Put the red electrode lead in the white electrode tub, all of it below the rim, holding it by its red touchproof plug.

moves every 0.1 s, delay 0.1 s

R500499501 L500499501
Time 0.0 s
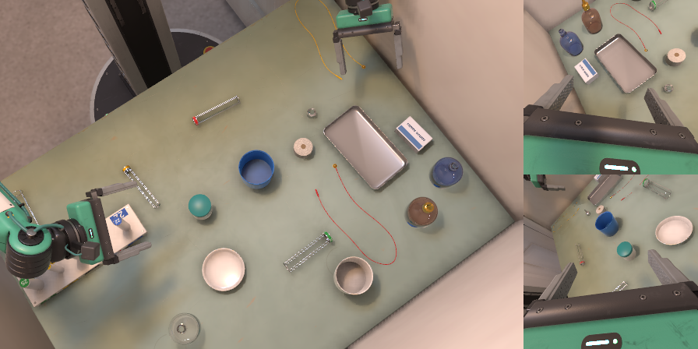C575 R444769301572557540521537410110e337747344 L562783383521566428406534504110e480763481

B505499500
B517497500
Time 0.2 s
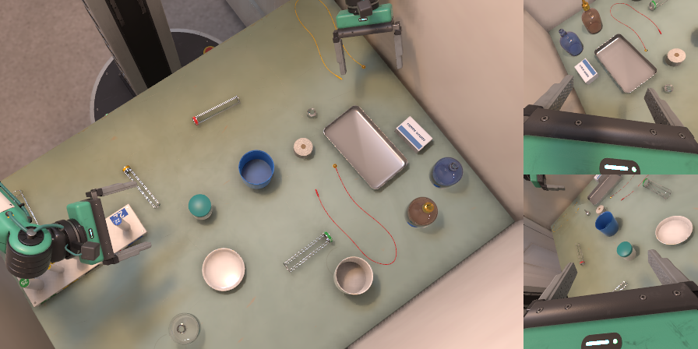C575 R444769301572556540521537410110e338747343 L562783382521566428406534504110e480763481

B531495500
B538495500
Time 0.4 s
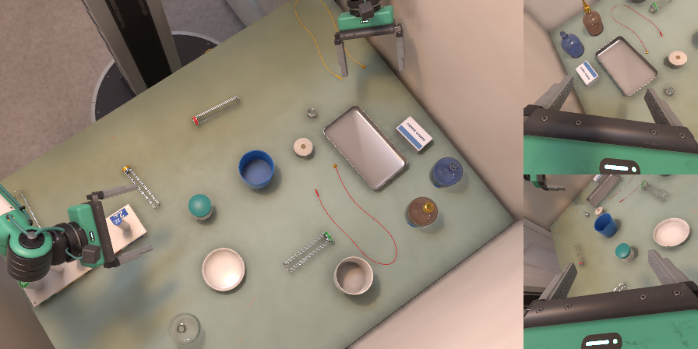C575 R446769297572556540521537409110e341747337 L564783378521566428406535504110e483763475

B535495500
B522497500
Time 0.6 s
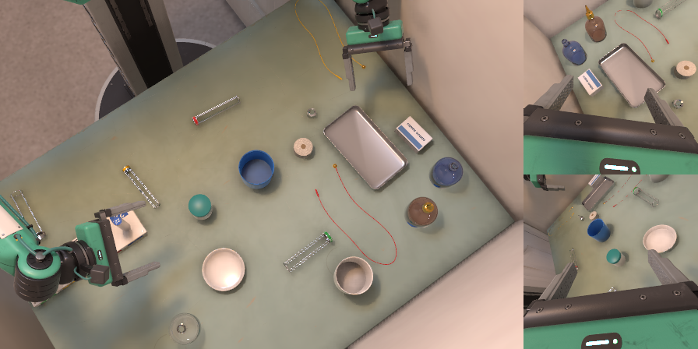C575 R451770287572556540521538410110e344747330 L569784368521566428406534504110e487763468

hold
hold
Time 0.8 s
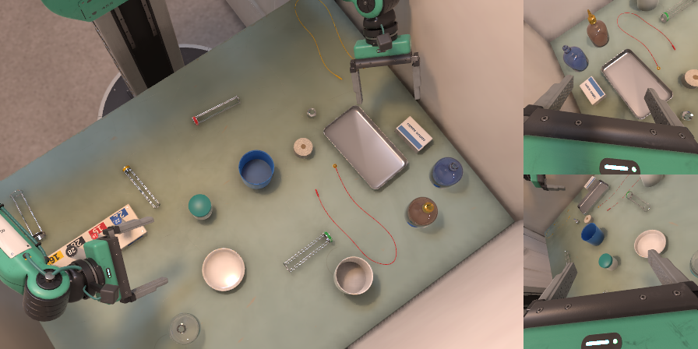C575 R452770285572556540521538410110e345747329 L570784366521567428406534504110e487763466

hold
hold
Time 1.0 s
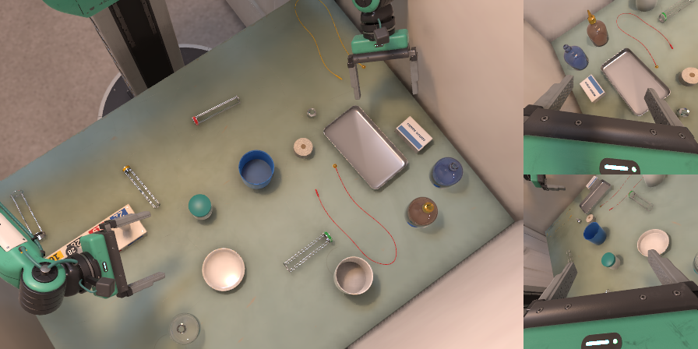C575 R451768288572556540521537409110e344747329 L568783369521566428406535504110e487763467

hold
hold
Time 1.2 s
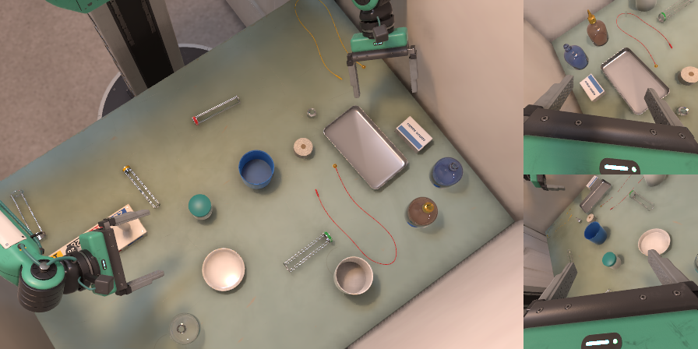C575 R452770286572556540521538410110e345747329 L569784367521566428406534504110e487763466

hold
hold
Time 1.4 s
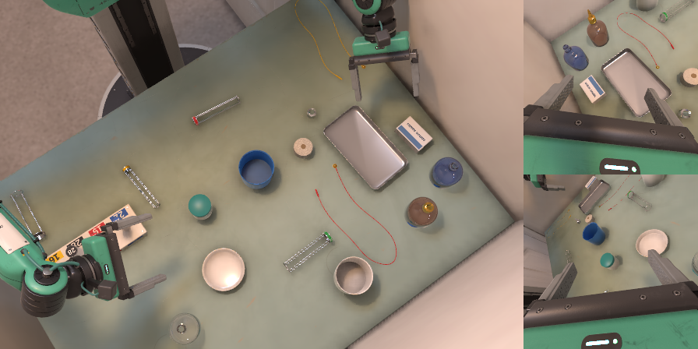C575 R452769286572556540521537410110e345747329 L569783368521566428406534504110e488763466

hold
hold
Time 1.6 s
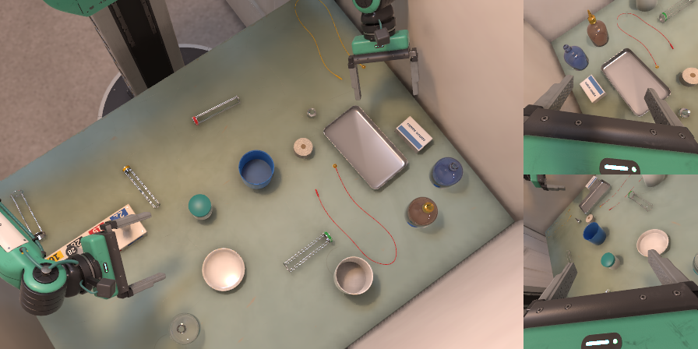C575 R451769287572556540521537410110e345747329 L569783368521566428406534504110e487763467

hold
R502499501500500499500
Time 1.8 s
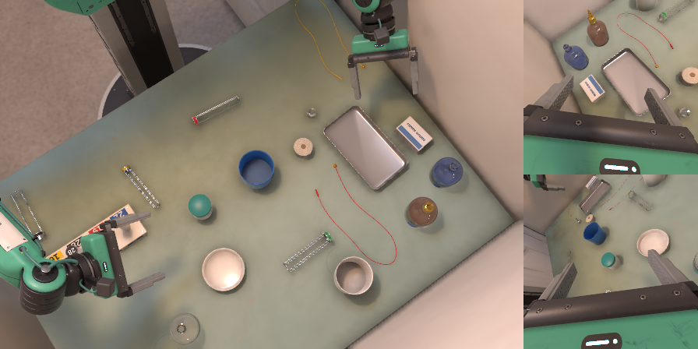C575 R452769286572556540521537410110e345747329 L569783368521566428406534504110e487763466

R506498502500501498500
R512496502501502496500e504502499
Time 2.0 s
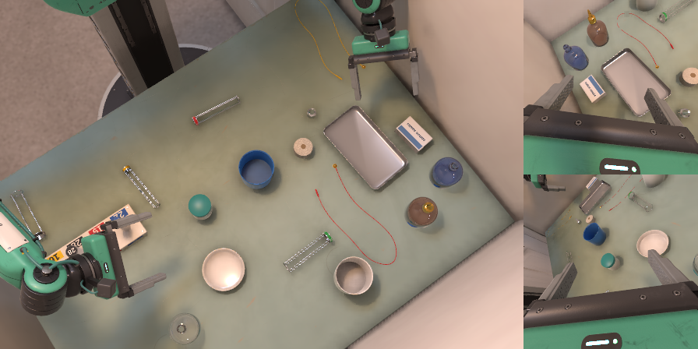C575 R453769287574555539521537410110e346748329 L569783368521566428406534504110e487763466

R519494502501503493500e506502498
R526493502502503490500e509504498
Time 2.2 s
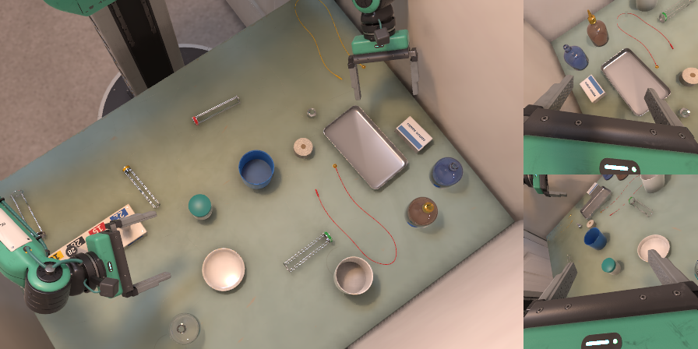C575 R458768287578550538521537410110e347748329 L569783368521566428406534504110e487763466

R532492502503505488500e512507499
R537490502503507487500e514508500
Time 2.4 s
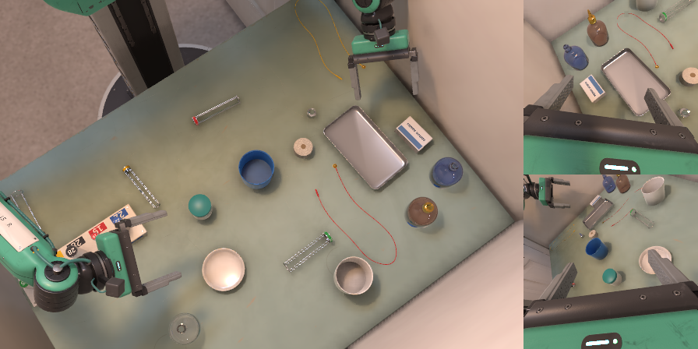C575 R465766287583542537521538410110e349749328 L569783368521566428406534504110e487763466

R541487501504508485500e517508500
R544484500505509484500e519508499
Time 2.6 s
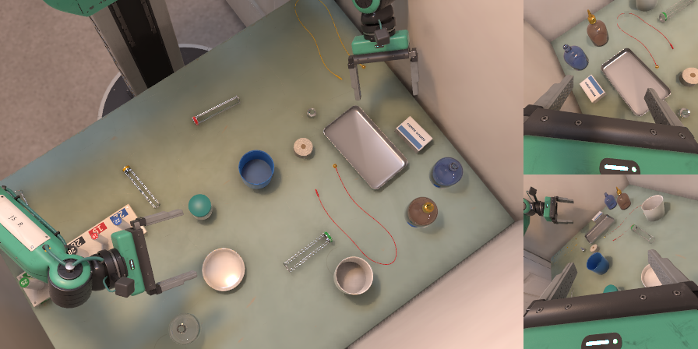C575 R472764287588534534520538410110e352751328 L569783368521566428406534504110e487763466

R548484498506511483500e521509499
R549483496507513484500e523509499
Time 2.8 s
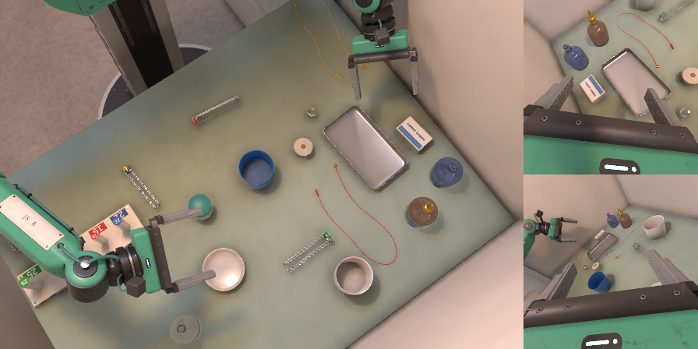C575 R482761286593522528518540410110e357753328 L569783368521566428406534504110e487763466

R550484495508515484500e525509500
R550485494509517485500e527509500
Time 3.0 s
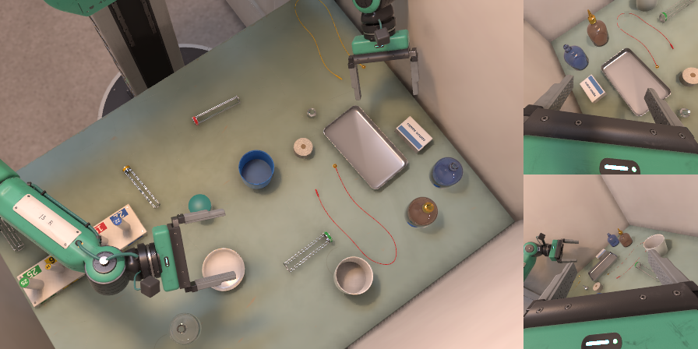C575 R495757285598506517512544411110e362754327 L569783368521566428406534504110e487763466

R549489493510518488500e529509500
R548492493512519490500e531508500
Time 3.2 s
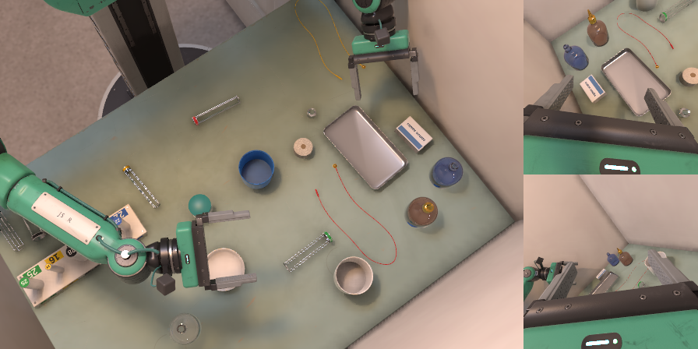C575 R503755283600499507507549413110e368756327 L569783368521566428406534504110e487763466

R547498493513519492500e533507499
R545505495513520496500e534506499
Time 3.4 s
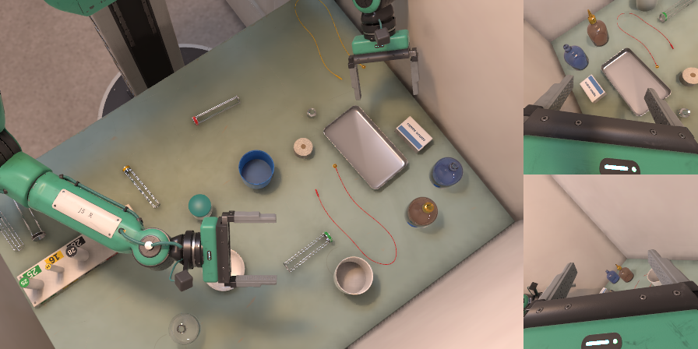C575 R516755281599492490496559419110e375758327 L569783368521566428406534504110e487763466

R543512498514520500500e535504499
R540517502514519503500
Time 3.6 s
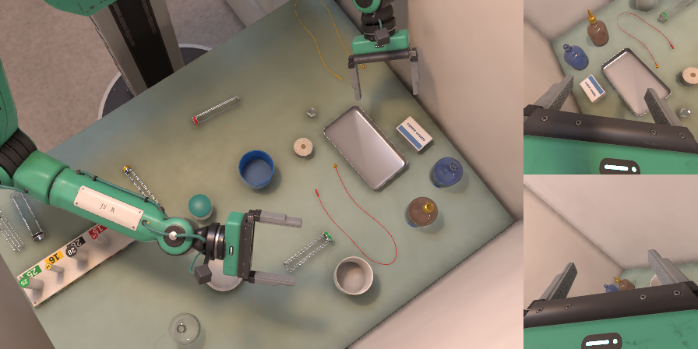C575 R523757281597494478488565425110e383759327 L569783368521566428406534504110e487763466

R537524506514518507500e536501497
R534530512514517511500e536500496
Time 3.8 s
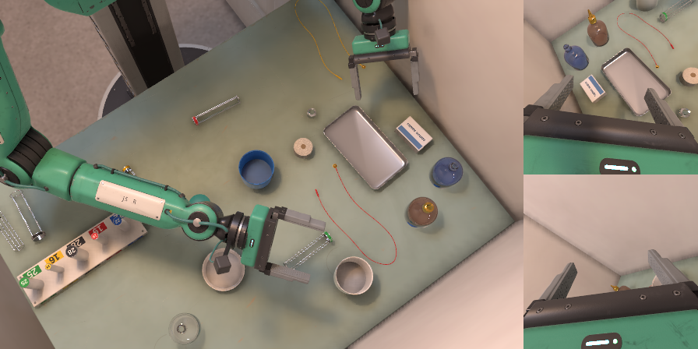C575 R533763282593503463472573437110e390759327 L569784368521566428406534504110e487763467

R530535518513515514500e536498496
R524537523511514517500e536496497
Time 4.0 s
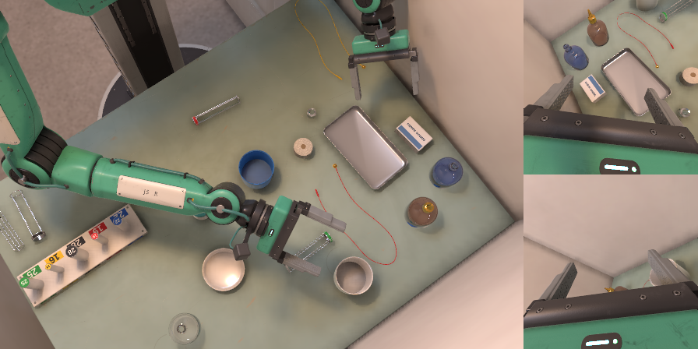C575 R540771286587517454458574448110e398759326 L569783368521566428406534504110e487763467

R519538527510512519500e535495497
R513537531509510521500e534494497
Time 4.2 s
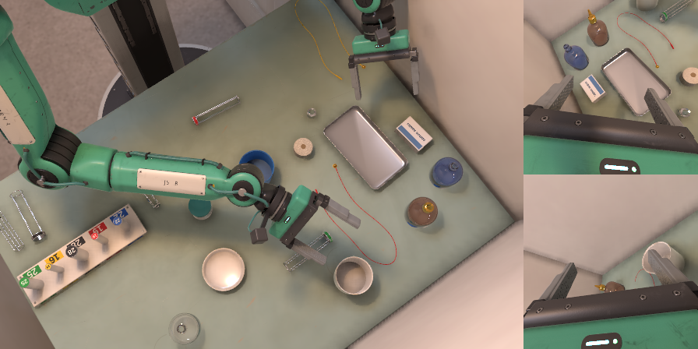C575 R543777291582528450447572455110e405758326 L569783368521566428406534504110e487763467

R507536534508509523500e533493498
R501533534506507524500e531492499
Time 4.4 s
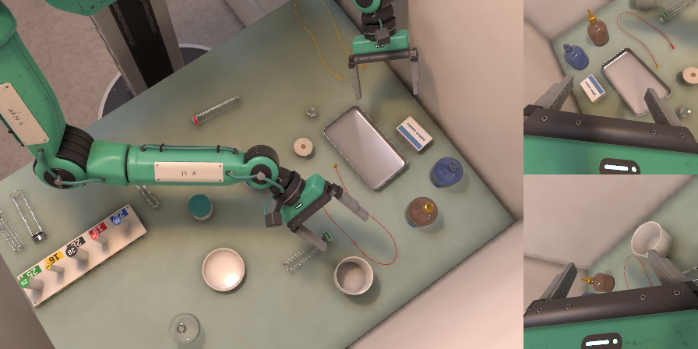C575 R545786298572544447433564463110e412757326 L569783368521566428406534504110e487763467

R495529534505505523500e529492500
R491526533504504523500e527492500
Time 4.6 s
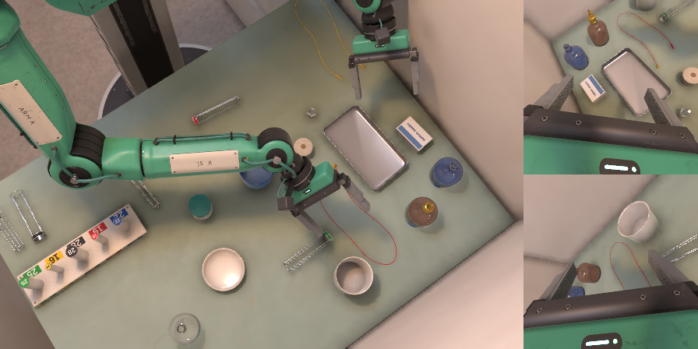C575 R544794307559560446419550469110e418755326 L569783368521566428406534504110e487763467

R488521531502504523500e527491500
R486517528501503522500e525491501
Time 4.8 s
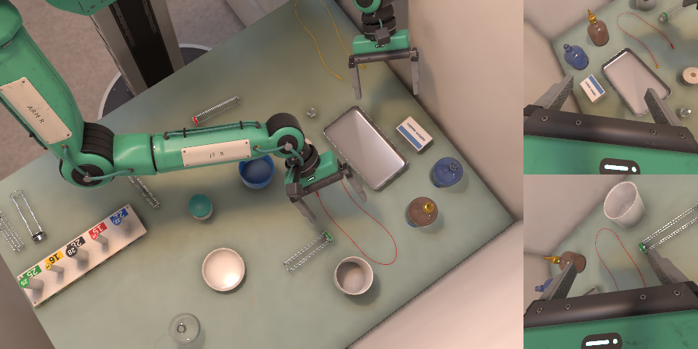C575 R542798313546570445411536471110e423754326 L569784368521566428406534504110e487763467

R484513525500502520500e521492501
R483509521500501518500e519493501
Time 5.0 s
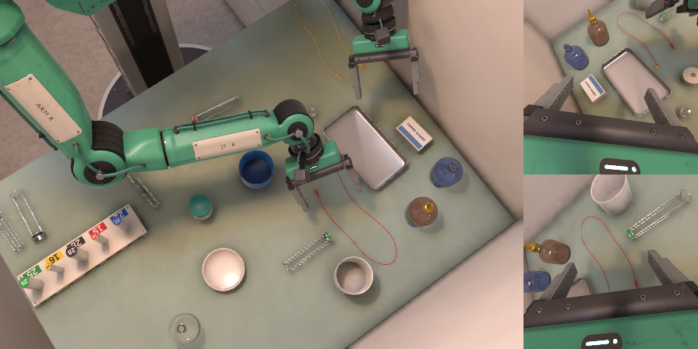C575 R539801317538574445408526472110e428752326 L569784368521566428406534504110e487763467

R484506518500501516500e517494501
R486503514499501514500e515494501
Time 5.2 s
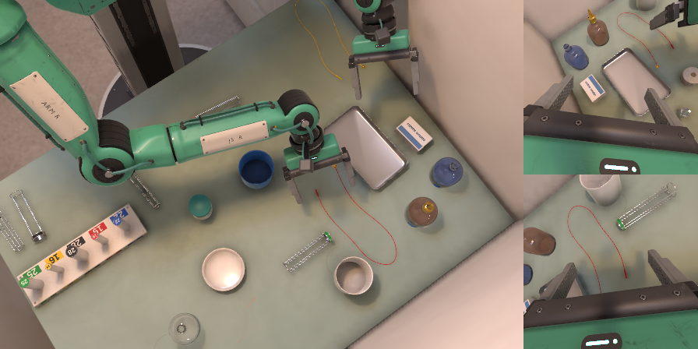C575 R535802322526579444405512473110e431751326 L569784368521566428406534504110e487763467

R488502512499501512500e513495502
R490501509499501509500e509496502
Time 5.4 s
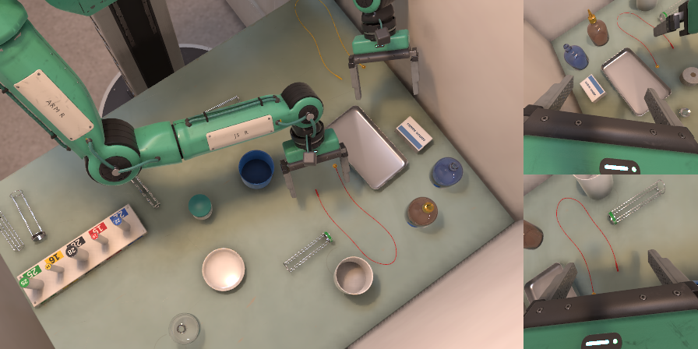C575 R533803324521580443404506473110e433750327 L569784368521566428406534504110e487763467

R493500506500500506500e506497501
R496499503500500503500e503498500
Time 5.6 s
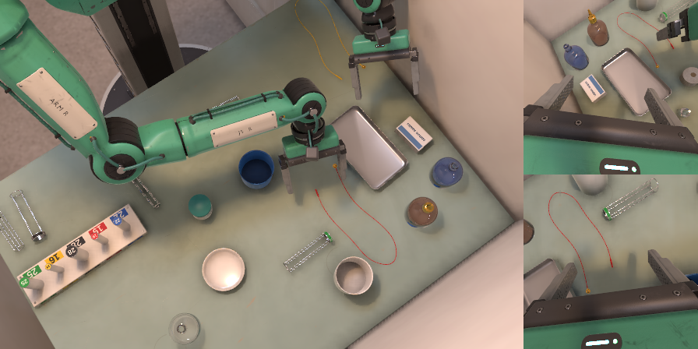C575 R532803325516581443404500473110e435749327 L569783368521566428406534504110e487763467

hold
hold
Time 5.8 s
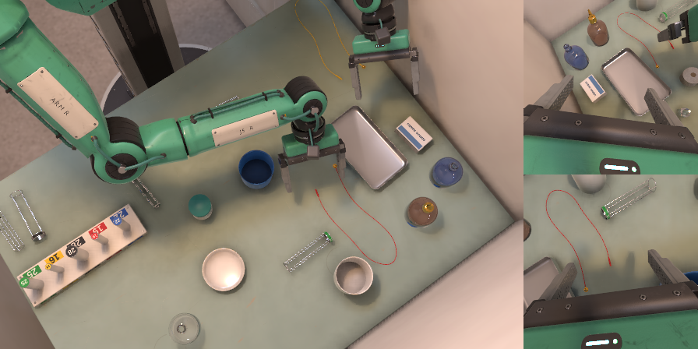C575 R532803325516581443404500473110e435749327 L569784368521566428406534504110e487763467

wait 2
R498499500
hold
R498498500
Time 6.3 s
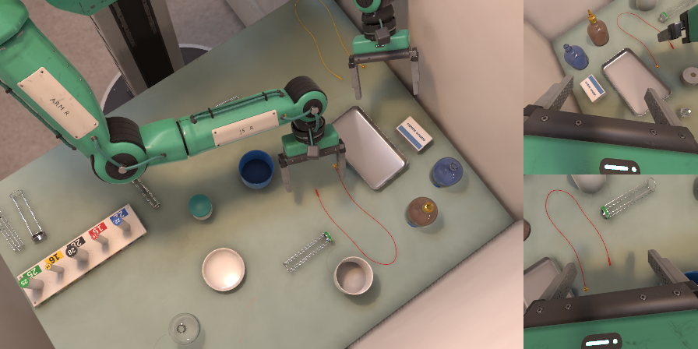C575 R532803325516581443404500473110e435749327 L569784368521566428406534504110e487763467

hold
hold
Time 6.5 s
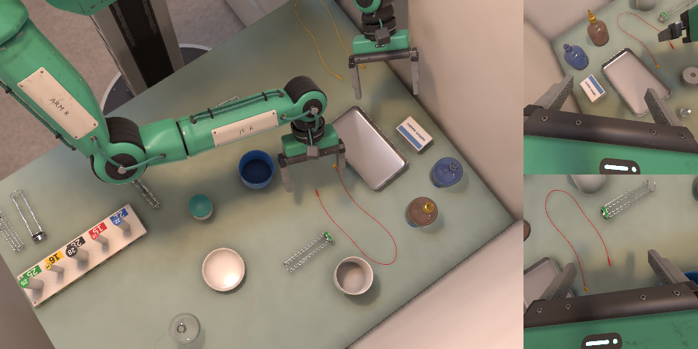C575 R532803325516581443404500473110e435749327 L569784368521566428406534504110e487763467

R499500500500500500460
R500505499500500500460
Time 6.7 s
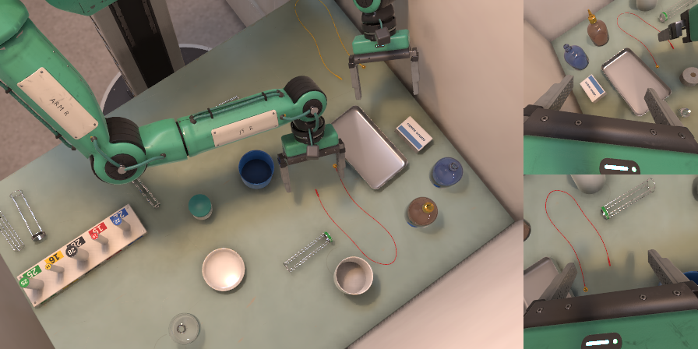C575 R532803325516581443404500473086e435749327 L569784368521566428406534504110e487763467

R502510497500499500460
R504513495500499500460
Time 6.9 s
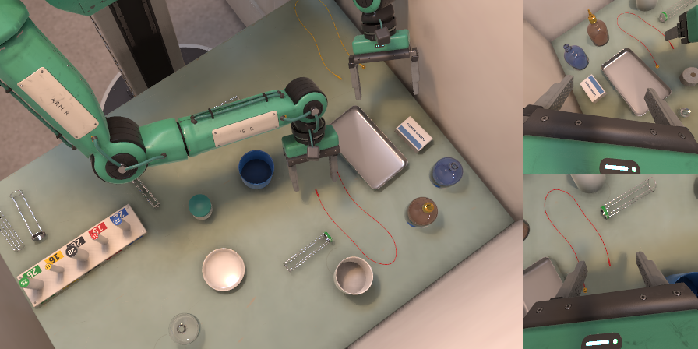C575 R532805324516581443404500473059e435749327 L569784368521566428406534504110e487763467

R504515494500499500467
R504516495
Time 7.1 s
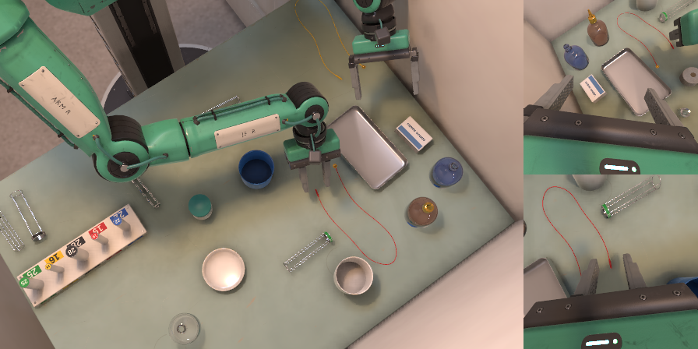C575 R533809323516581443404499472026e436749328 L569784368521566428406534504110e487763467

R503516496
R502516498
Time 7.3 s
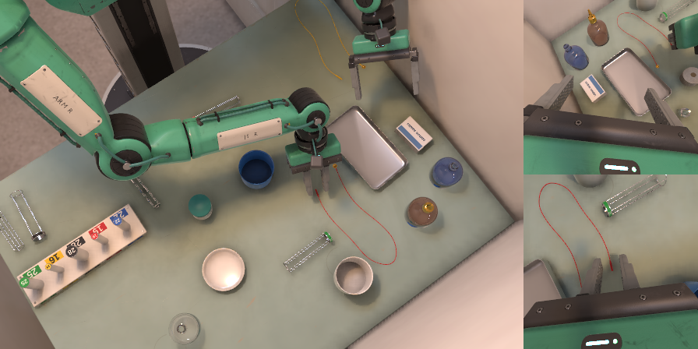C575 R535813322516581443404499472026e437749329 L569784368521566428406534504110e487763467

R501516498
R500513499
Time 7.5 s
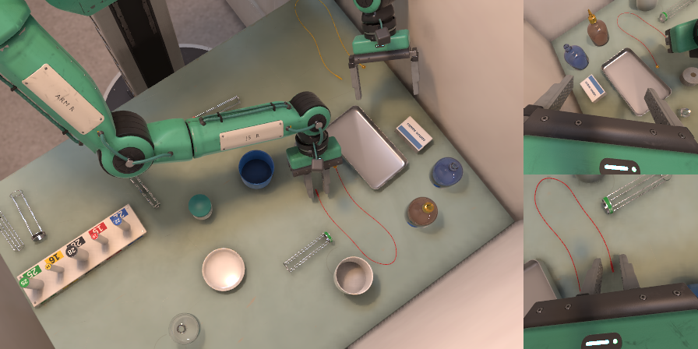C575 R535816322516581443404499472026e438749330 L569784368521566428406534504110e487763467

R500508500
R499505500
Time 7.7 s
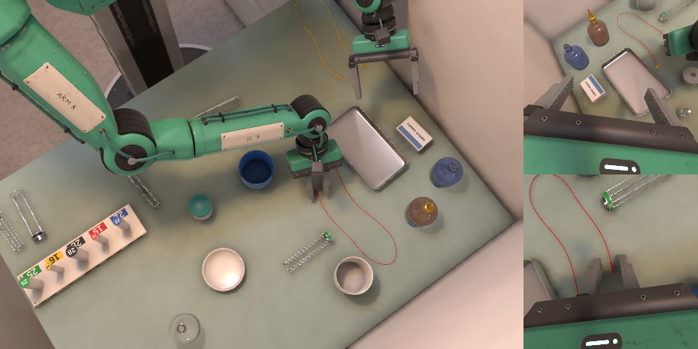C575 R535819322516581443404500472026e439749331 L569784368521566428406534504110e487763467

R499503500
hold
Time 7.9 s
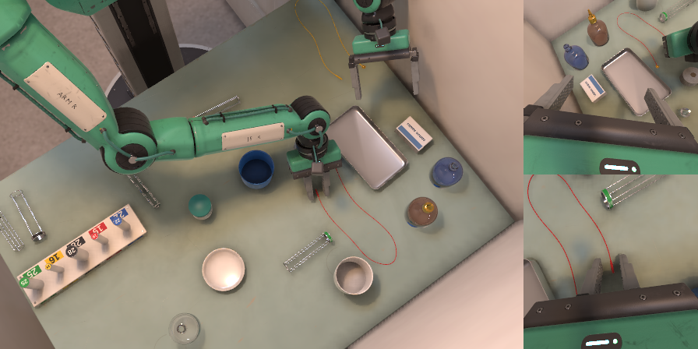C575 R535819321516581443404500472026e439749332 L569783368521566428406534504110e487763467

hold
R499501500500499500500
R499501500500499500474
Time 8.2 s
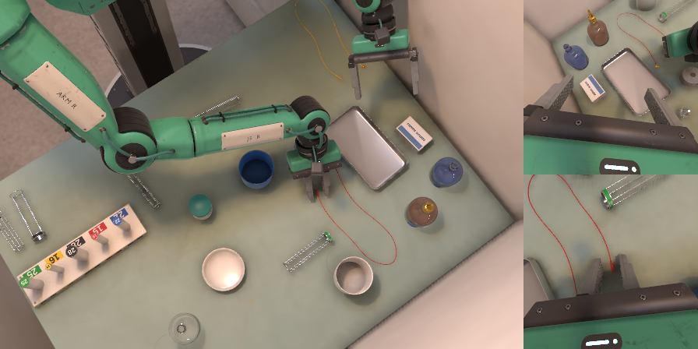C575 R535819321517581443404500472026e439749331 L569783368521566428406534504110e487763466

hold
hold
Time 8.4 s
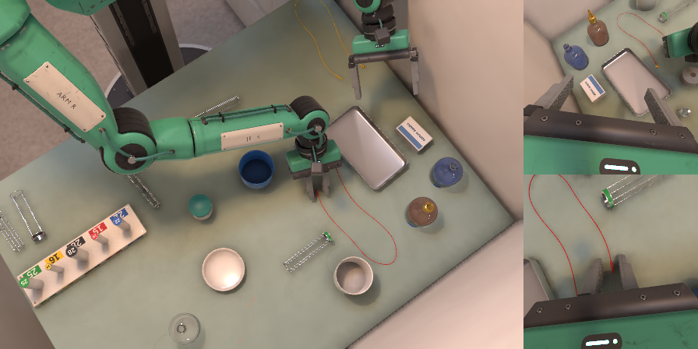C575 R536819322517581443404500471003e439749332 L569784368521566428406534504110e487763466

hold
hold
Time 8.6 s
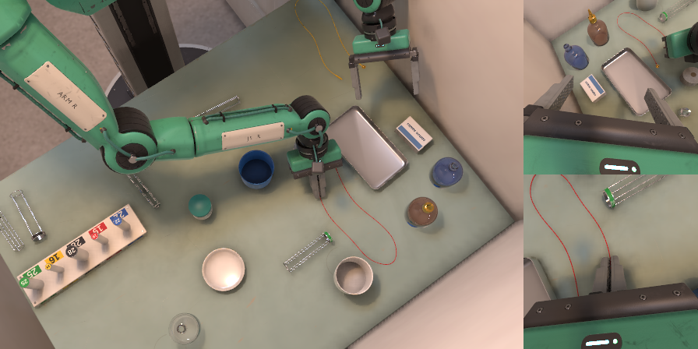C575 R536819322517581443404500471003e439749331 L569784368521566428406534504110e487763466

hold
R497495499
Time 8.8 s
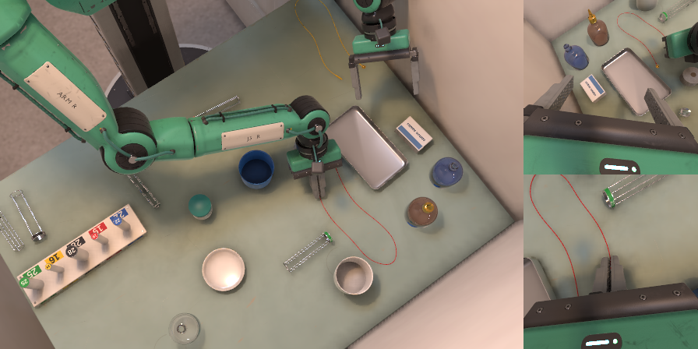C575 R536819322518581443404500471003e439749331 L569783368521566428406534504110e487763466

R497487500
R500472501
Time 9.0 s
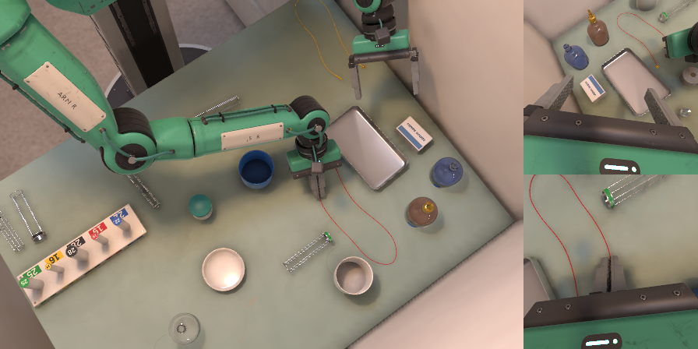C575 R535817322517581443404500471002e438749330 L569784368521566428406534504110e487763466

R501461503
R502452507499497499500
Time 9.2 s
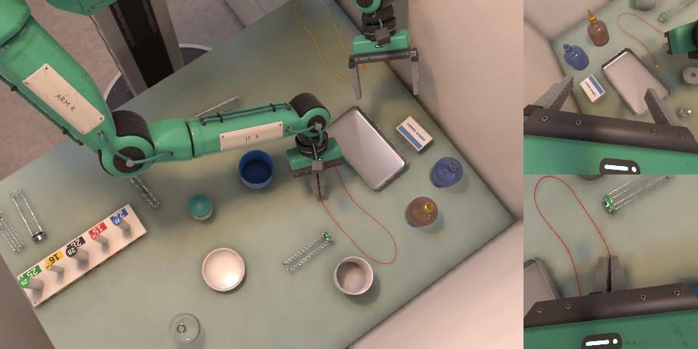C575 R536809322517581443404500471002e437748328 L569783368521566428406534504110e487763467

R503446511498493499500
R505443513498491499500
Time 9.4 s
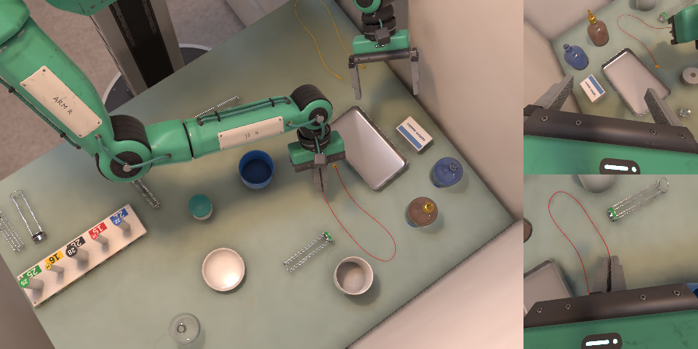C575 R536798324521580443406501466002e437747325 L569784368521566428406534504110e487763467

R506443515498490499500
R506444518498489498500
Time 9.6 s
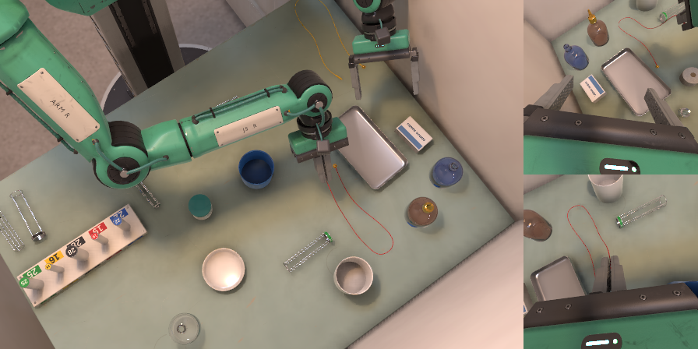C575 R538786327526579444409501459002e438745322 L569783368521566428406534504110e487763467

R507444519497488498500
R507444518497488498500
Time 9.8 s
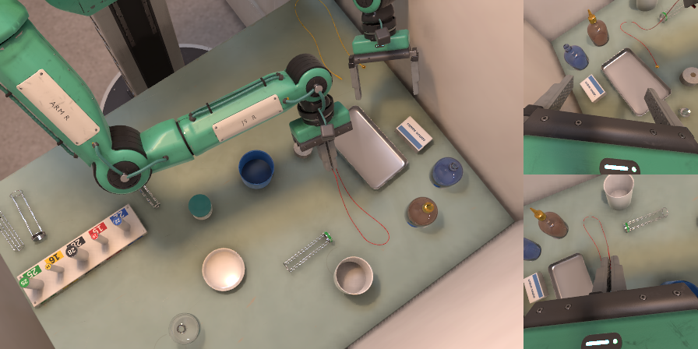C575 R539774331532577445413501451002e439742319 L569784368521566428406534504110e487763467

R507444518498489498500
R506444517498489498500
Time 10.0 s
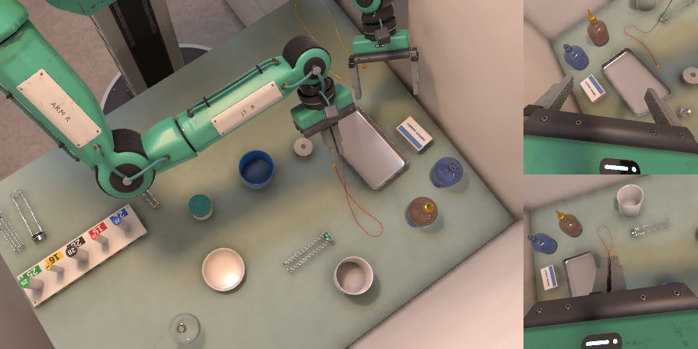C575 R541762335538576447417502444002e442739317 L569784368521566428406534504110e487763467

R506443516498488498500
R505443513498488498500
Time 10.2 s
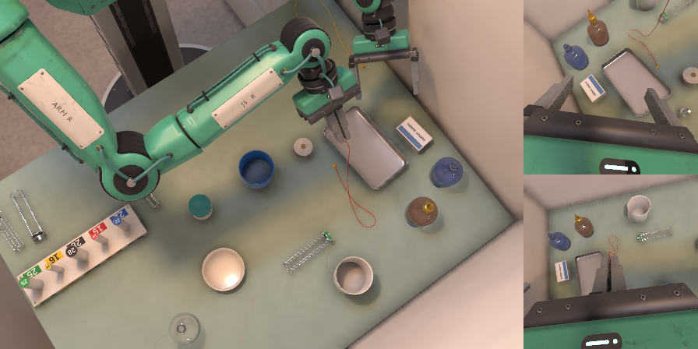C575 R542753338542575448421502439002e445735315 L569784368521566428406534504110e487763467

R503444510498489498500
R501444506498489498500
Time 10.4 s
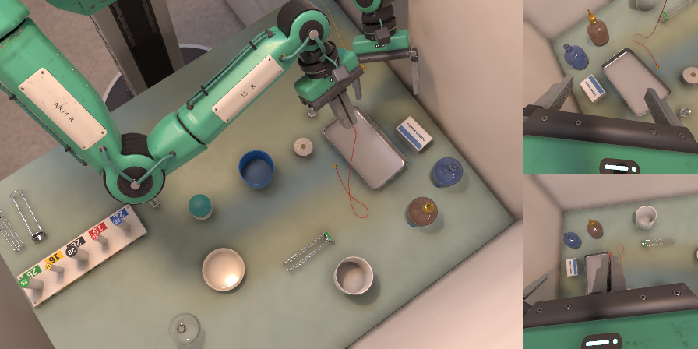C575 R543738341549573452428502431002e449730312 L569784368521566428406534504110e487763467

R499444503497489498500
R499443500497488498500e510476487
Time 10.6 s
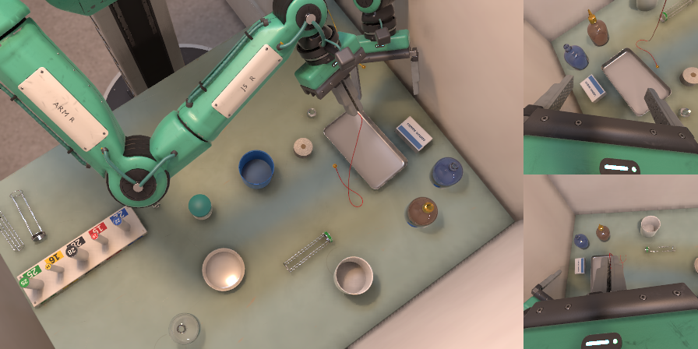C575 R544727342553571455434502425002e451725309 L569784368521566428406534504110e487763467

R498443499498488499500e510477488
R498445499498489499500
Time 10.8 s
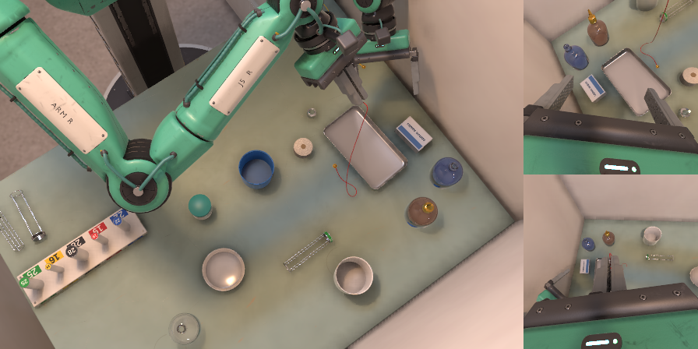C575 R543718342557570458440501420002e453720307 L569783368521566428406534504110e487763467

R498445500498491498500
R498447499499494498500e512465488
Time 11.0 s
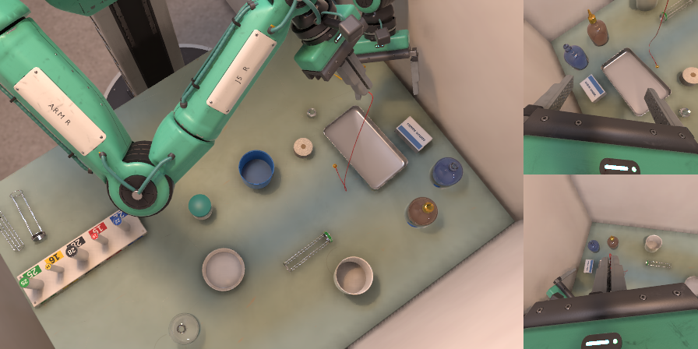C575 R543706341561569461446500416002e456714304 L569784368521566428406534504110e487763467

R498449499e511451481
R499451496500498500500e508437475
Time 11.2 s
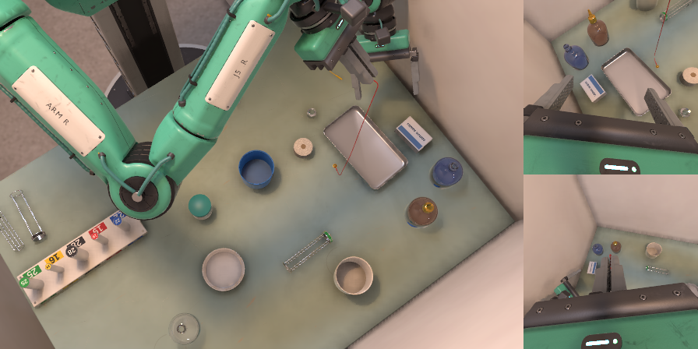C575 R543693341563568463449500414002e458704301 L569783368521566428406534504110e487763467

R500452492500499500500e502432473
R500453485e494432474
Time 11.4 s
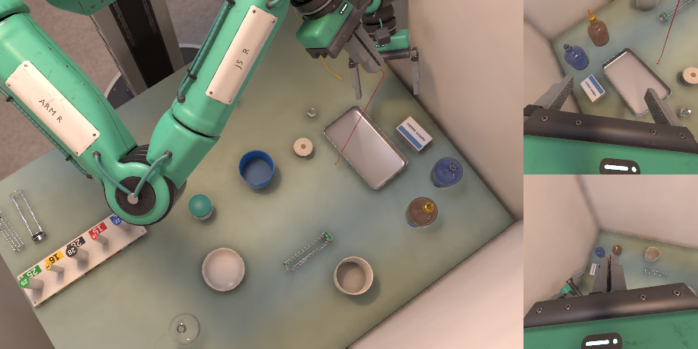C575 R543685340563568463450500413002e459690295 L569784368521566428406534504110e487763467

R500453479e486432475
R500460472e481446479 Le502499499
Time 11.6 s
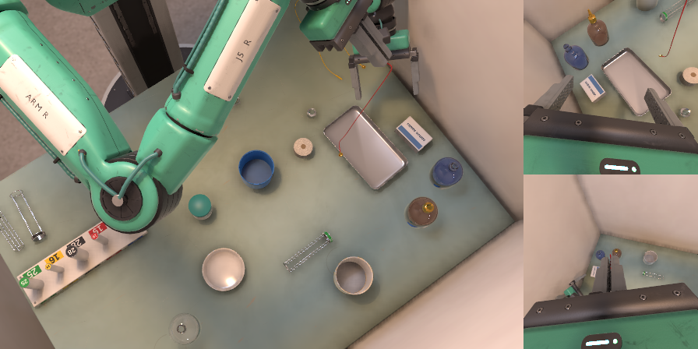C575 R544675337563568463450500413002e457675290 L569784368521566428406534504110e487763467

R500470468e481470483
R501483464e482491486
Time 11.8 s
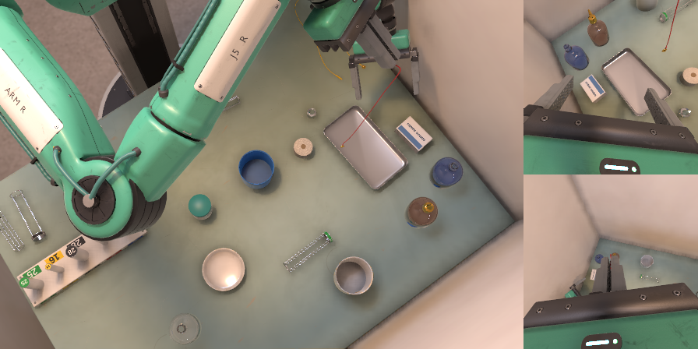C575 R544666328563569464450500413002e452668286 L569783368521566428406534504110e487763467

R502494462e483503488
R502501460
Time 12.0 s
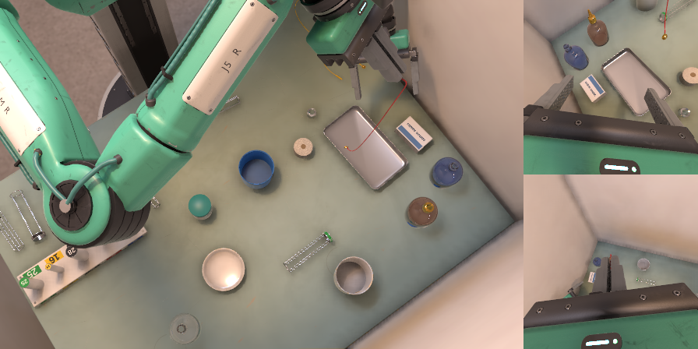C575 R545665322563569464450500413002e449668284 L569784368521566428406534504110e487763467

R502505461
R501506462
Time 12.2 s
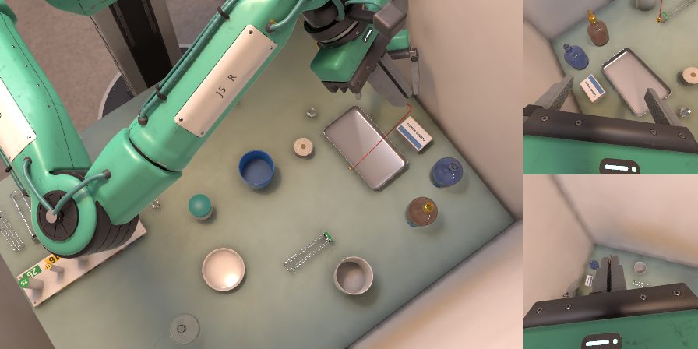C575 R546666312563569464450500413002e445669281 L569784368521566428406534504110e487763467

R501506462
R501506462
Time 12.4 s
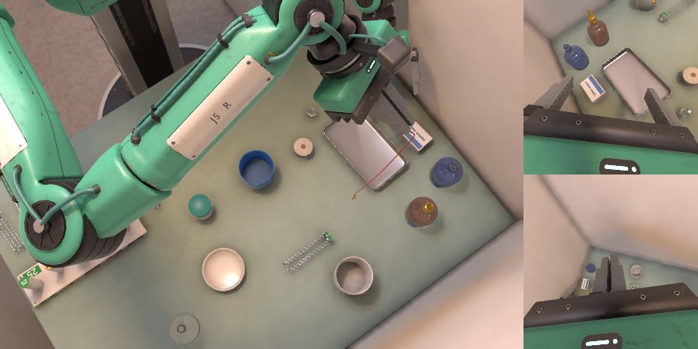C575 R547667304563569464450500413002e441671279 L569783368521566428406534504110e487763467

R502507462
R502507465
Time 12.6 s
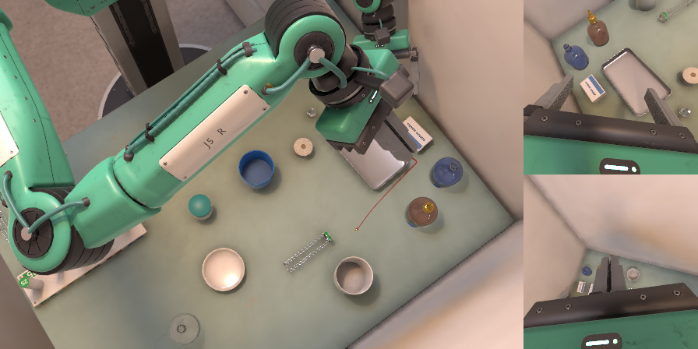C575 R547669295563569464450500413002e438672277 L569783368521566428406534504110e487763467

R501506469
R500505476
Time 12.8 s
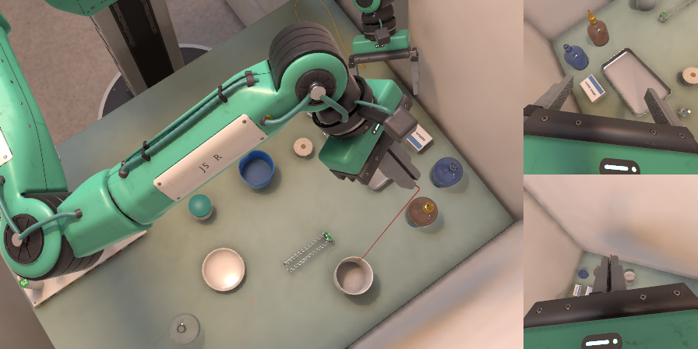C575 R548670290563569464450500413002e436673276 L569783368521566428406534504110e487763467

R499504482
R499502489
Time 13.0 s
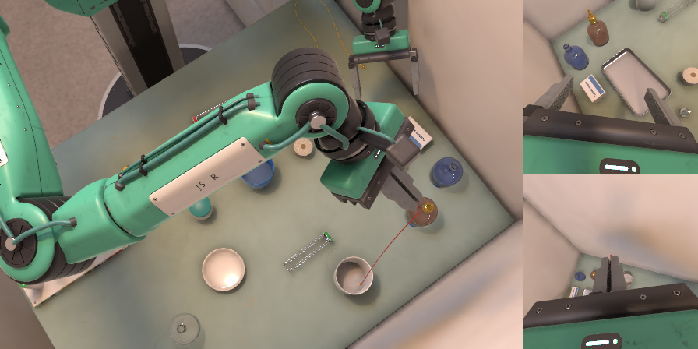C575 R548672284563568464450500413002e434674276 L569783368521566428406534504110e487763467

R500501494
R499500497
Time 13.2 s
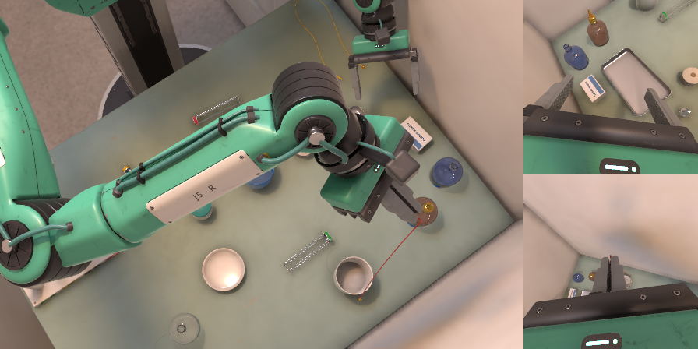C575 R549672282563568464450500413002e434674275 L569783368521566428406534504110e487763467

hold
hold
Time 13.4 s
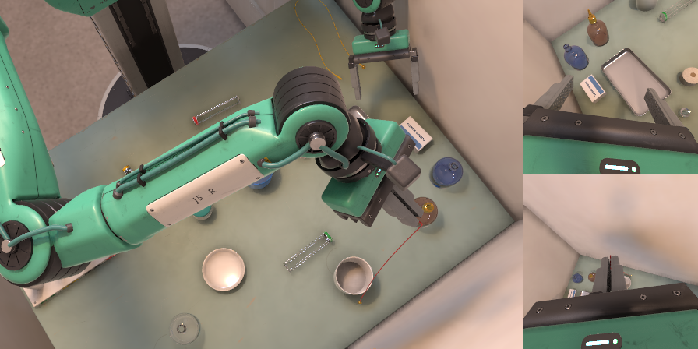C575 R549672282563568464450500413002e434674275 L569783368521566428406534504110e487763467

hold
hold
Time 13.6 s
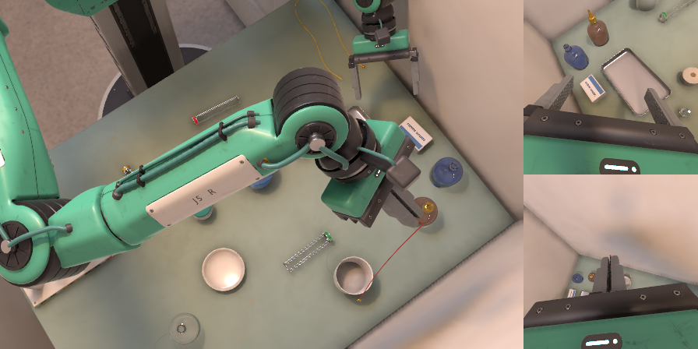C575 R548672282563568464450500413002e434674275 L569783368521566428406534504110e487763467

R499499501
hold
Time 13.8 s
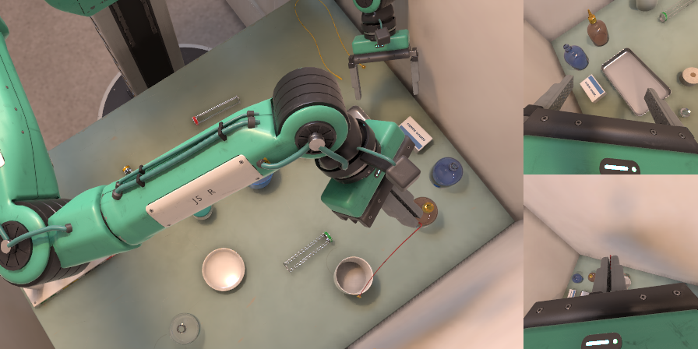C575 R548672282563568464450500413002e434674275 L569783368521566428406534504110e487763467

hold
hold
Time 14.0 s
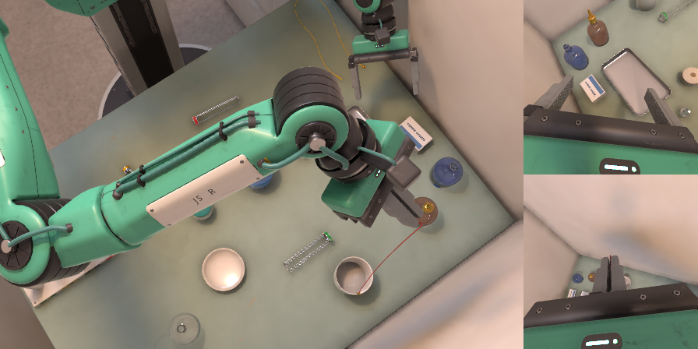C575 R549672282563568464450500413002e434674275 L569783368521566428406534504110e487763467

hold
hold
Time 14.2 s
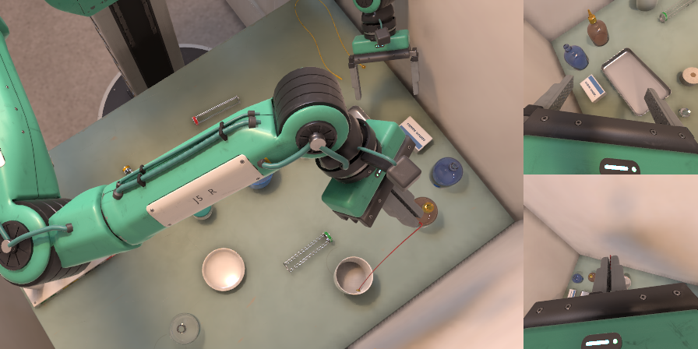C575 R549672282563568464450500413002e434674275 L569783368521566428406534504110e487763467

hold
hold
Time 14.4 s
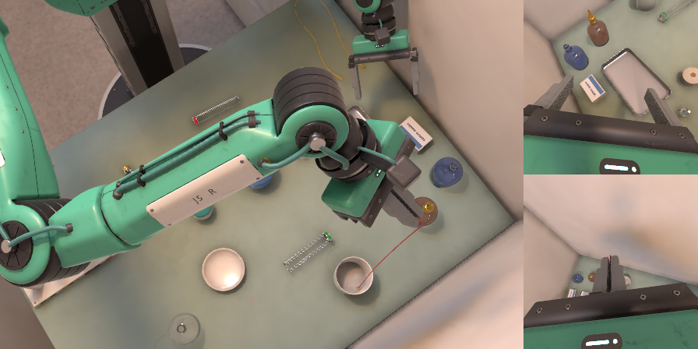C575 R549672282563568464450500413002e434674275 L569783368521566428406534504110e487763467

hold
hold
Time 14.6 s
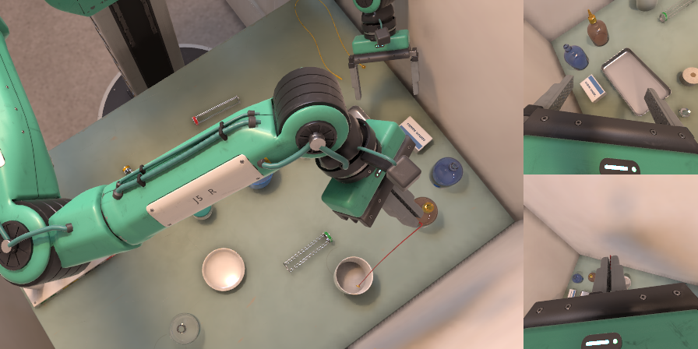C575 R549672282563568464450500413002e434674275 L569783368521566428406534504110e487763467

hold
hold
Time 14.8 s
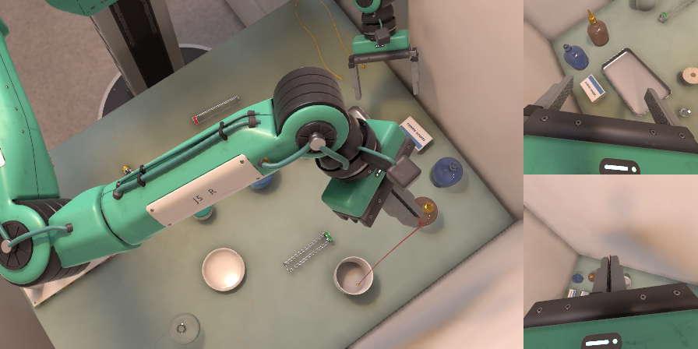C575 R549672282563568464450500413002e434674275 L569783368521566428406534504110e487763467

hold
hold
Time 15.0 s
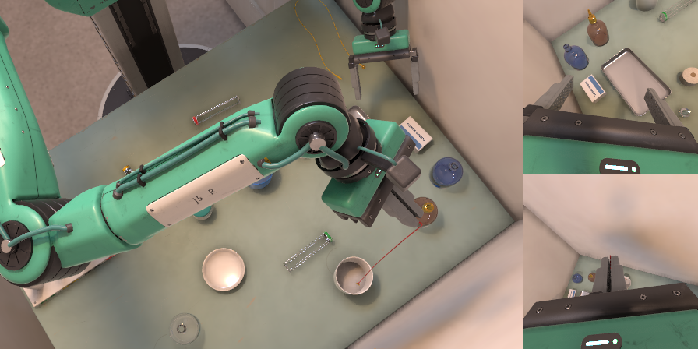C575 R549672282563568464450500413002e434674275 L569783368521566428406534504110e487763467

hold
hold
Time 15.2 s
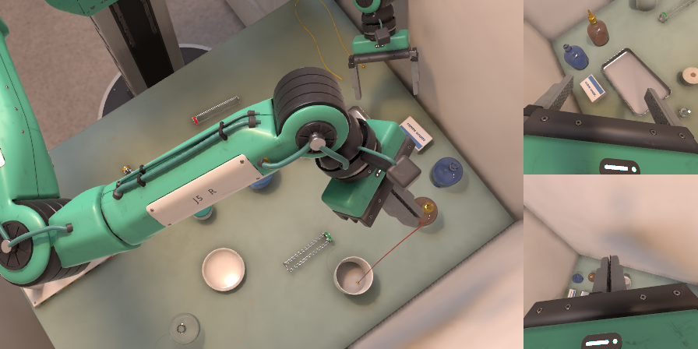C575 R549672282563568464450500413002e434674275 L569783368521566428406534504110e487763467

hold
hold
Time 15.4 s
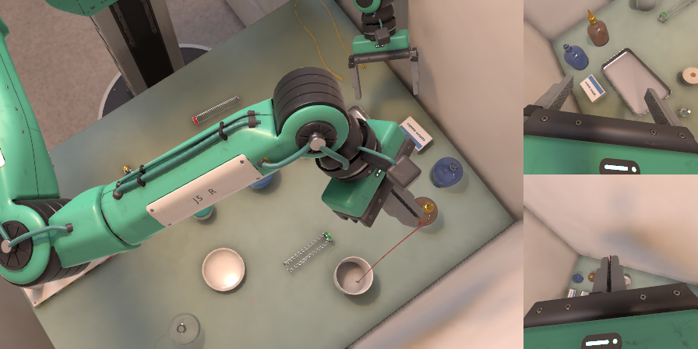C575 R549672282563568464450500413002e434674275 L569783368521566428406534504110e487763467

hold
hold
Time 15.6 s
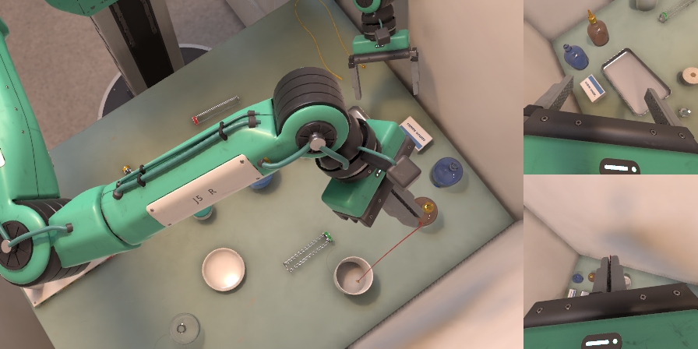C575 R549672282563568464450500413002e434674275 L569783368521566428406534504110e487763467

hold
hold
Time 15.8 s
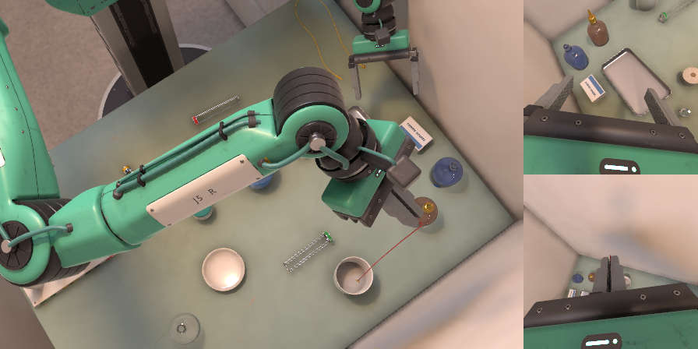C575 R549672282563568464450500413002e434674275 L569783368521566428406534504110e487763467

hold
hold
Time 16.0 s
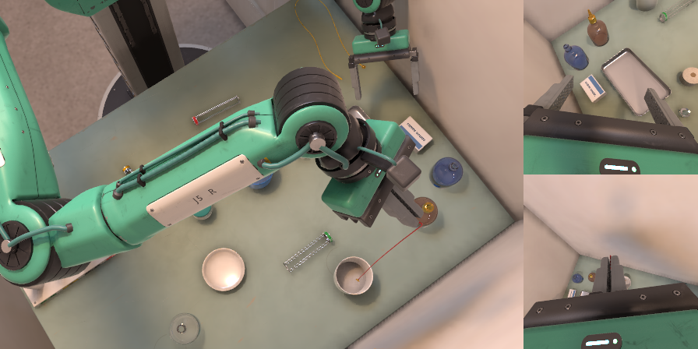C575 R549672282563568464450500413002e434674275 L569783368521566428406534504110e487763467

hold
hold
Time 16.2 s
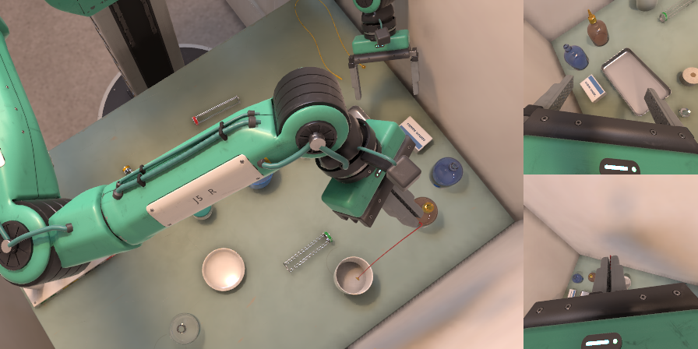C575 R549672282563568464450500413002e434674275 L569783368521566428406534504110e487763467

hold
hold
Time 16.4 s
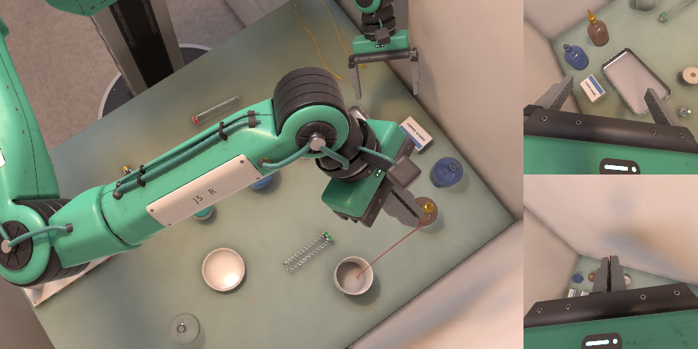C575 R549672282563568464450500413002e434674275 L569783368521566428406534504110e487763467

hold
hold
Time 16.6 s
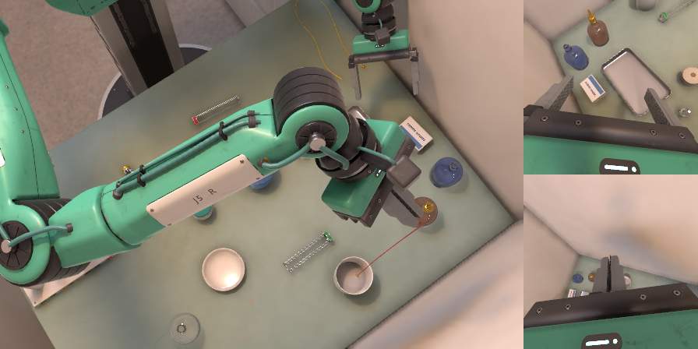C575 R549672282563568464450500413002e434674275 L569783368521566428406534504110e487763467

hold
hold
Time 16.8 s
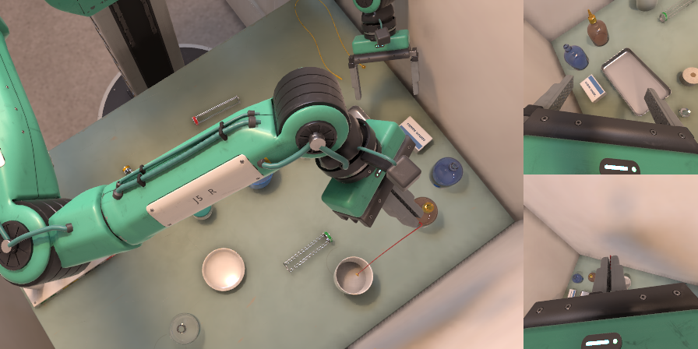C575 R549672282563568464450500413002e434674275 L569783368521566428406534504110e487763467

hold
hold
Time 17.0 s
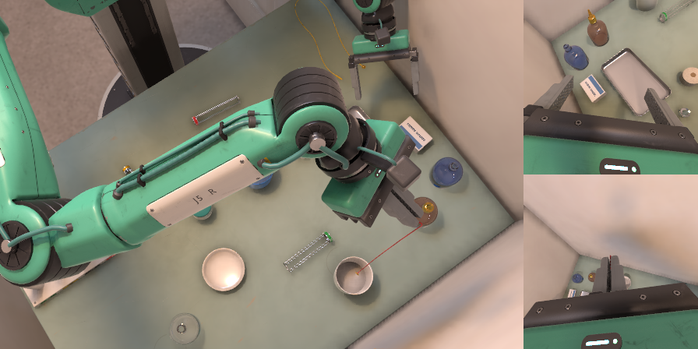C575 R549672282563568464450500413002e434674275 L569783368521566428406534504110e487763467

hold
hold
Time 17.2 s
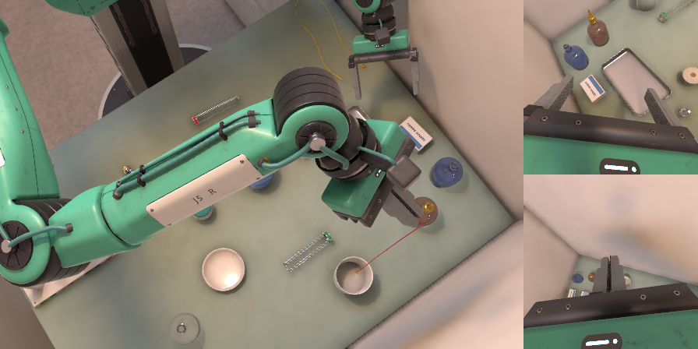C575 R549672282563568464450500413002e434674275 L569783368521566428406534504110e487763467

hold
hold
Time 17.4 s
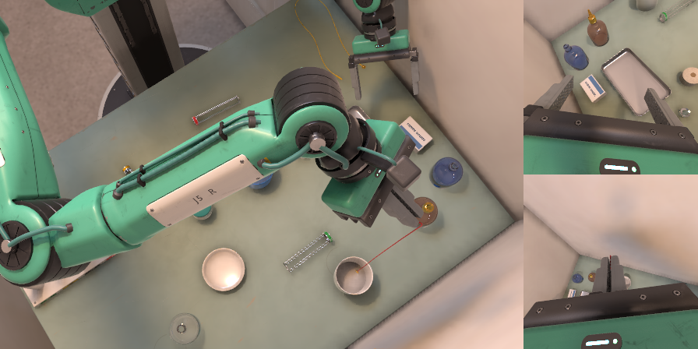C575 R549672282563568464450500413002e434674275 L569783368521566428406534504110e487763467

hold
hold
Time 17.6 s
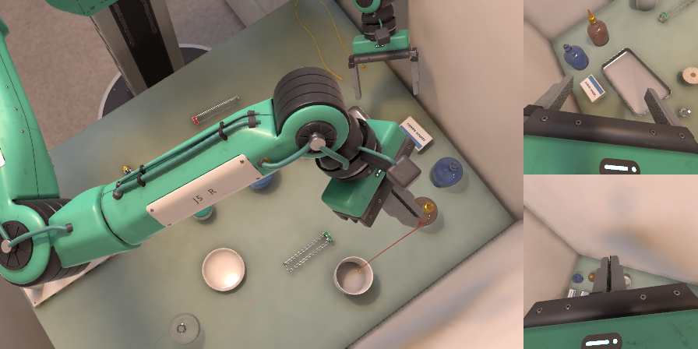C575 R549672282563568464450500413002e434674275 L569783368521566428406534504110e487763467

hold
hold
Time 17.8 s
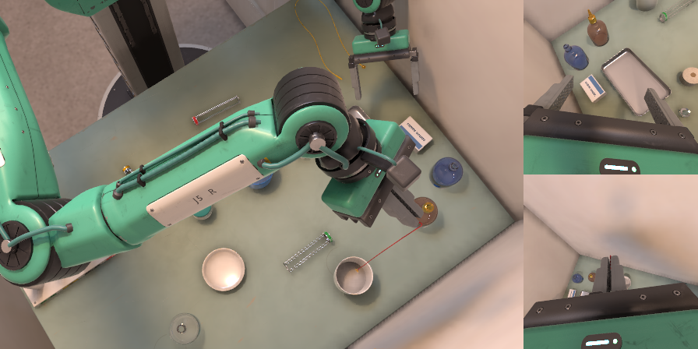C575 R549672282563568464450500413002e434674275 L569783368521566428406534504110e487763467

hold
hold
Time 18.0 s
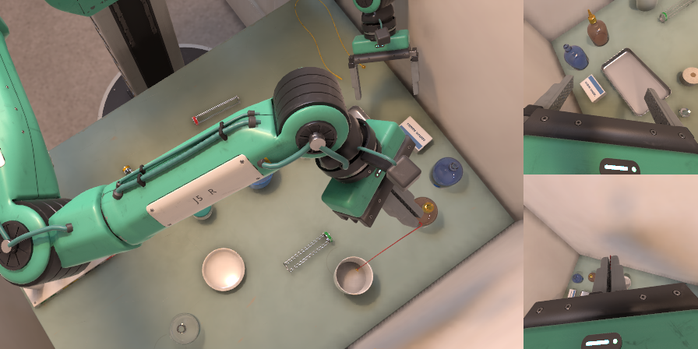C575 R549672282563568464450500413002e434674275 L569783368521566428406534504110e487763467

hold
hold
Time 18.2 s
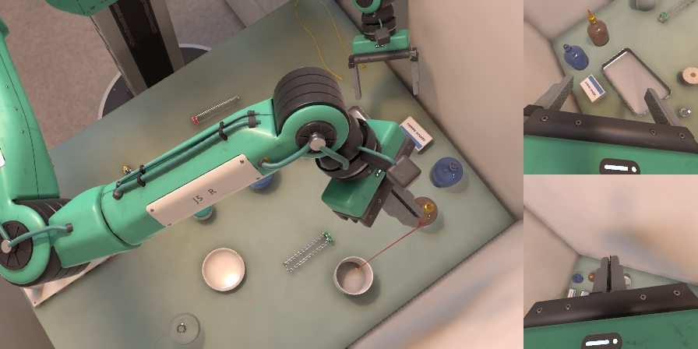C575 R549672282563568464450500413002e434674275 L569783368521566428406534504110e487763467

R498511502
R498524504
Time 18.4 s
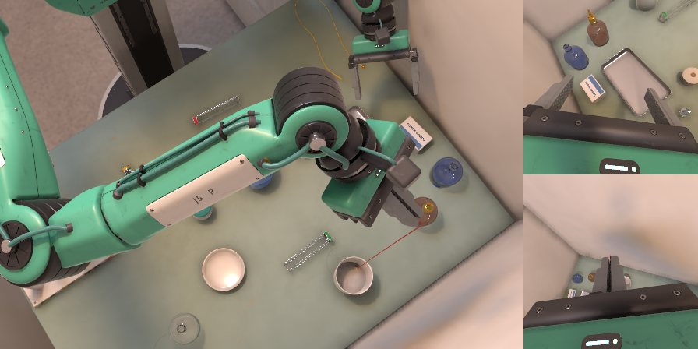C575 R548676283563568464450500413002e433675275 L569783368521566428406534504110e487763467

R498535504
R499537504
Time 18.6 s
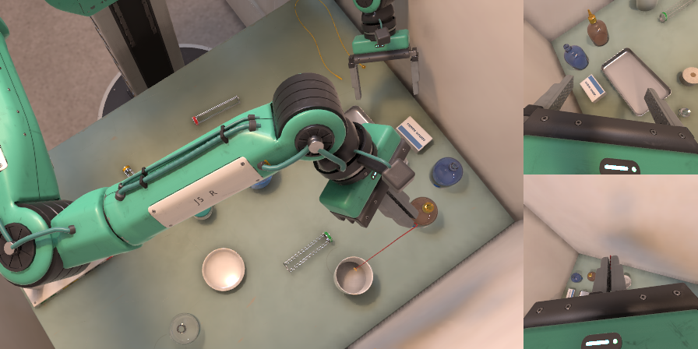C575 R548683283563568464450500413002e432680275 L569784368521566428406534504110e487763467

R499530503
R498519502
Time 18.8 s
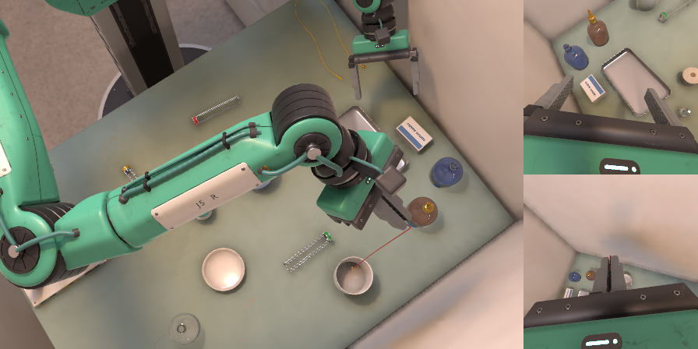C575 R549689284563568464450500413002e431684275 L569784368521566428406534504110e487763467

R498510500
R498506497
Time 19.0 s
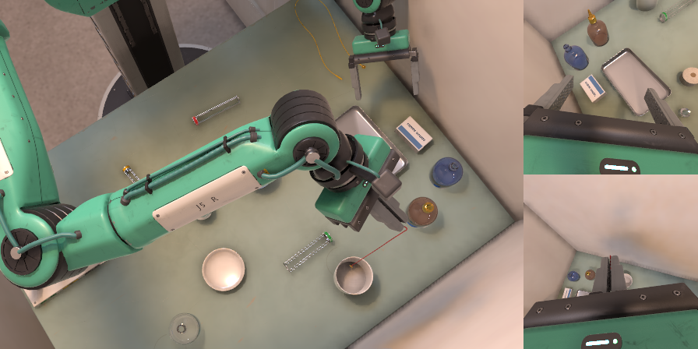C575 R548691284563568464450500413002e430685275 L569783368521566428406534504110e487763467

R499504494
R499503492
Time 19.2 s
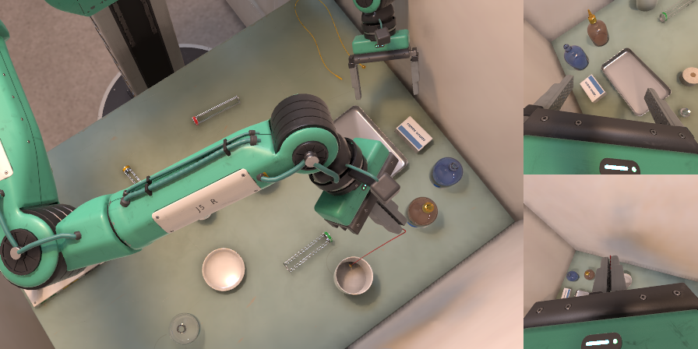C575 R548692282563568464450500413002e430686275 L569783368521566428406534504110e487763467

R499502492
R498502492
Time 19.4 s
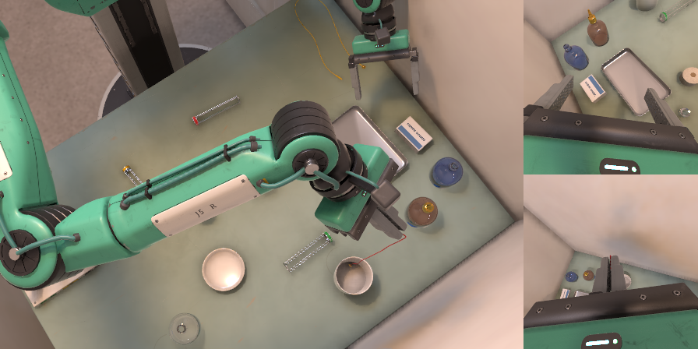C575 R549693280563568464450500413002e429686275 L569784368521566428406534504110e487763467

R498502493
R498502495
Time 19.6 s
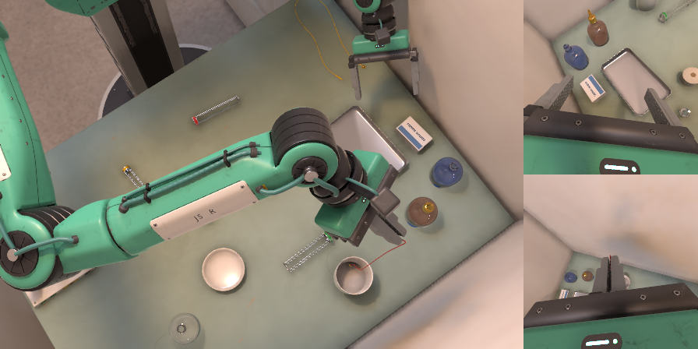C575 R548694278563568464450500413002e429686275 L569783368521566428406534504110e487763467

R499502498
R499502499
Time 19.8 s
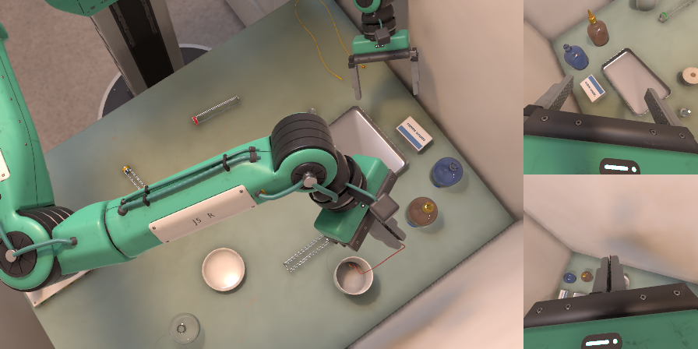C575 R548694278563568464450500413002e428687275 L569783368521566428406534504110e487763467

R499502500
hold
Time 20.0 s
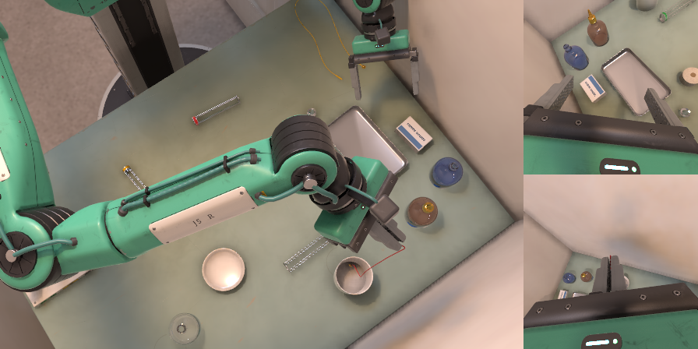C575 R549695278563568464450500413002e428687275 L569783368521566428406534504110e487763467

R498501501
R498501501
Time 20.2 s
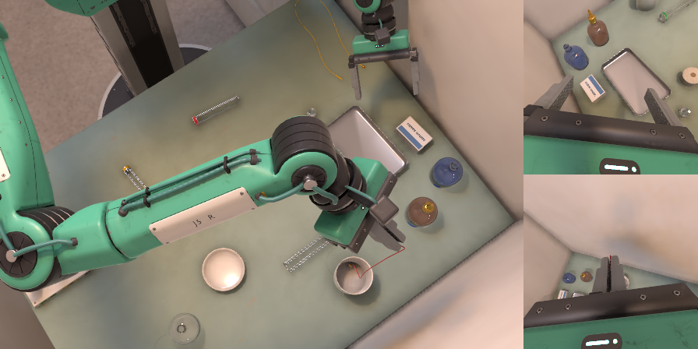C575 R548696278563568464450500413002e428687275 L569783368521566428406534504110e487763467

R499502501
R499501501
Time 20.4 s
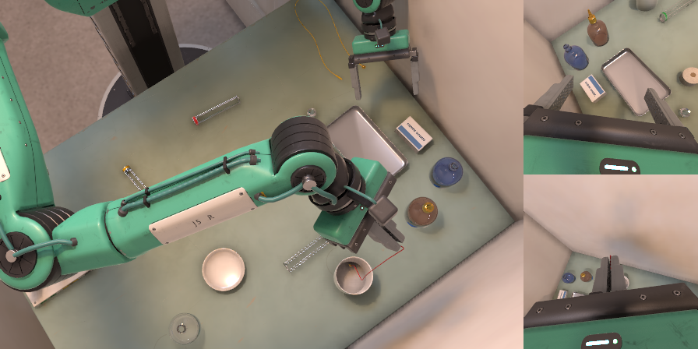C575 R548696278563568464450500413002e428687275 L569783368521566428406534504110e487763467

R499501500
R498502500
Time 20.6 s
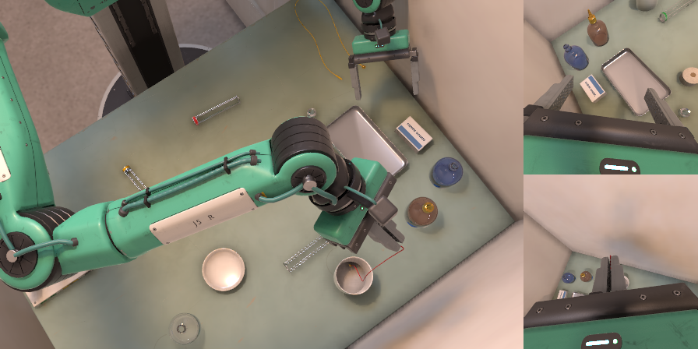C575 R549697278563568464450500413002e428688275 L569783368521566428406534504110e487763467

R498503500
R499502500
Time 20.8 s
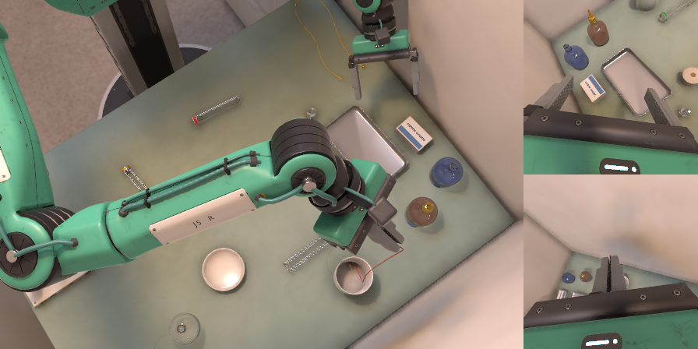C575 R548697277563568464450500413002e428688275 L569783368521566428406534504110e487763467

R499502500
R499503501
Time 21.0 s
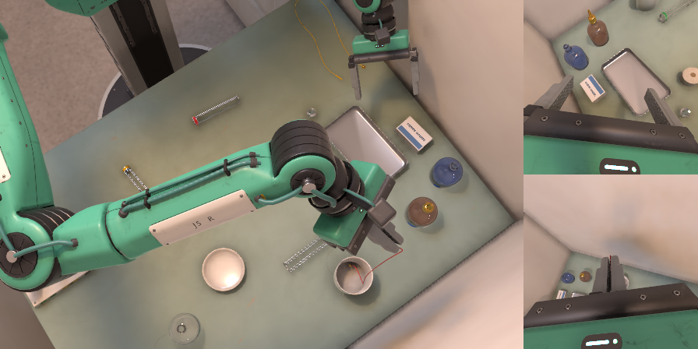C575 R548698277563568464450500413002e428688275 L569783368521566428406534504110e487763467

R499503501
R499503501
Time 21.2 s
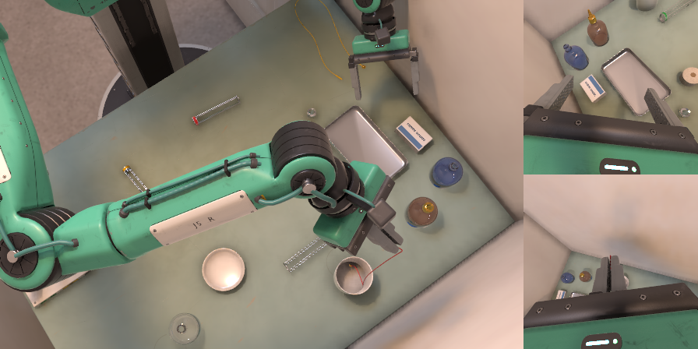C575 R549699277563568464450500413002e427689275 L569783368521566428406534504110e487763467

R498504501
R498504501
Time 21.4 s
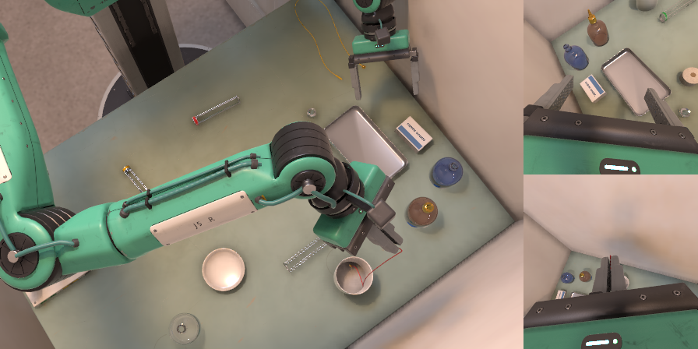C575 R548700277563568464450500413002e427689275 L569783368521566428406534504110e487763467

R498504501
R499505501
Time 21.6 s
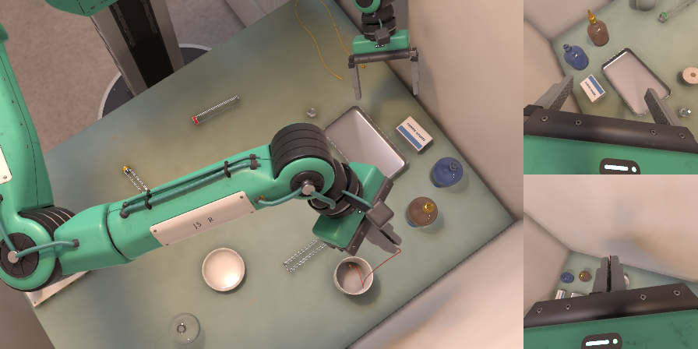C575 R548701277563568464450500413002e427690275 L569783368521566428406534504110e487763467

R499506501
R499506500
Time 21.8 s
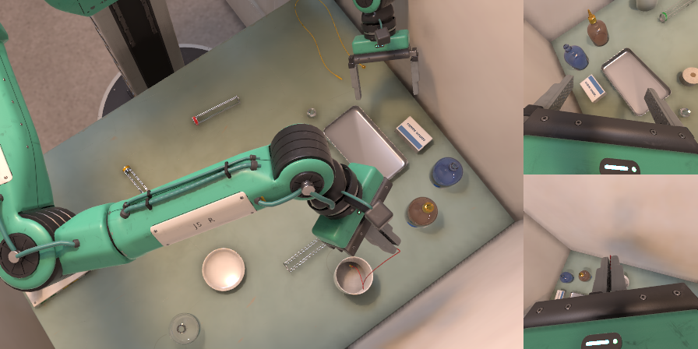C575 R549702278563568464450500413002e427691275 L569783368521566428406534504110e487763467

R498506500
R498507501
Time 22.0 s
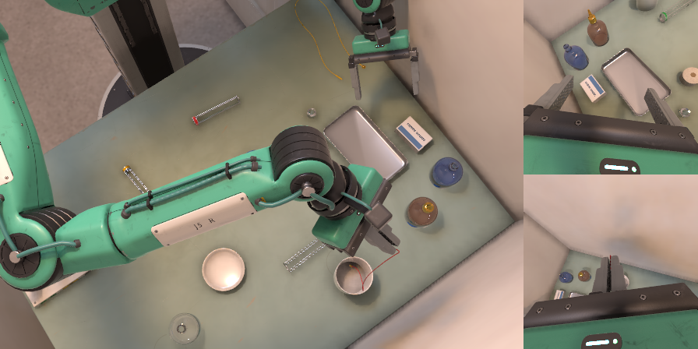C575 R548704277563568464450500413002e427692275 L569783368521566428406534504110e487763467

R499509501
R499511501e500510503
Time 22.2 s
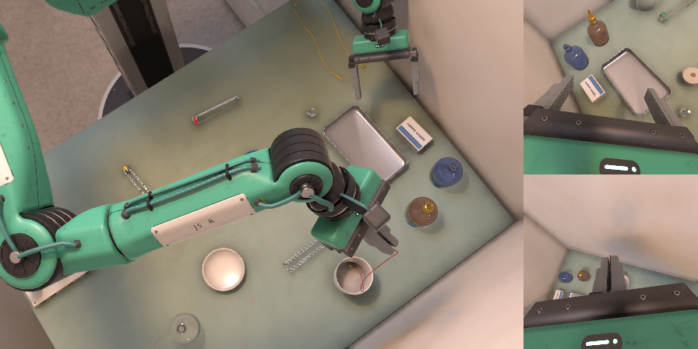C575 R549706277563568464450500413002e426693276 L569783368521566428406534504110e487763467

R499512500
R498513501
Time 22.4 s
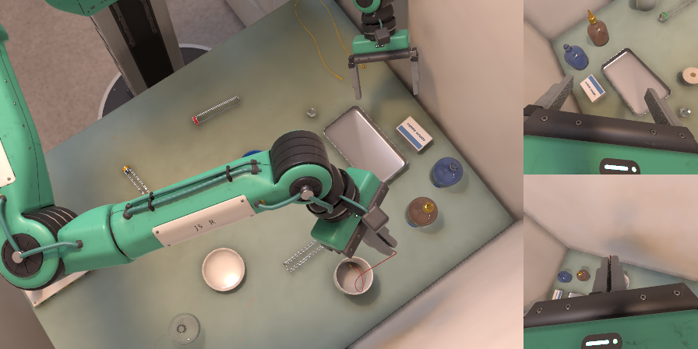C575 R549709277563568464450500413002e426695276 L569783368521566428406534504110e487763467

R498514501
R498515501
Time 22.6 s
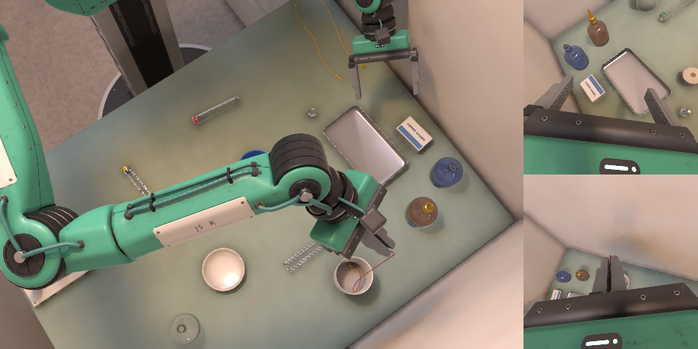C575 R548712278563568464450500413002e425697277 L569783368521566428406534504110e487763467

R499516500
R499518500
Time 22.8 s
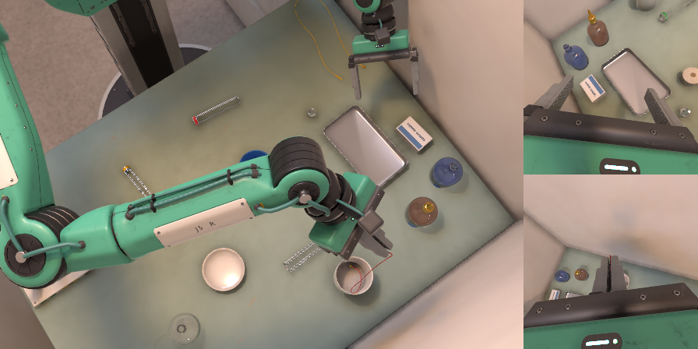C575 R549716277563568464450501413002e425698277 L569783368521566428406534504110e487763467

R499520501
R498520501499500500500
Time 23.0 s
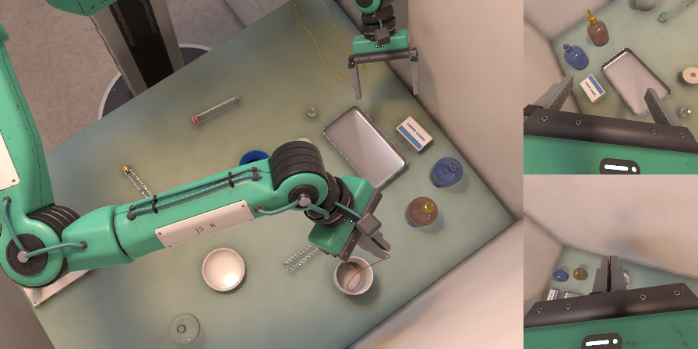C575 R549721278563568464450500413002e424701278 L569783368521566428406534504110e487763467

R498522500
R498524500
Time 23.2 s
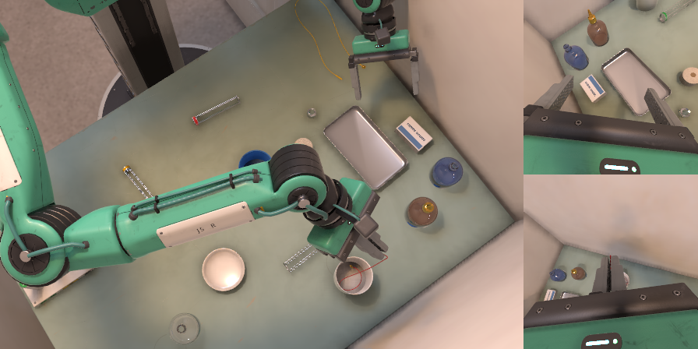C575 R548726277563568463450500413002e424703278 L569783368521566428406534504110e487763467

R499526501
R499527501
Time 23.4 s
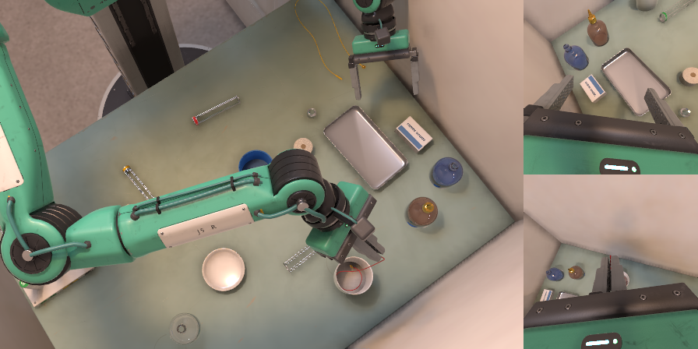C575 R548732277563568463450500413002e423705279 L569783368521566428406534504110e487763467

R499527501
R498526501
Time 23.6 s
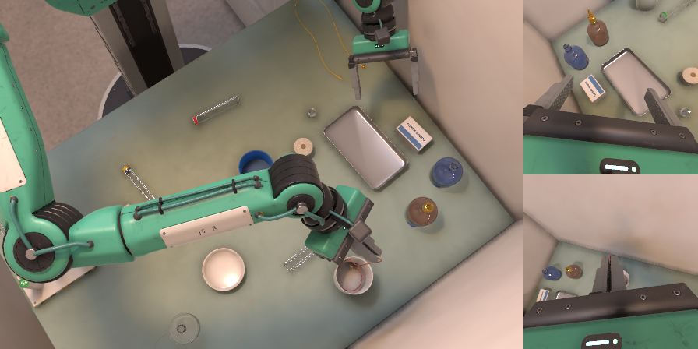C575 R549736277563568463450500413002e423708280 L569783368521566428406534504110e487763467

R498522501
R499516500
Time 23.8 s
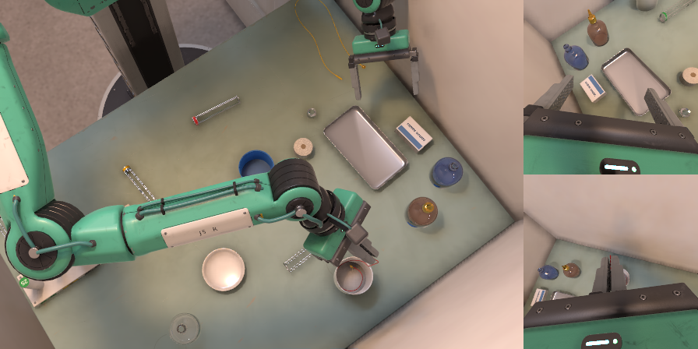C575 R548741277563568463450500414002e422711281 L569783368521566428406534504110e487763467

R499509501
hold
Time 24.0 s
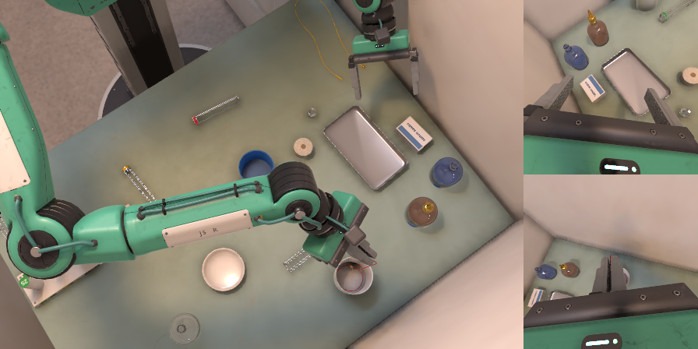C575 R548744278563568463450500413002e422712282 L569783368521566428406534504110e487763467

hold
hold
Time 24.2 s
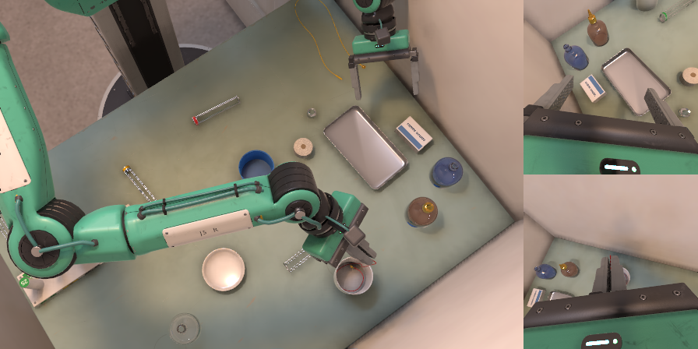C575 R548744278563568463450500413002e422712282 L569783368521566428406534504110e487763467

hold
hold
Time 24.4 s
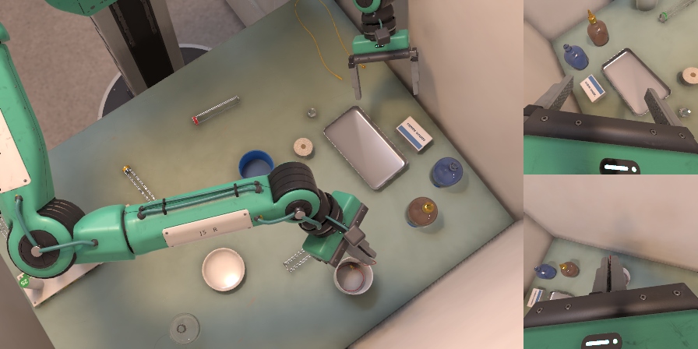C575 R548744278563568463450500413002e422712282 L569783368521566428406534504110e487763467

hold
hold
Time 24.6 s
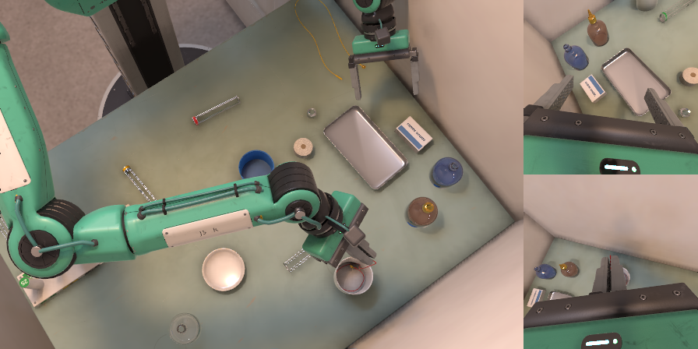C575 R548744278563568463450500413002e422712282 L569783368521566428406534504110e487763467

hold
hold
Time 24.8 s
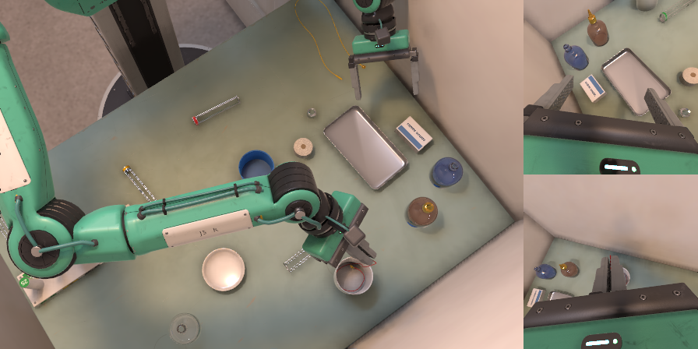C575 R548744278563568463450500413002e422712282 L569783368521566428406534504110e487763467

hold
R499507500
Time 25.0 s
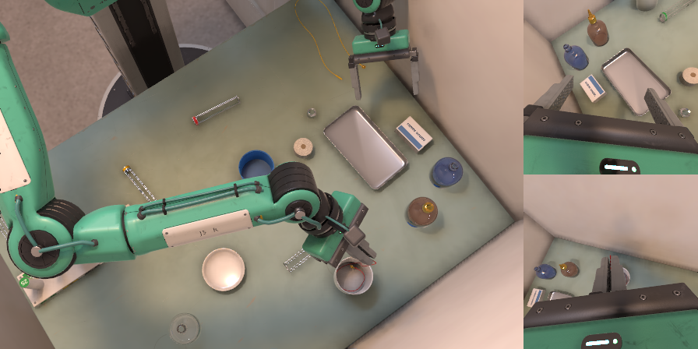C575 R548744277563568463450500413002e422712282 L569783368521566428406534504110e487763467

R499516500
R499524501
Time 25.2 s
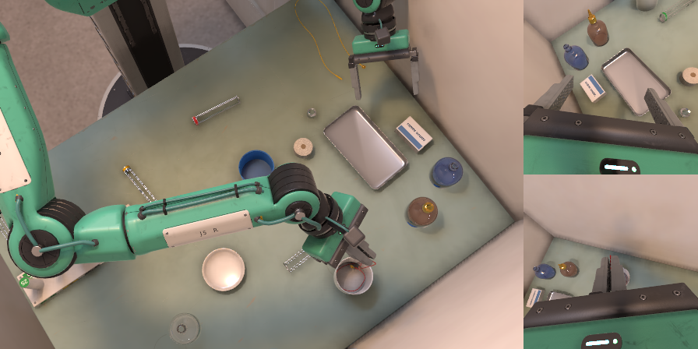C575 R548747277563568463450500413002e422713282 L569783368521566428406534504110e487763467

R499526501
R499527501
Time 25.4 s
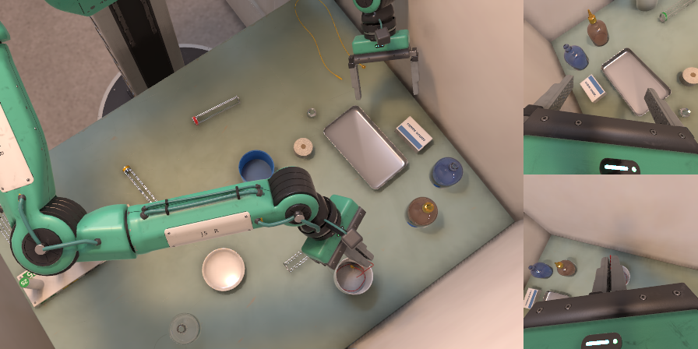C575 R549753277563568463450500413002e421715284 L569783368521566428406534504110e487763467

R498528500e499515509
R499528501e500515509
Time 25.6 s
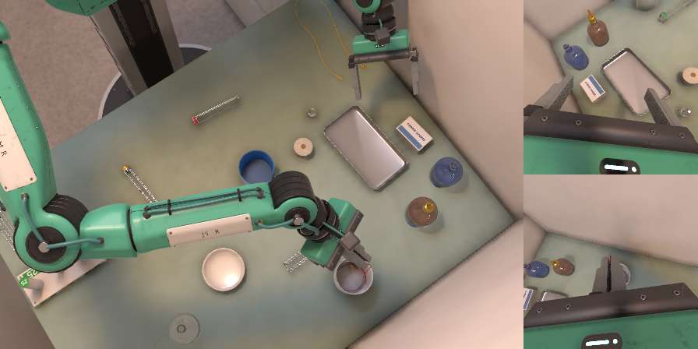C575 R548761277563568463450500414002e421718285 L569783368521566428406534504110e487763467

R499527501e501513509
R499527500
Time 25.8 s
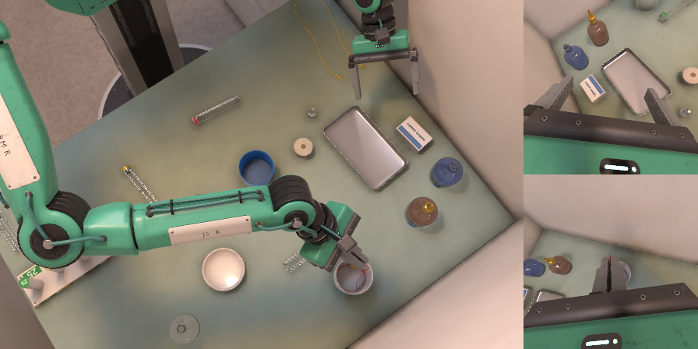C575 R549767277563568463450500413002e421721287 L569783368521566428406534504110e487763467

R498528500
R498528500
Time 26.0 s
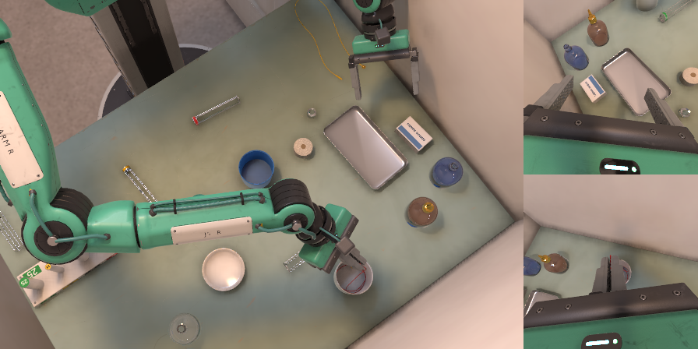C575 R549773277563568463450500414002e421724289 L569783368521566428406534504110e487763467

R499528501
R499527501
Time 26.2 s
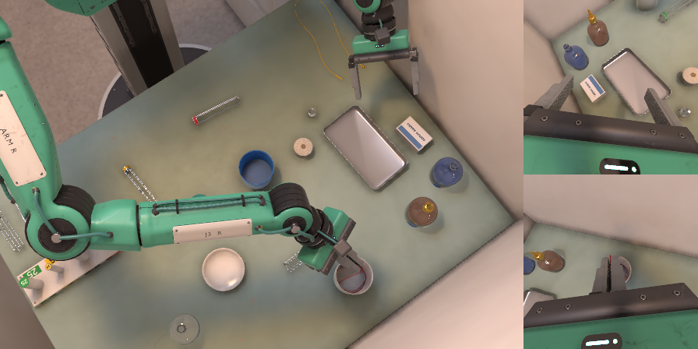C575 R549779277563568463450500413002e422726291 L569783368521566428406534504110e487763467

R499527501
R499528500
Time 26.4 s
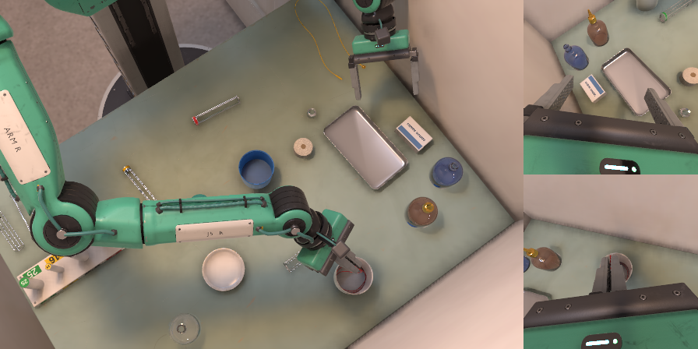C575 R549784277563568463450500414002e422728293 L569783368521566428406534504110e487763467

R499527500
R499523501
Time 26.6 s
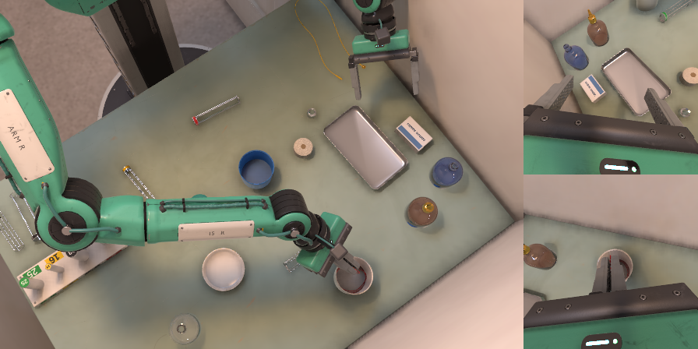C575 R549791277563568463450500414002e423730295 L569783368521566428406534504110e487763467

R498517500
R498508500
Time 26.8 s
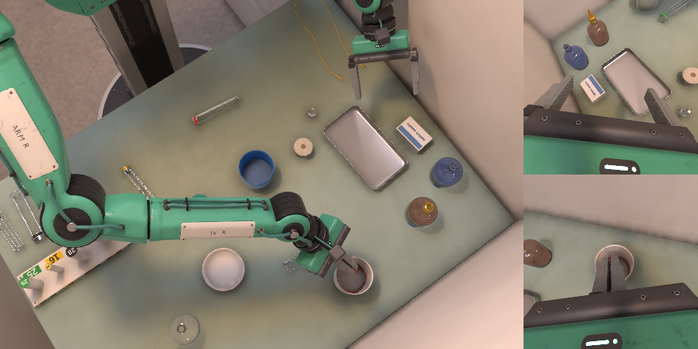C575 R549795277563568463450500414002e424732296 L569783368521566428406534504110e487763467

hold
hold
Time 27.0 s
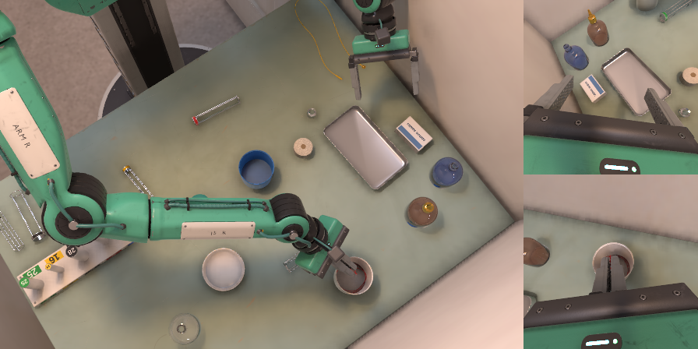C575 R549795277563568463450500414002e424732297 L569783368521566428406534504110e487763467

R499499500
hold
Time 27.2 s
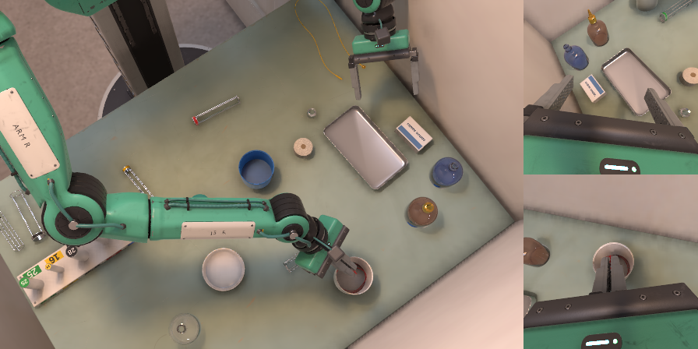C575 R549795277563568463450500414002e424732297 L569783368521566428406534504110e487763467

hold
hold
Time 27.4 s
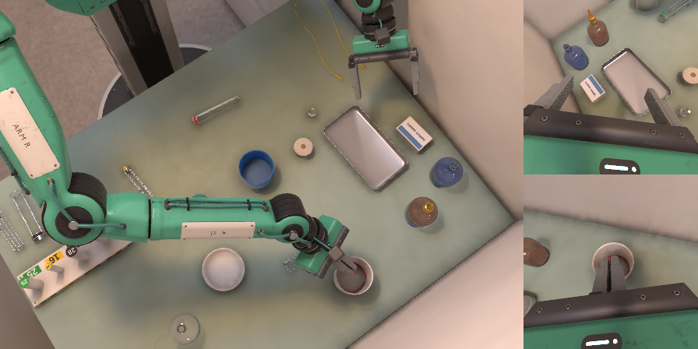C575 R549795277563568463450500414002e424732297 L569783368521566428406534504110e487763467

hold
hold
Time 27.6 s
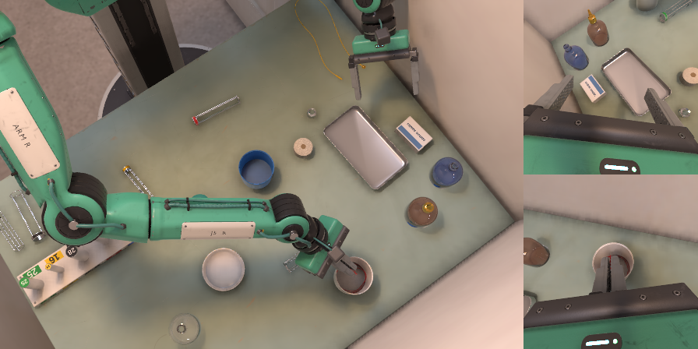C575 R549795277563568463450500414002e424732297 L569783368521566428406534504110e487763467

hold
hold
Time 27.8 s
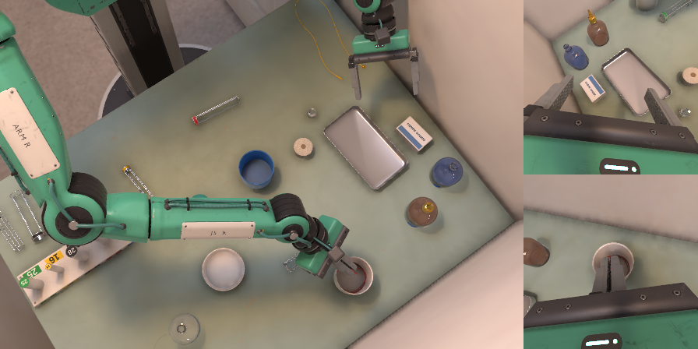C575 R549795277563568463450500414002e424732297 L569783368521566428406534504110e487763467

hold
hold
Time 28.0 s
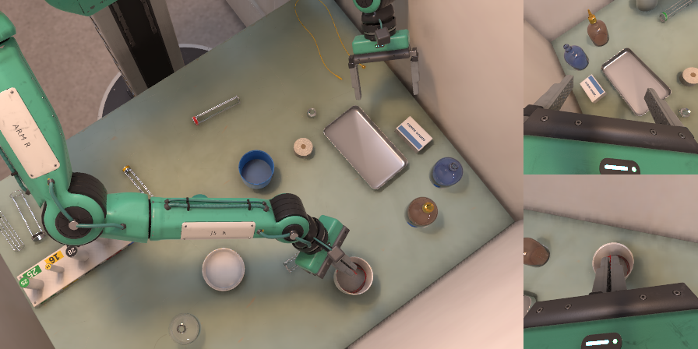C575 R549795277563568463450500414002e424732297 L569783368521566428406534504110e487763467

hold
R501503500501500502500
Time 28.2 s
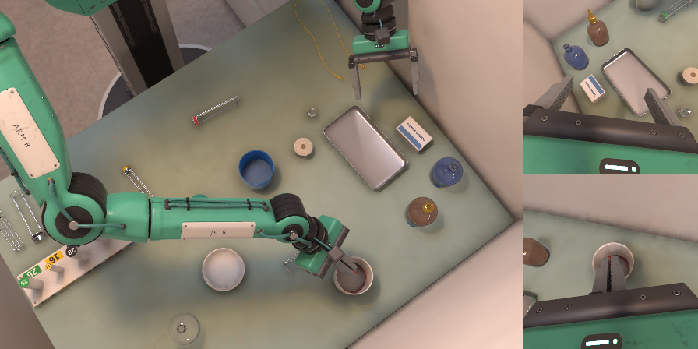C575 R549795277563568463450500414002e424732297 L569783368521566428406534504110e487763467

R503506499502500504500
R504509498503500506500
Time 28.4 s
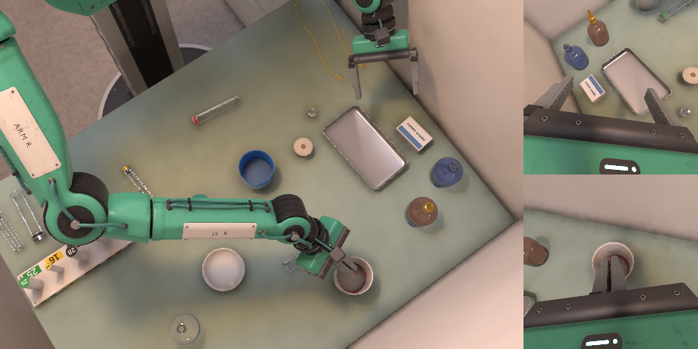C575 R550796277561570464450500414002e426731297 L569783368521566428406534504110e487763467

R504511497504500506500
R504511498504500506500
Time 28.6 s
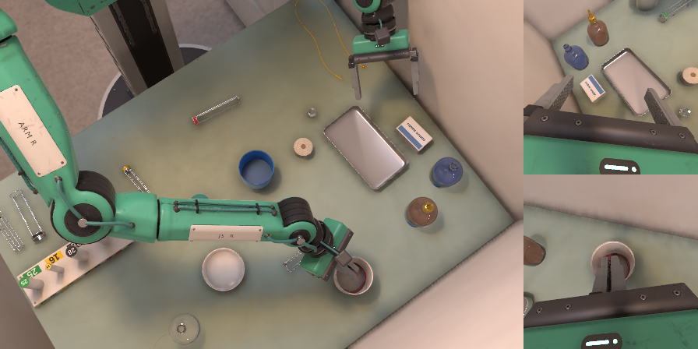C575 R551799276558574466450500414002e430729297 L569784368521566428406534504110e487763467

R503511498504500507500
R503511498504500507500
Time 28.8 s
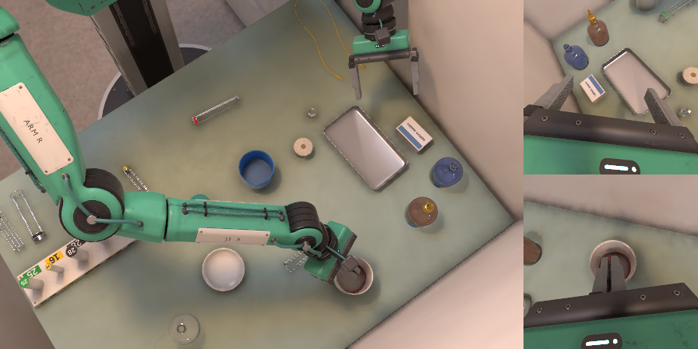C575 R552802275553579469450500414002e434728298 L569783368521566428406534504110e487763467

R503512498504500507500
R503512499504500506500
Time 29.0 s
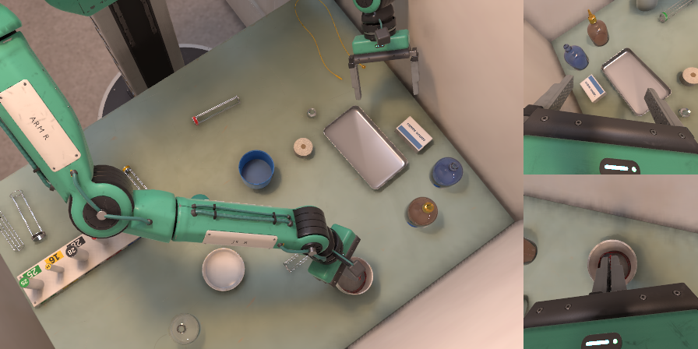C575 R553804275550581471450500414002e438727300 L569783368521566428406534504110e487763467

R502512499503500506500
R502514498502500505500
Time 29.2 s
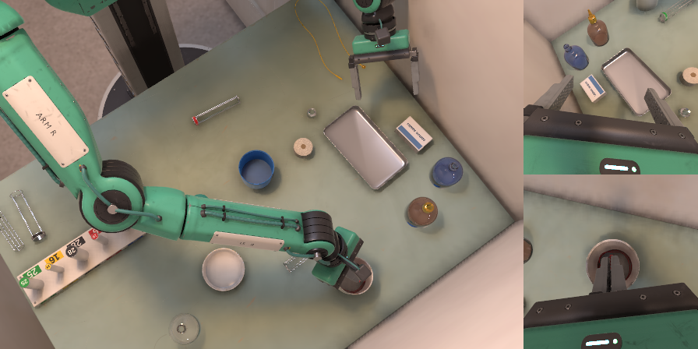C575 R553807274547584473450500413002e442726302 L569784368521566428406534504110e487763467

R503515498502500503500
R502515499
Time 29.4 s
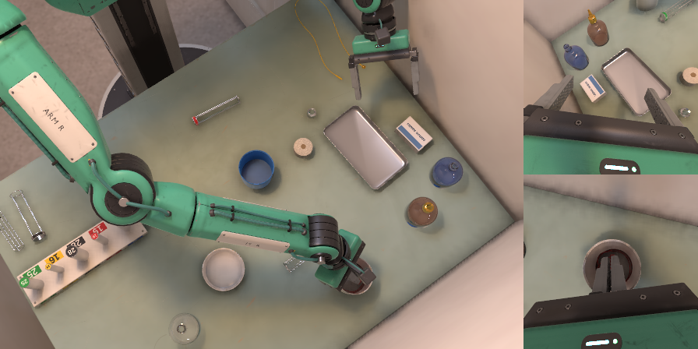C575 R554811274544586474450500413002e446726305 L569783368521566428406534504110e487763467

R501512499
R499506500
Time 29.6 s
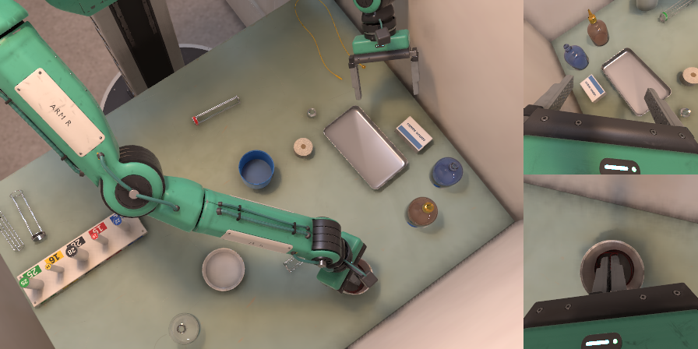C575 R555814273544586475450500414002e449726308 L569784368521566428406534504110e487763467

R499501500
hold
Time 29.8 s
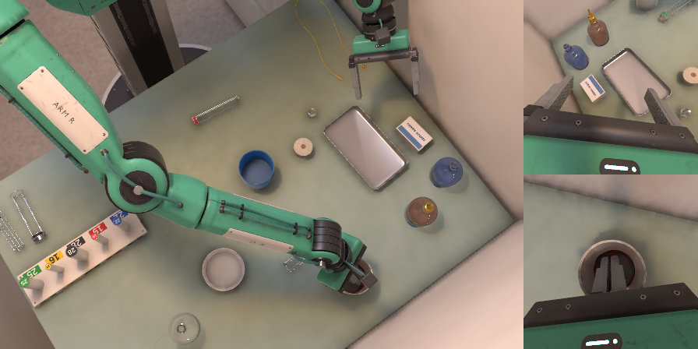C575 R555815273544586474450500413002e449726309 L569783368521566428406534504110e487763467

hold
hold
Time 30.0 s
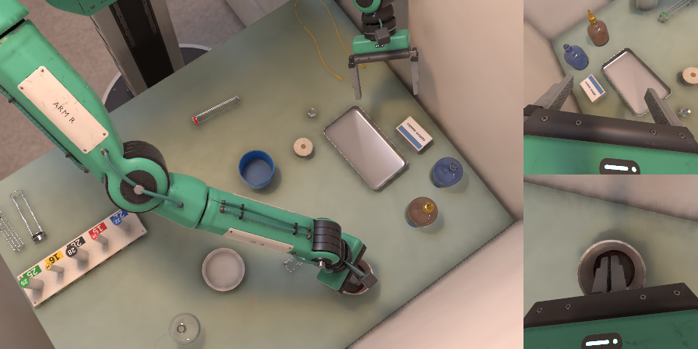C575 R555815273544586474450500414002e449726309 L569784368521566428406534504110e487763467

hold
R498498501
hold
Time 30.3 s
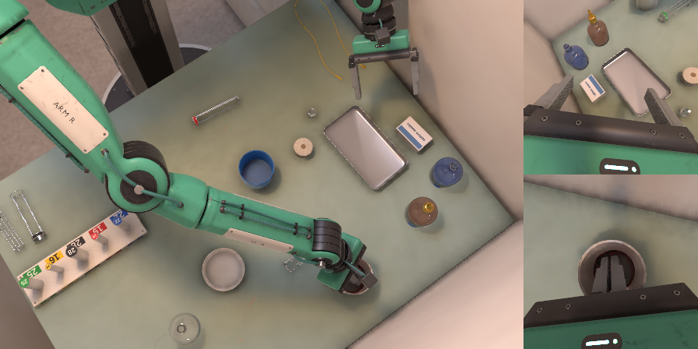C575 R555814273544586474450500414002e449726309 L569784368521566428406534504110e487763467

hold
R498498501500500500510
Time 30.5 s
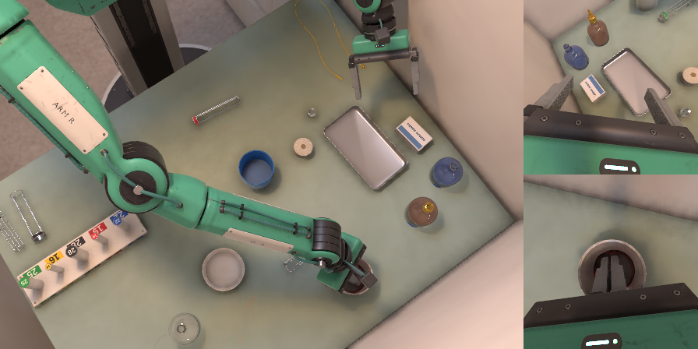C575 R555814273544586474450500414002e449726309 L569784368521566428406534504110e487763467

hold
hold
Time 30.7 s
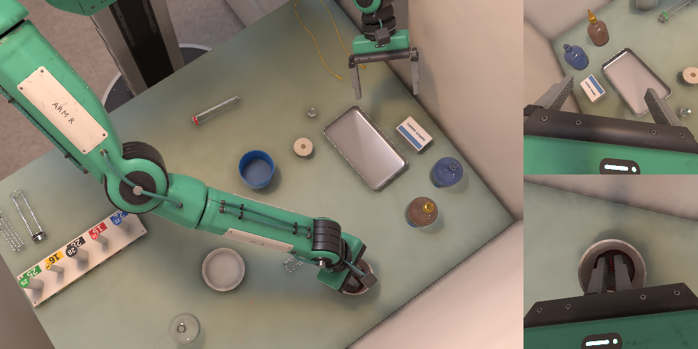C575 R555814274544586474450500414012e449726309 L569784368521566428406534504110e487763467

hold
R498498500
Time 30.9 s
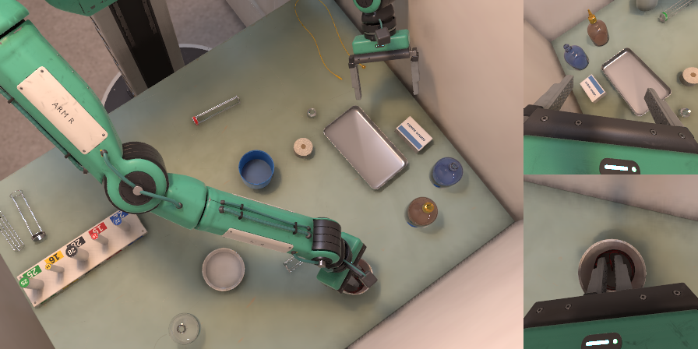C575 R555814274544586474450500414012e449726309 L569784368521566428406534504110e487763467

R498492500499500499500
R498484501498500497500
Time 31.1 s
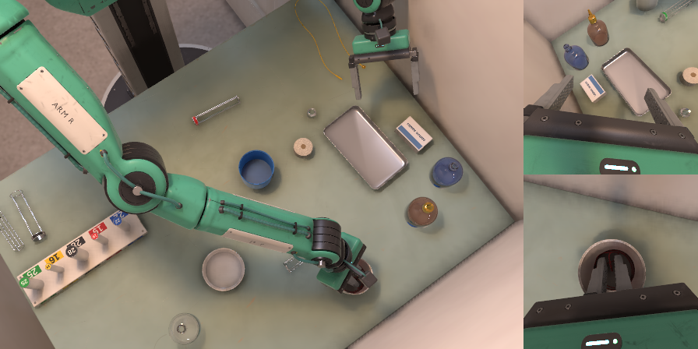C575 R555812273545585474450500414012e448726308 L569784368521566428406534504110e487763467

R496474501498500495500
R494466502497500494500
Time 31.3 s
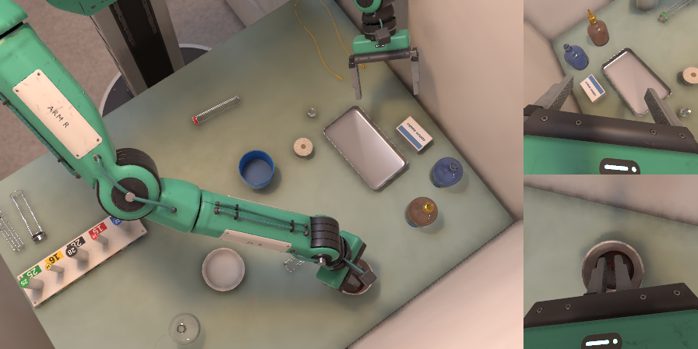C575 R554807274548583472450500414012e443726303 L569784368521566428406534504110e487763467

R491458504496500493500
R487455508496500492500
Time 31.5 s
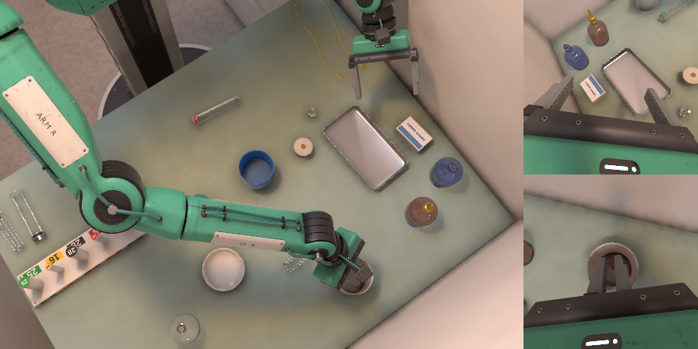C575 R552797275552579469450500414012e436726298 L569784368521566428406534504110e487763467

R483455510495500492500
R480459512495500492500
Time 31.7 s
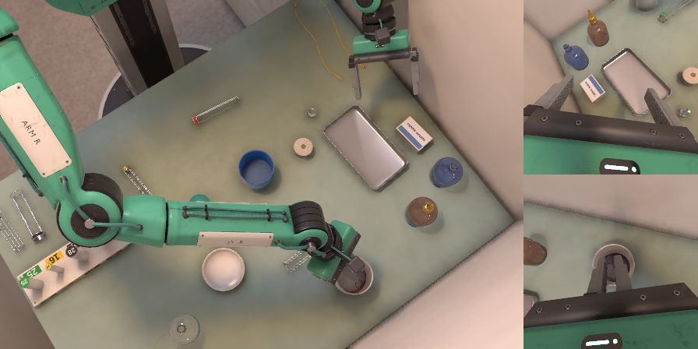C575 R549790276556576467450500414012e428725293 L569783368521566428406534504110e487763467

R480465512496500493500
R481471511497500494500
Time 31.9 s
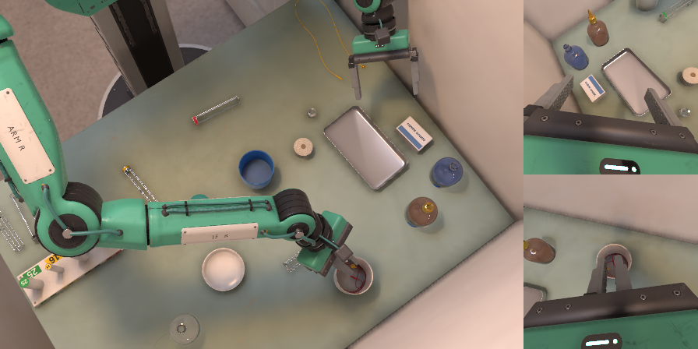C575 R544781280561571464450500414012e421725290 L569783368521566428406534504110e487763467

R487480508498500496500
R491487505499500497500
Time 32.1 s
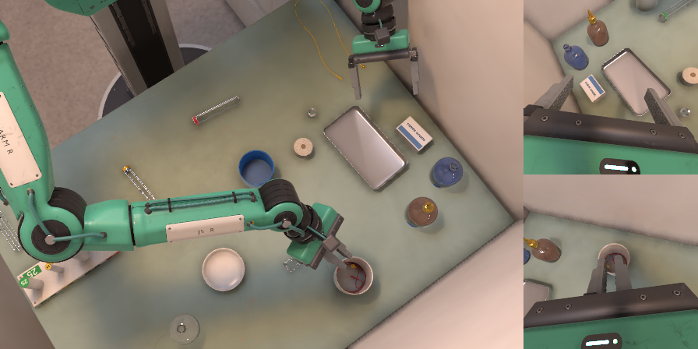C575 R542777281563569464450500414012e417725288 L569783368521566428406534504110e487763467

R495494503
hold
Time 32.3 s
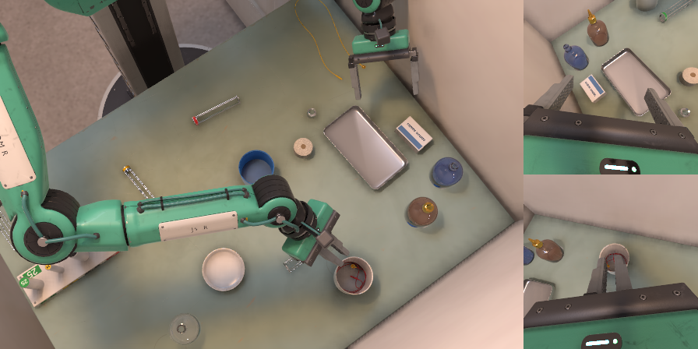C575 R541777281563568463450500414012e415725288 L569783368521566428406534504110e487763467

hold
hold
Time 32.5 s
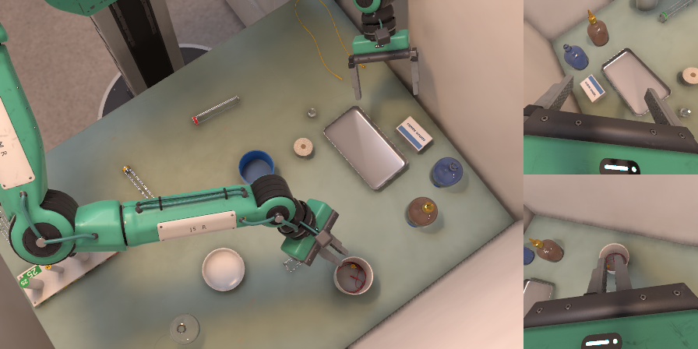C575 R541777281563569463450500414012e415725288 L569783368521566428406534504110e487763467

hold
hold
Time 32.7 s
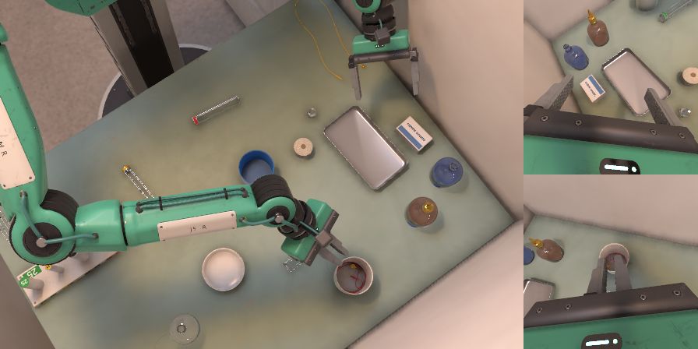C575 R541777281563569464450500414012e415725288 L569783368521566428406534504110e487763467

R500500501
hold
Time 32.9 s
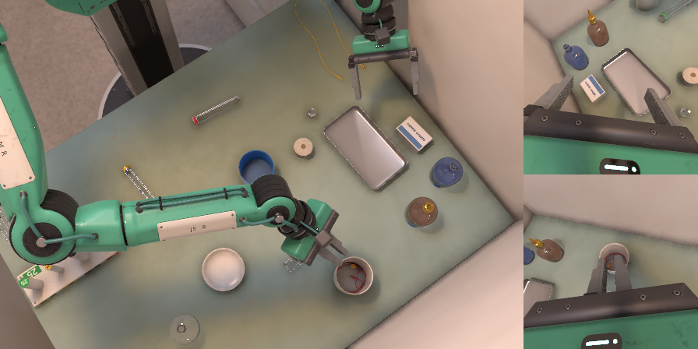C575 R541777281563569464450500414012e415725288 L569783368521566428406534504110e487763467

hold
hold
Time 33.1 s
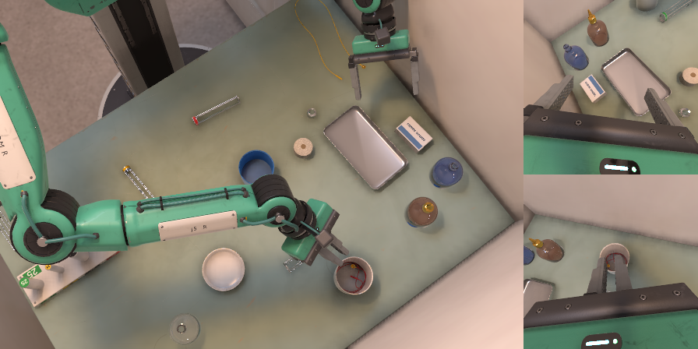C575 R541777281563569464450500414012e415725288 L569783368521566428406534504110e487763467

hold
hold
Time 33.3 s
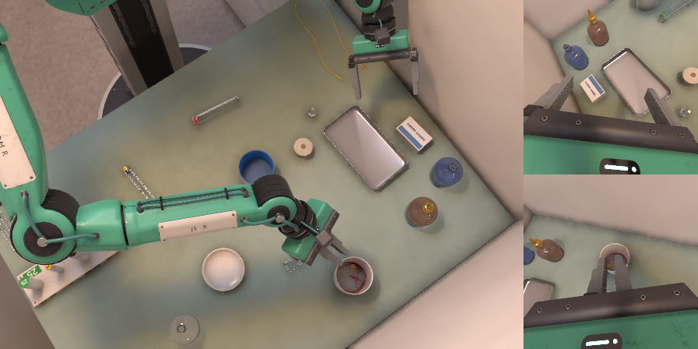C575 R541777281563569464450500414012e415725288 L569783368521566428406534504110e487763467

hold
hold
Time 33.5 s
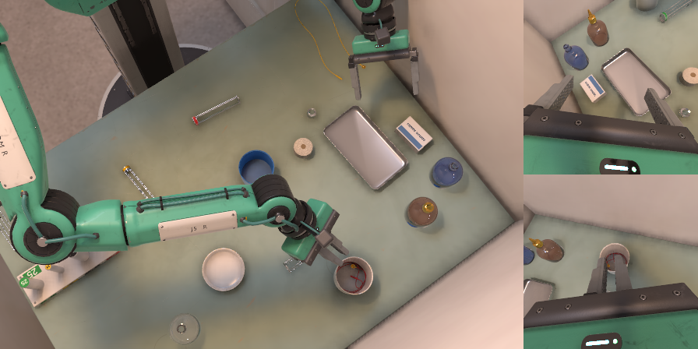C575 R541777281563569464450500414012e415725288 L569783368521566428406534504110e487763467

hold
hold
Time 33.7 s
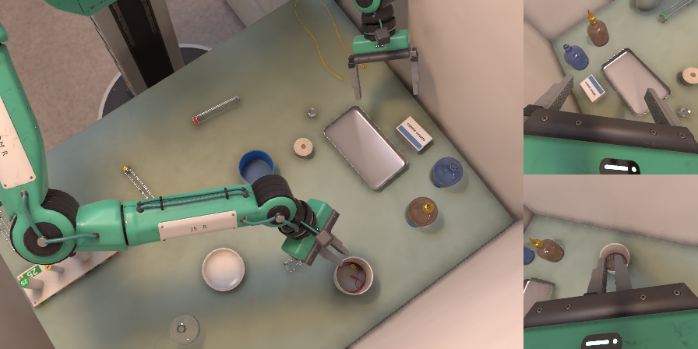C575 R541777281563569464450500414012e415725288 L569783368521566428406534504110e487763467

hold
hold
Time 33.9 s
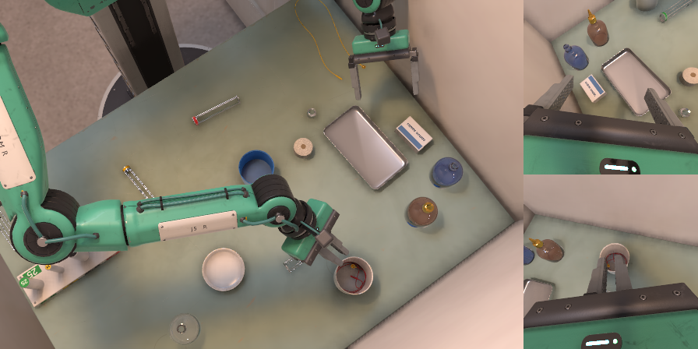C575 R541777281563569464450500414012e415725288 L569783368521566428406534504110e487763467

hold
hold
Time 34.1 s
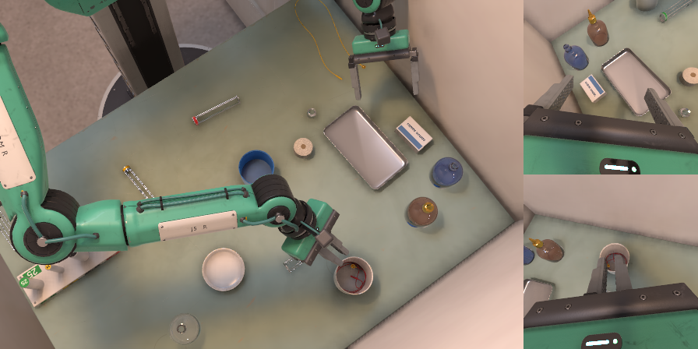C575 R541777281563569464450500414012e415725288 L569783368521566428406534504110e487763467

hold
hold
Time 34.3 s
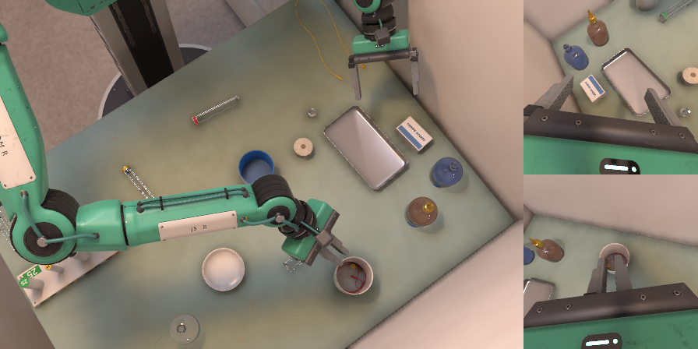C575 R541777281563569464450500414012e415725288 L569783368521566428406534504110e487763467

done
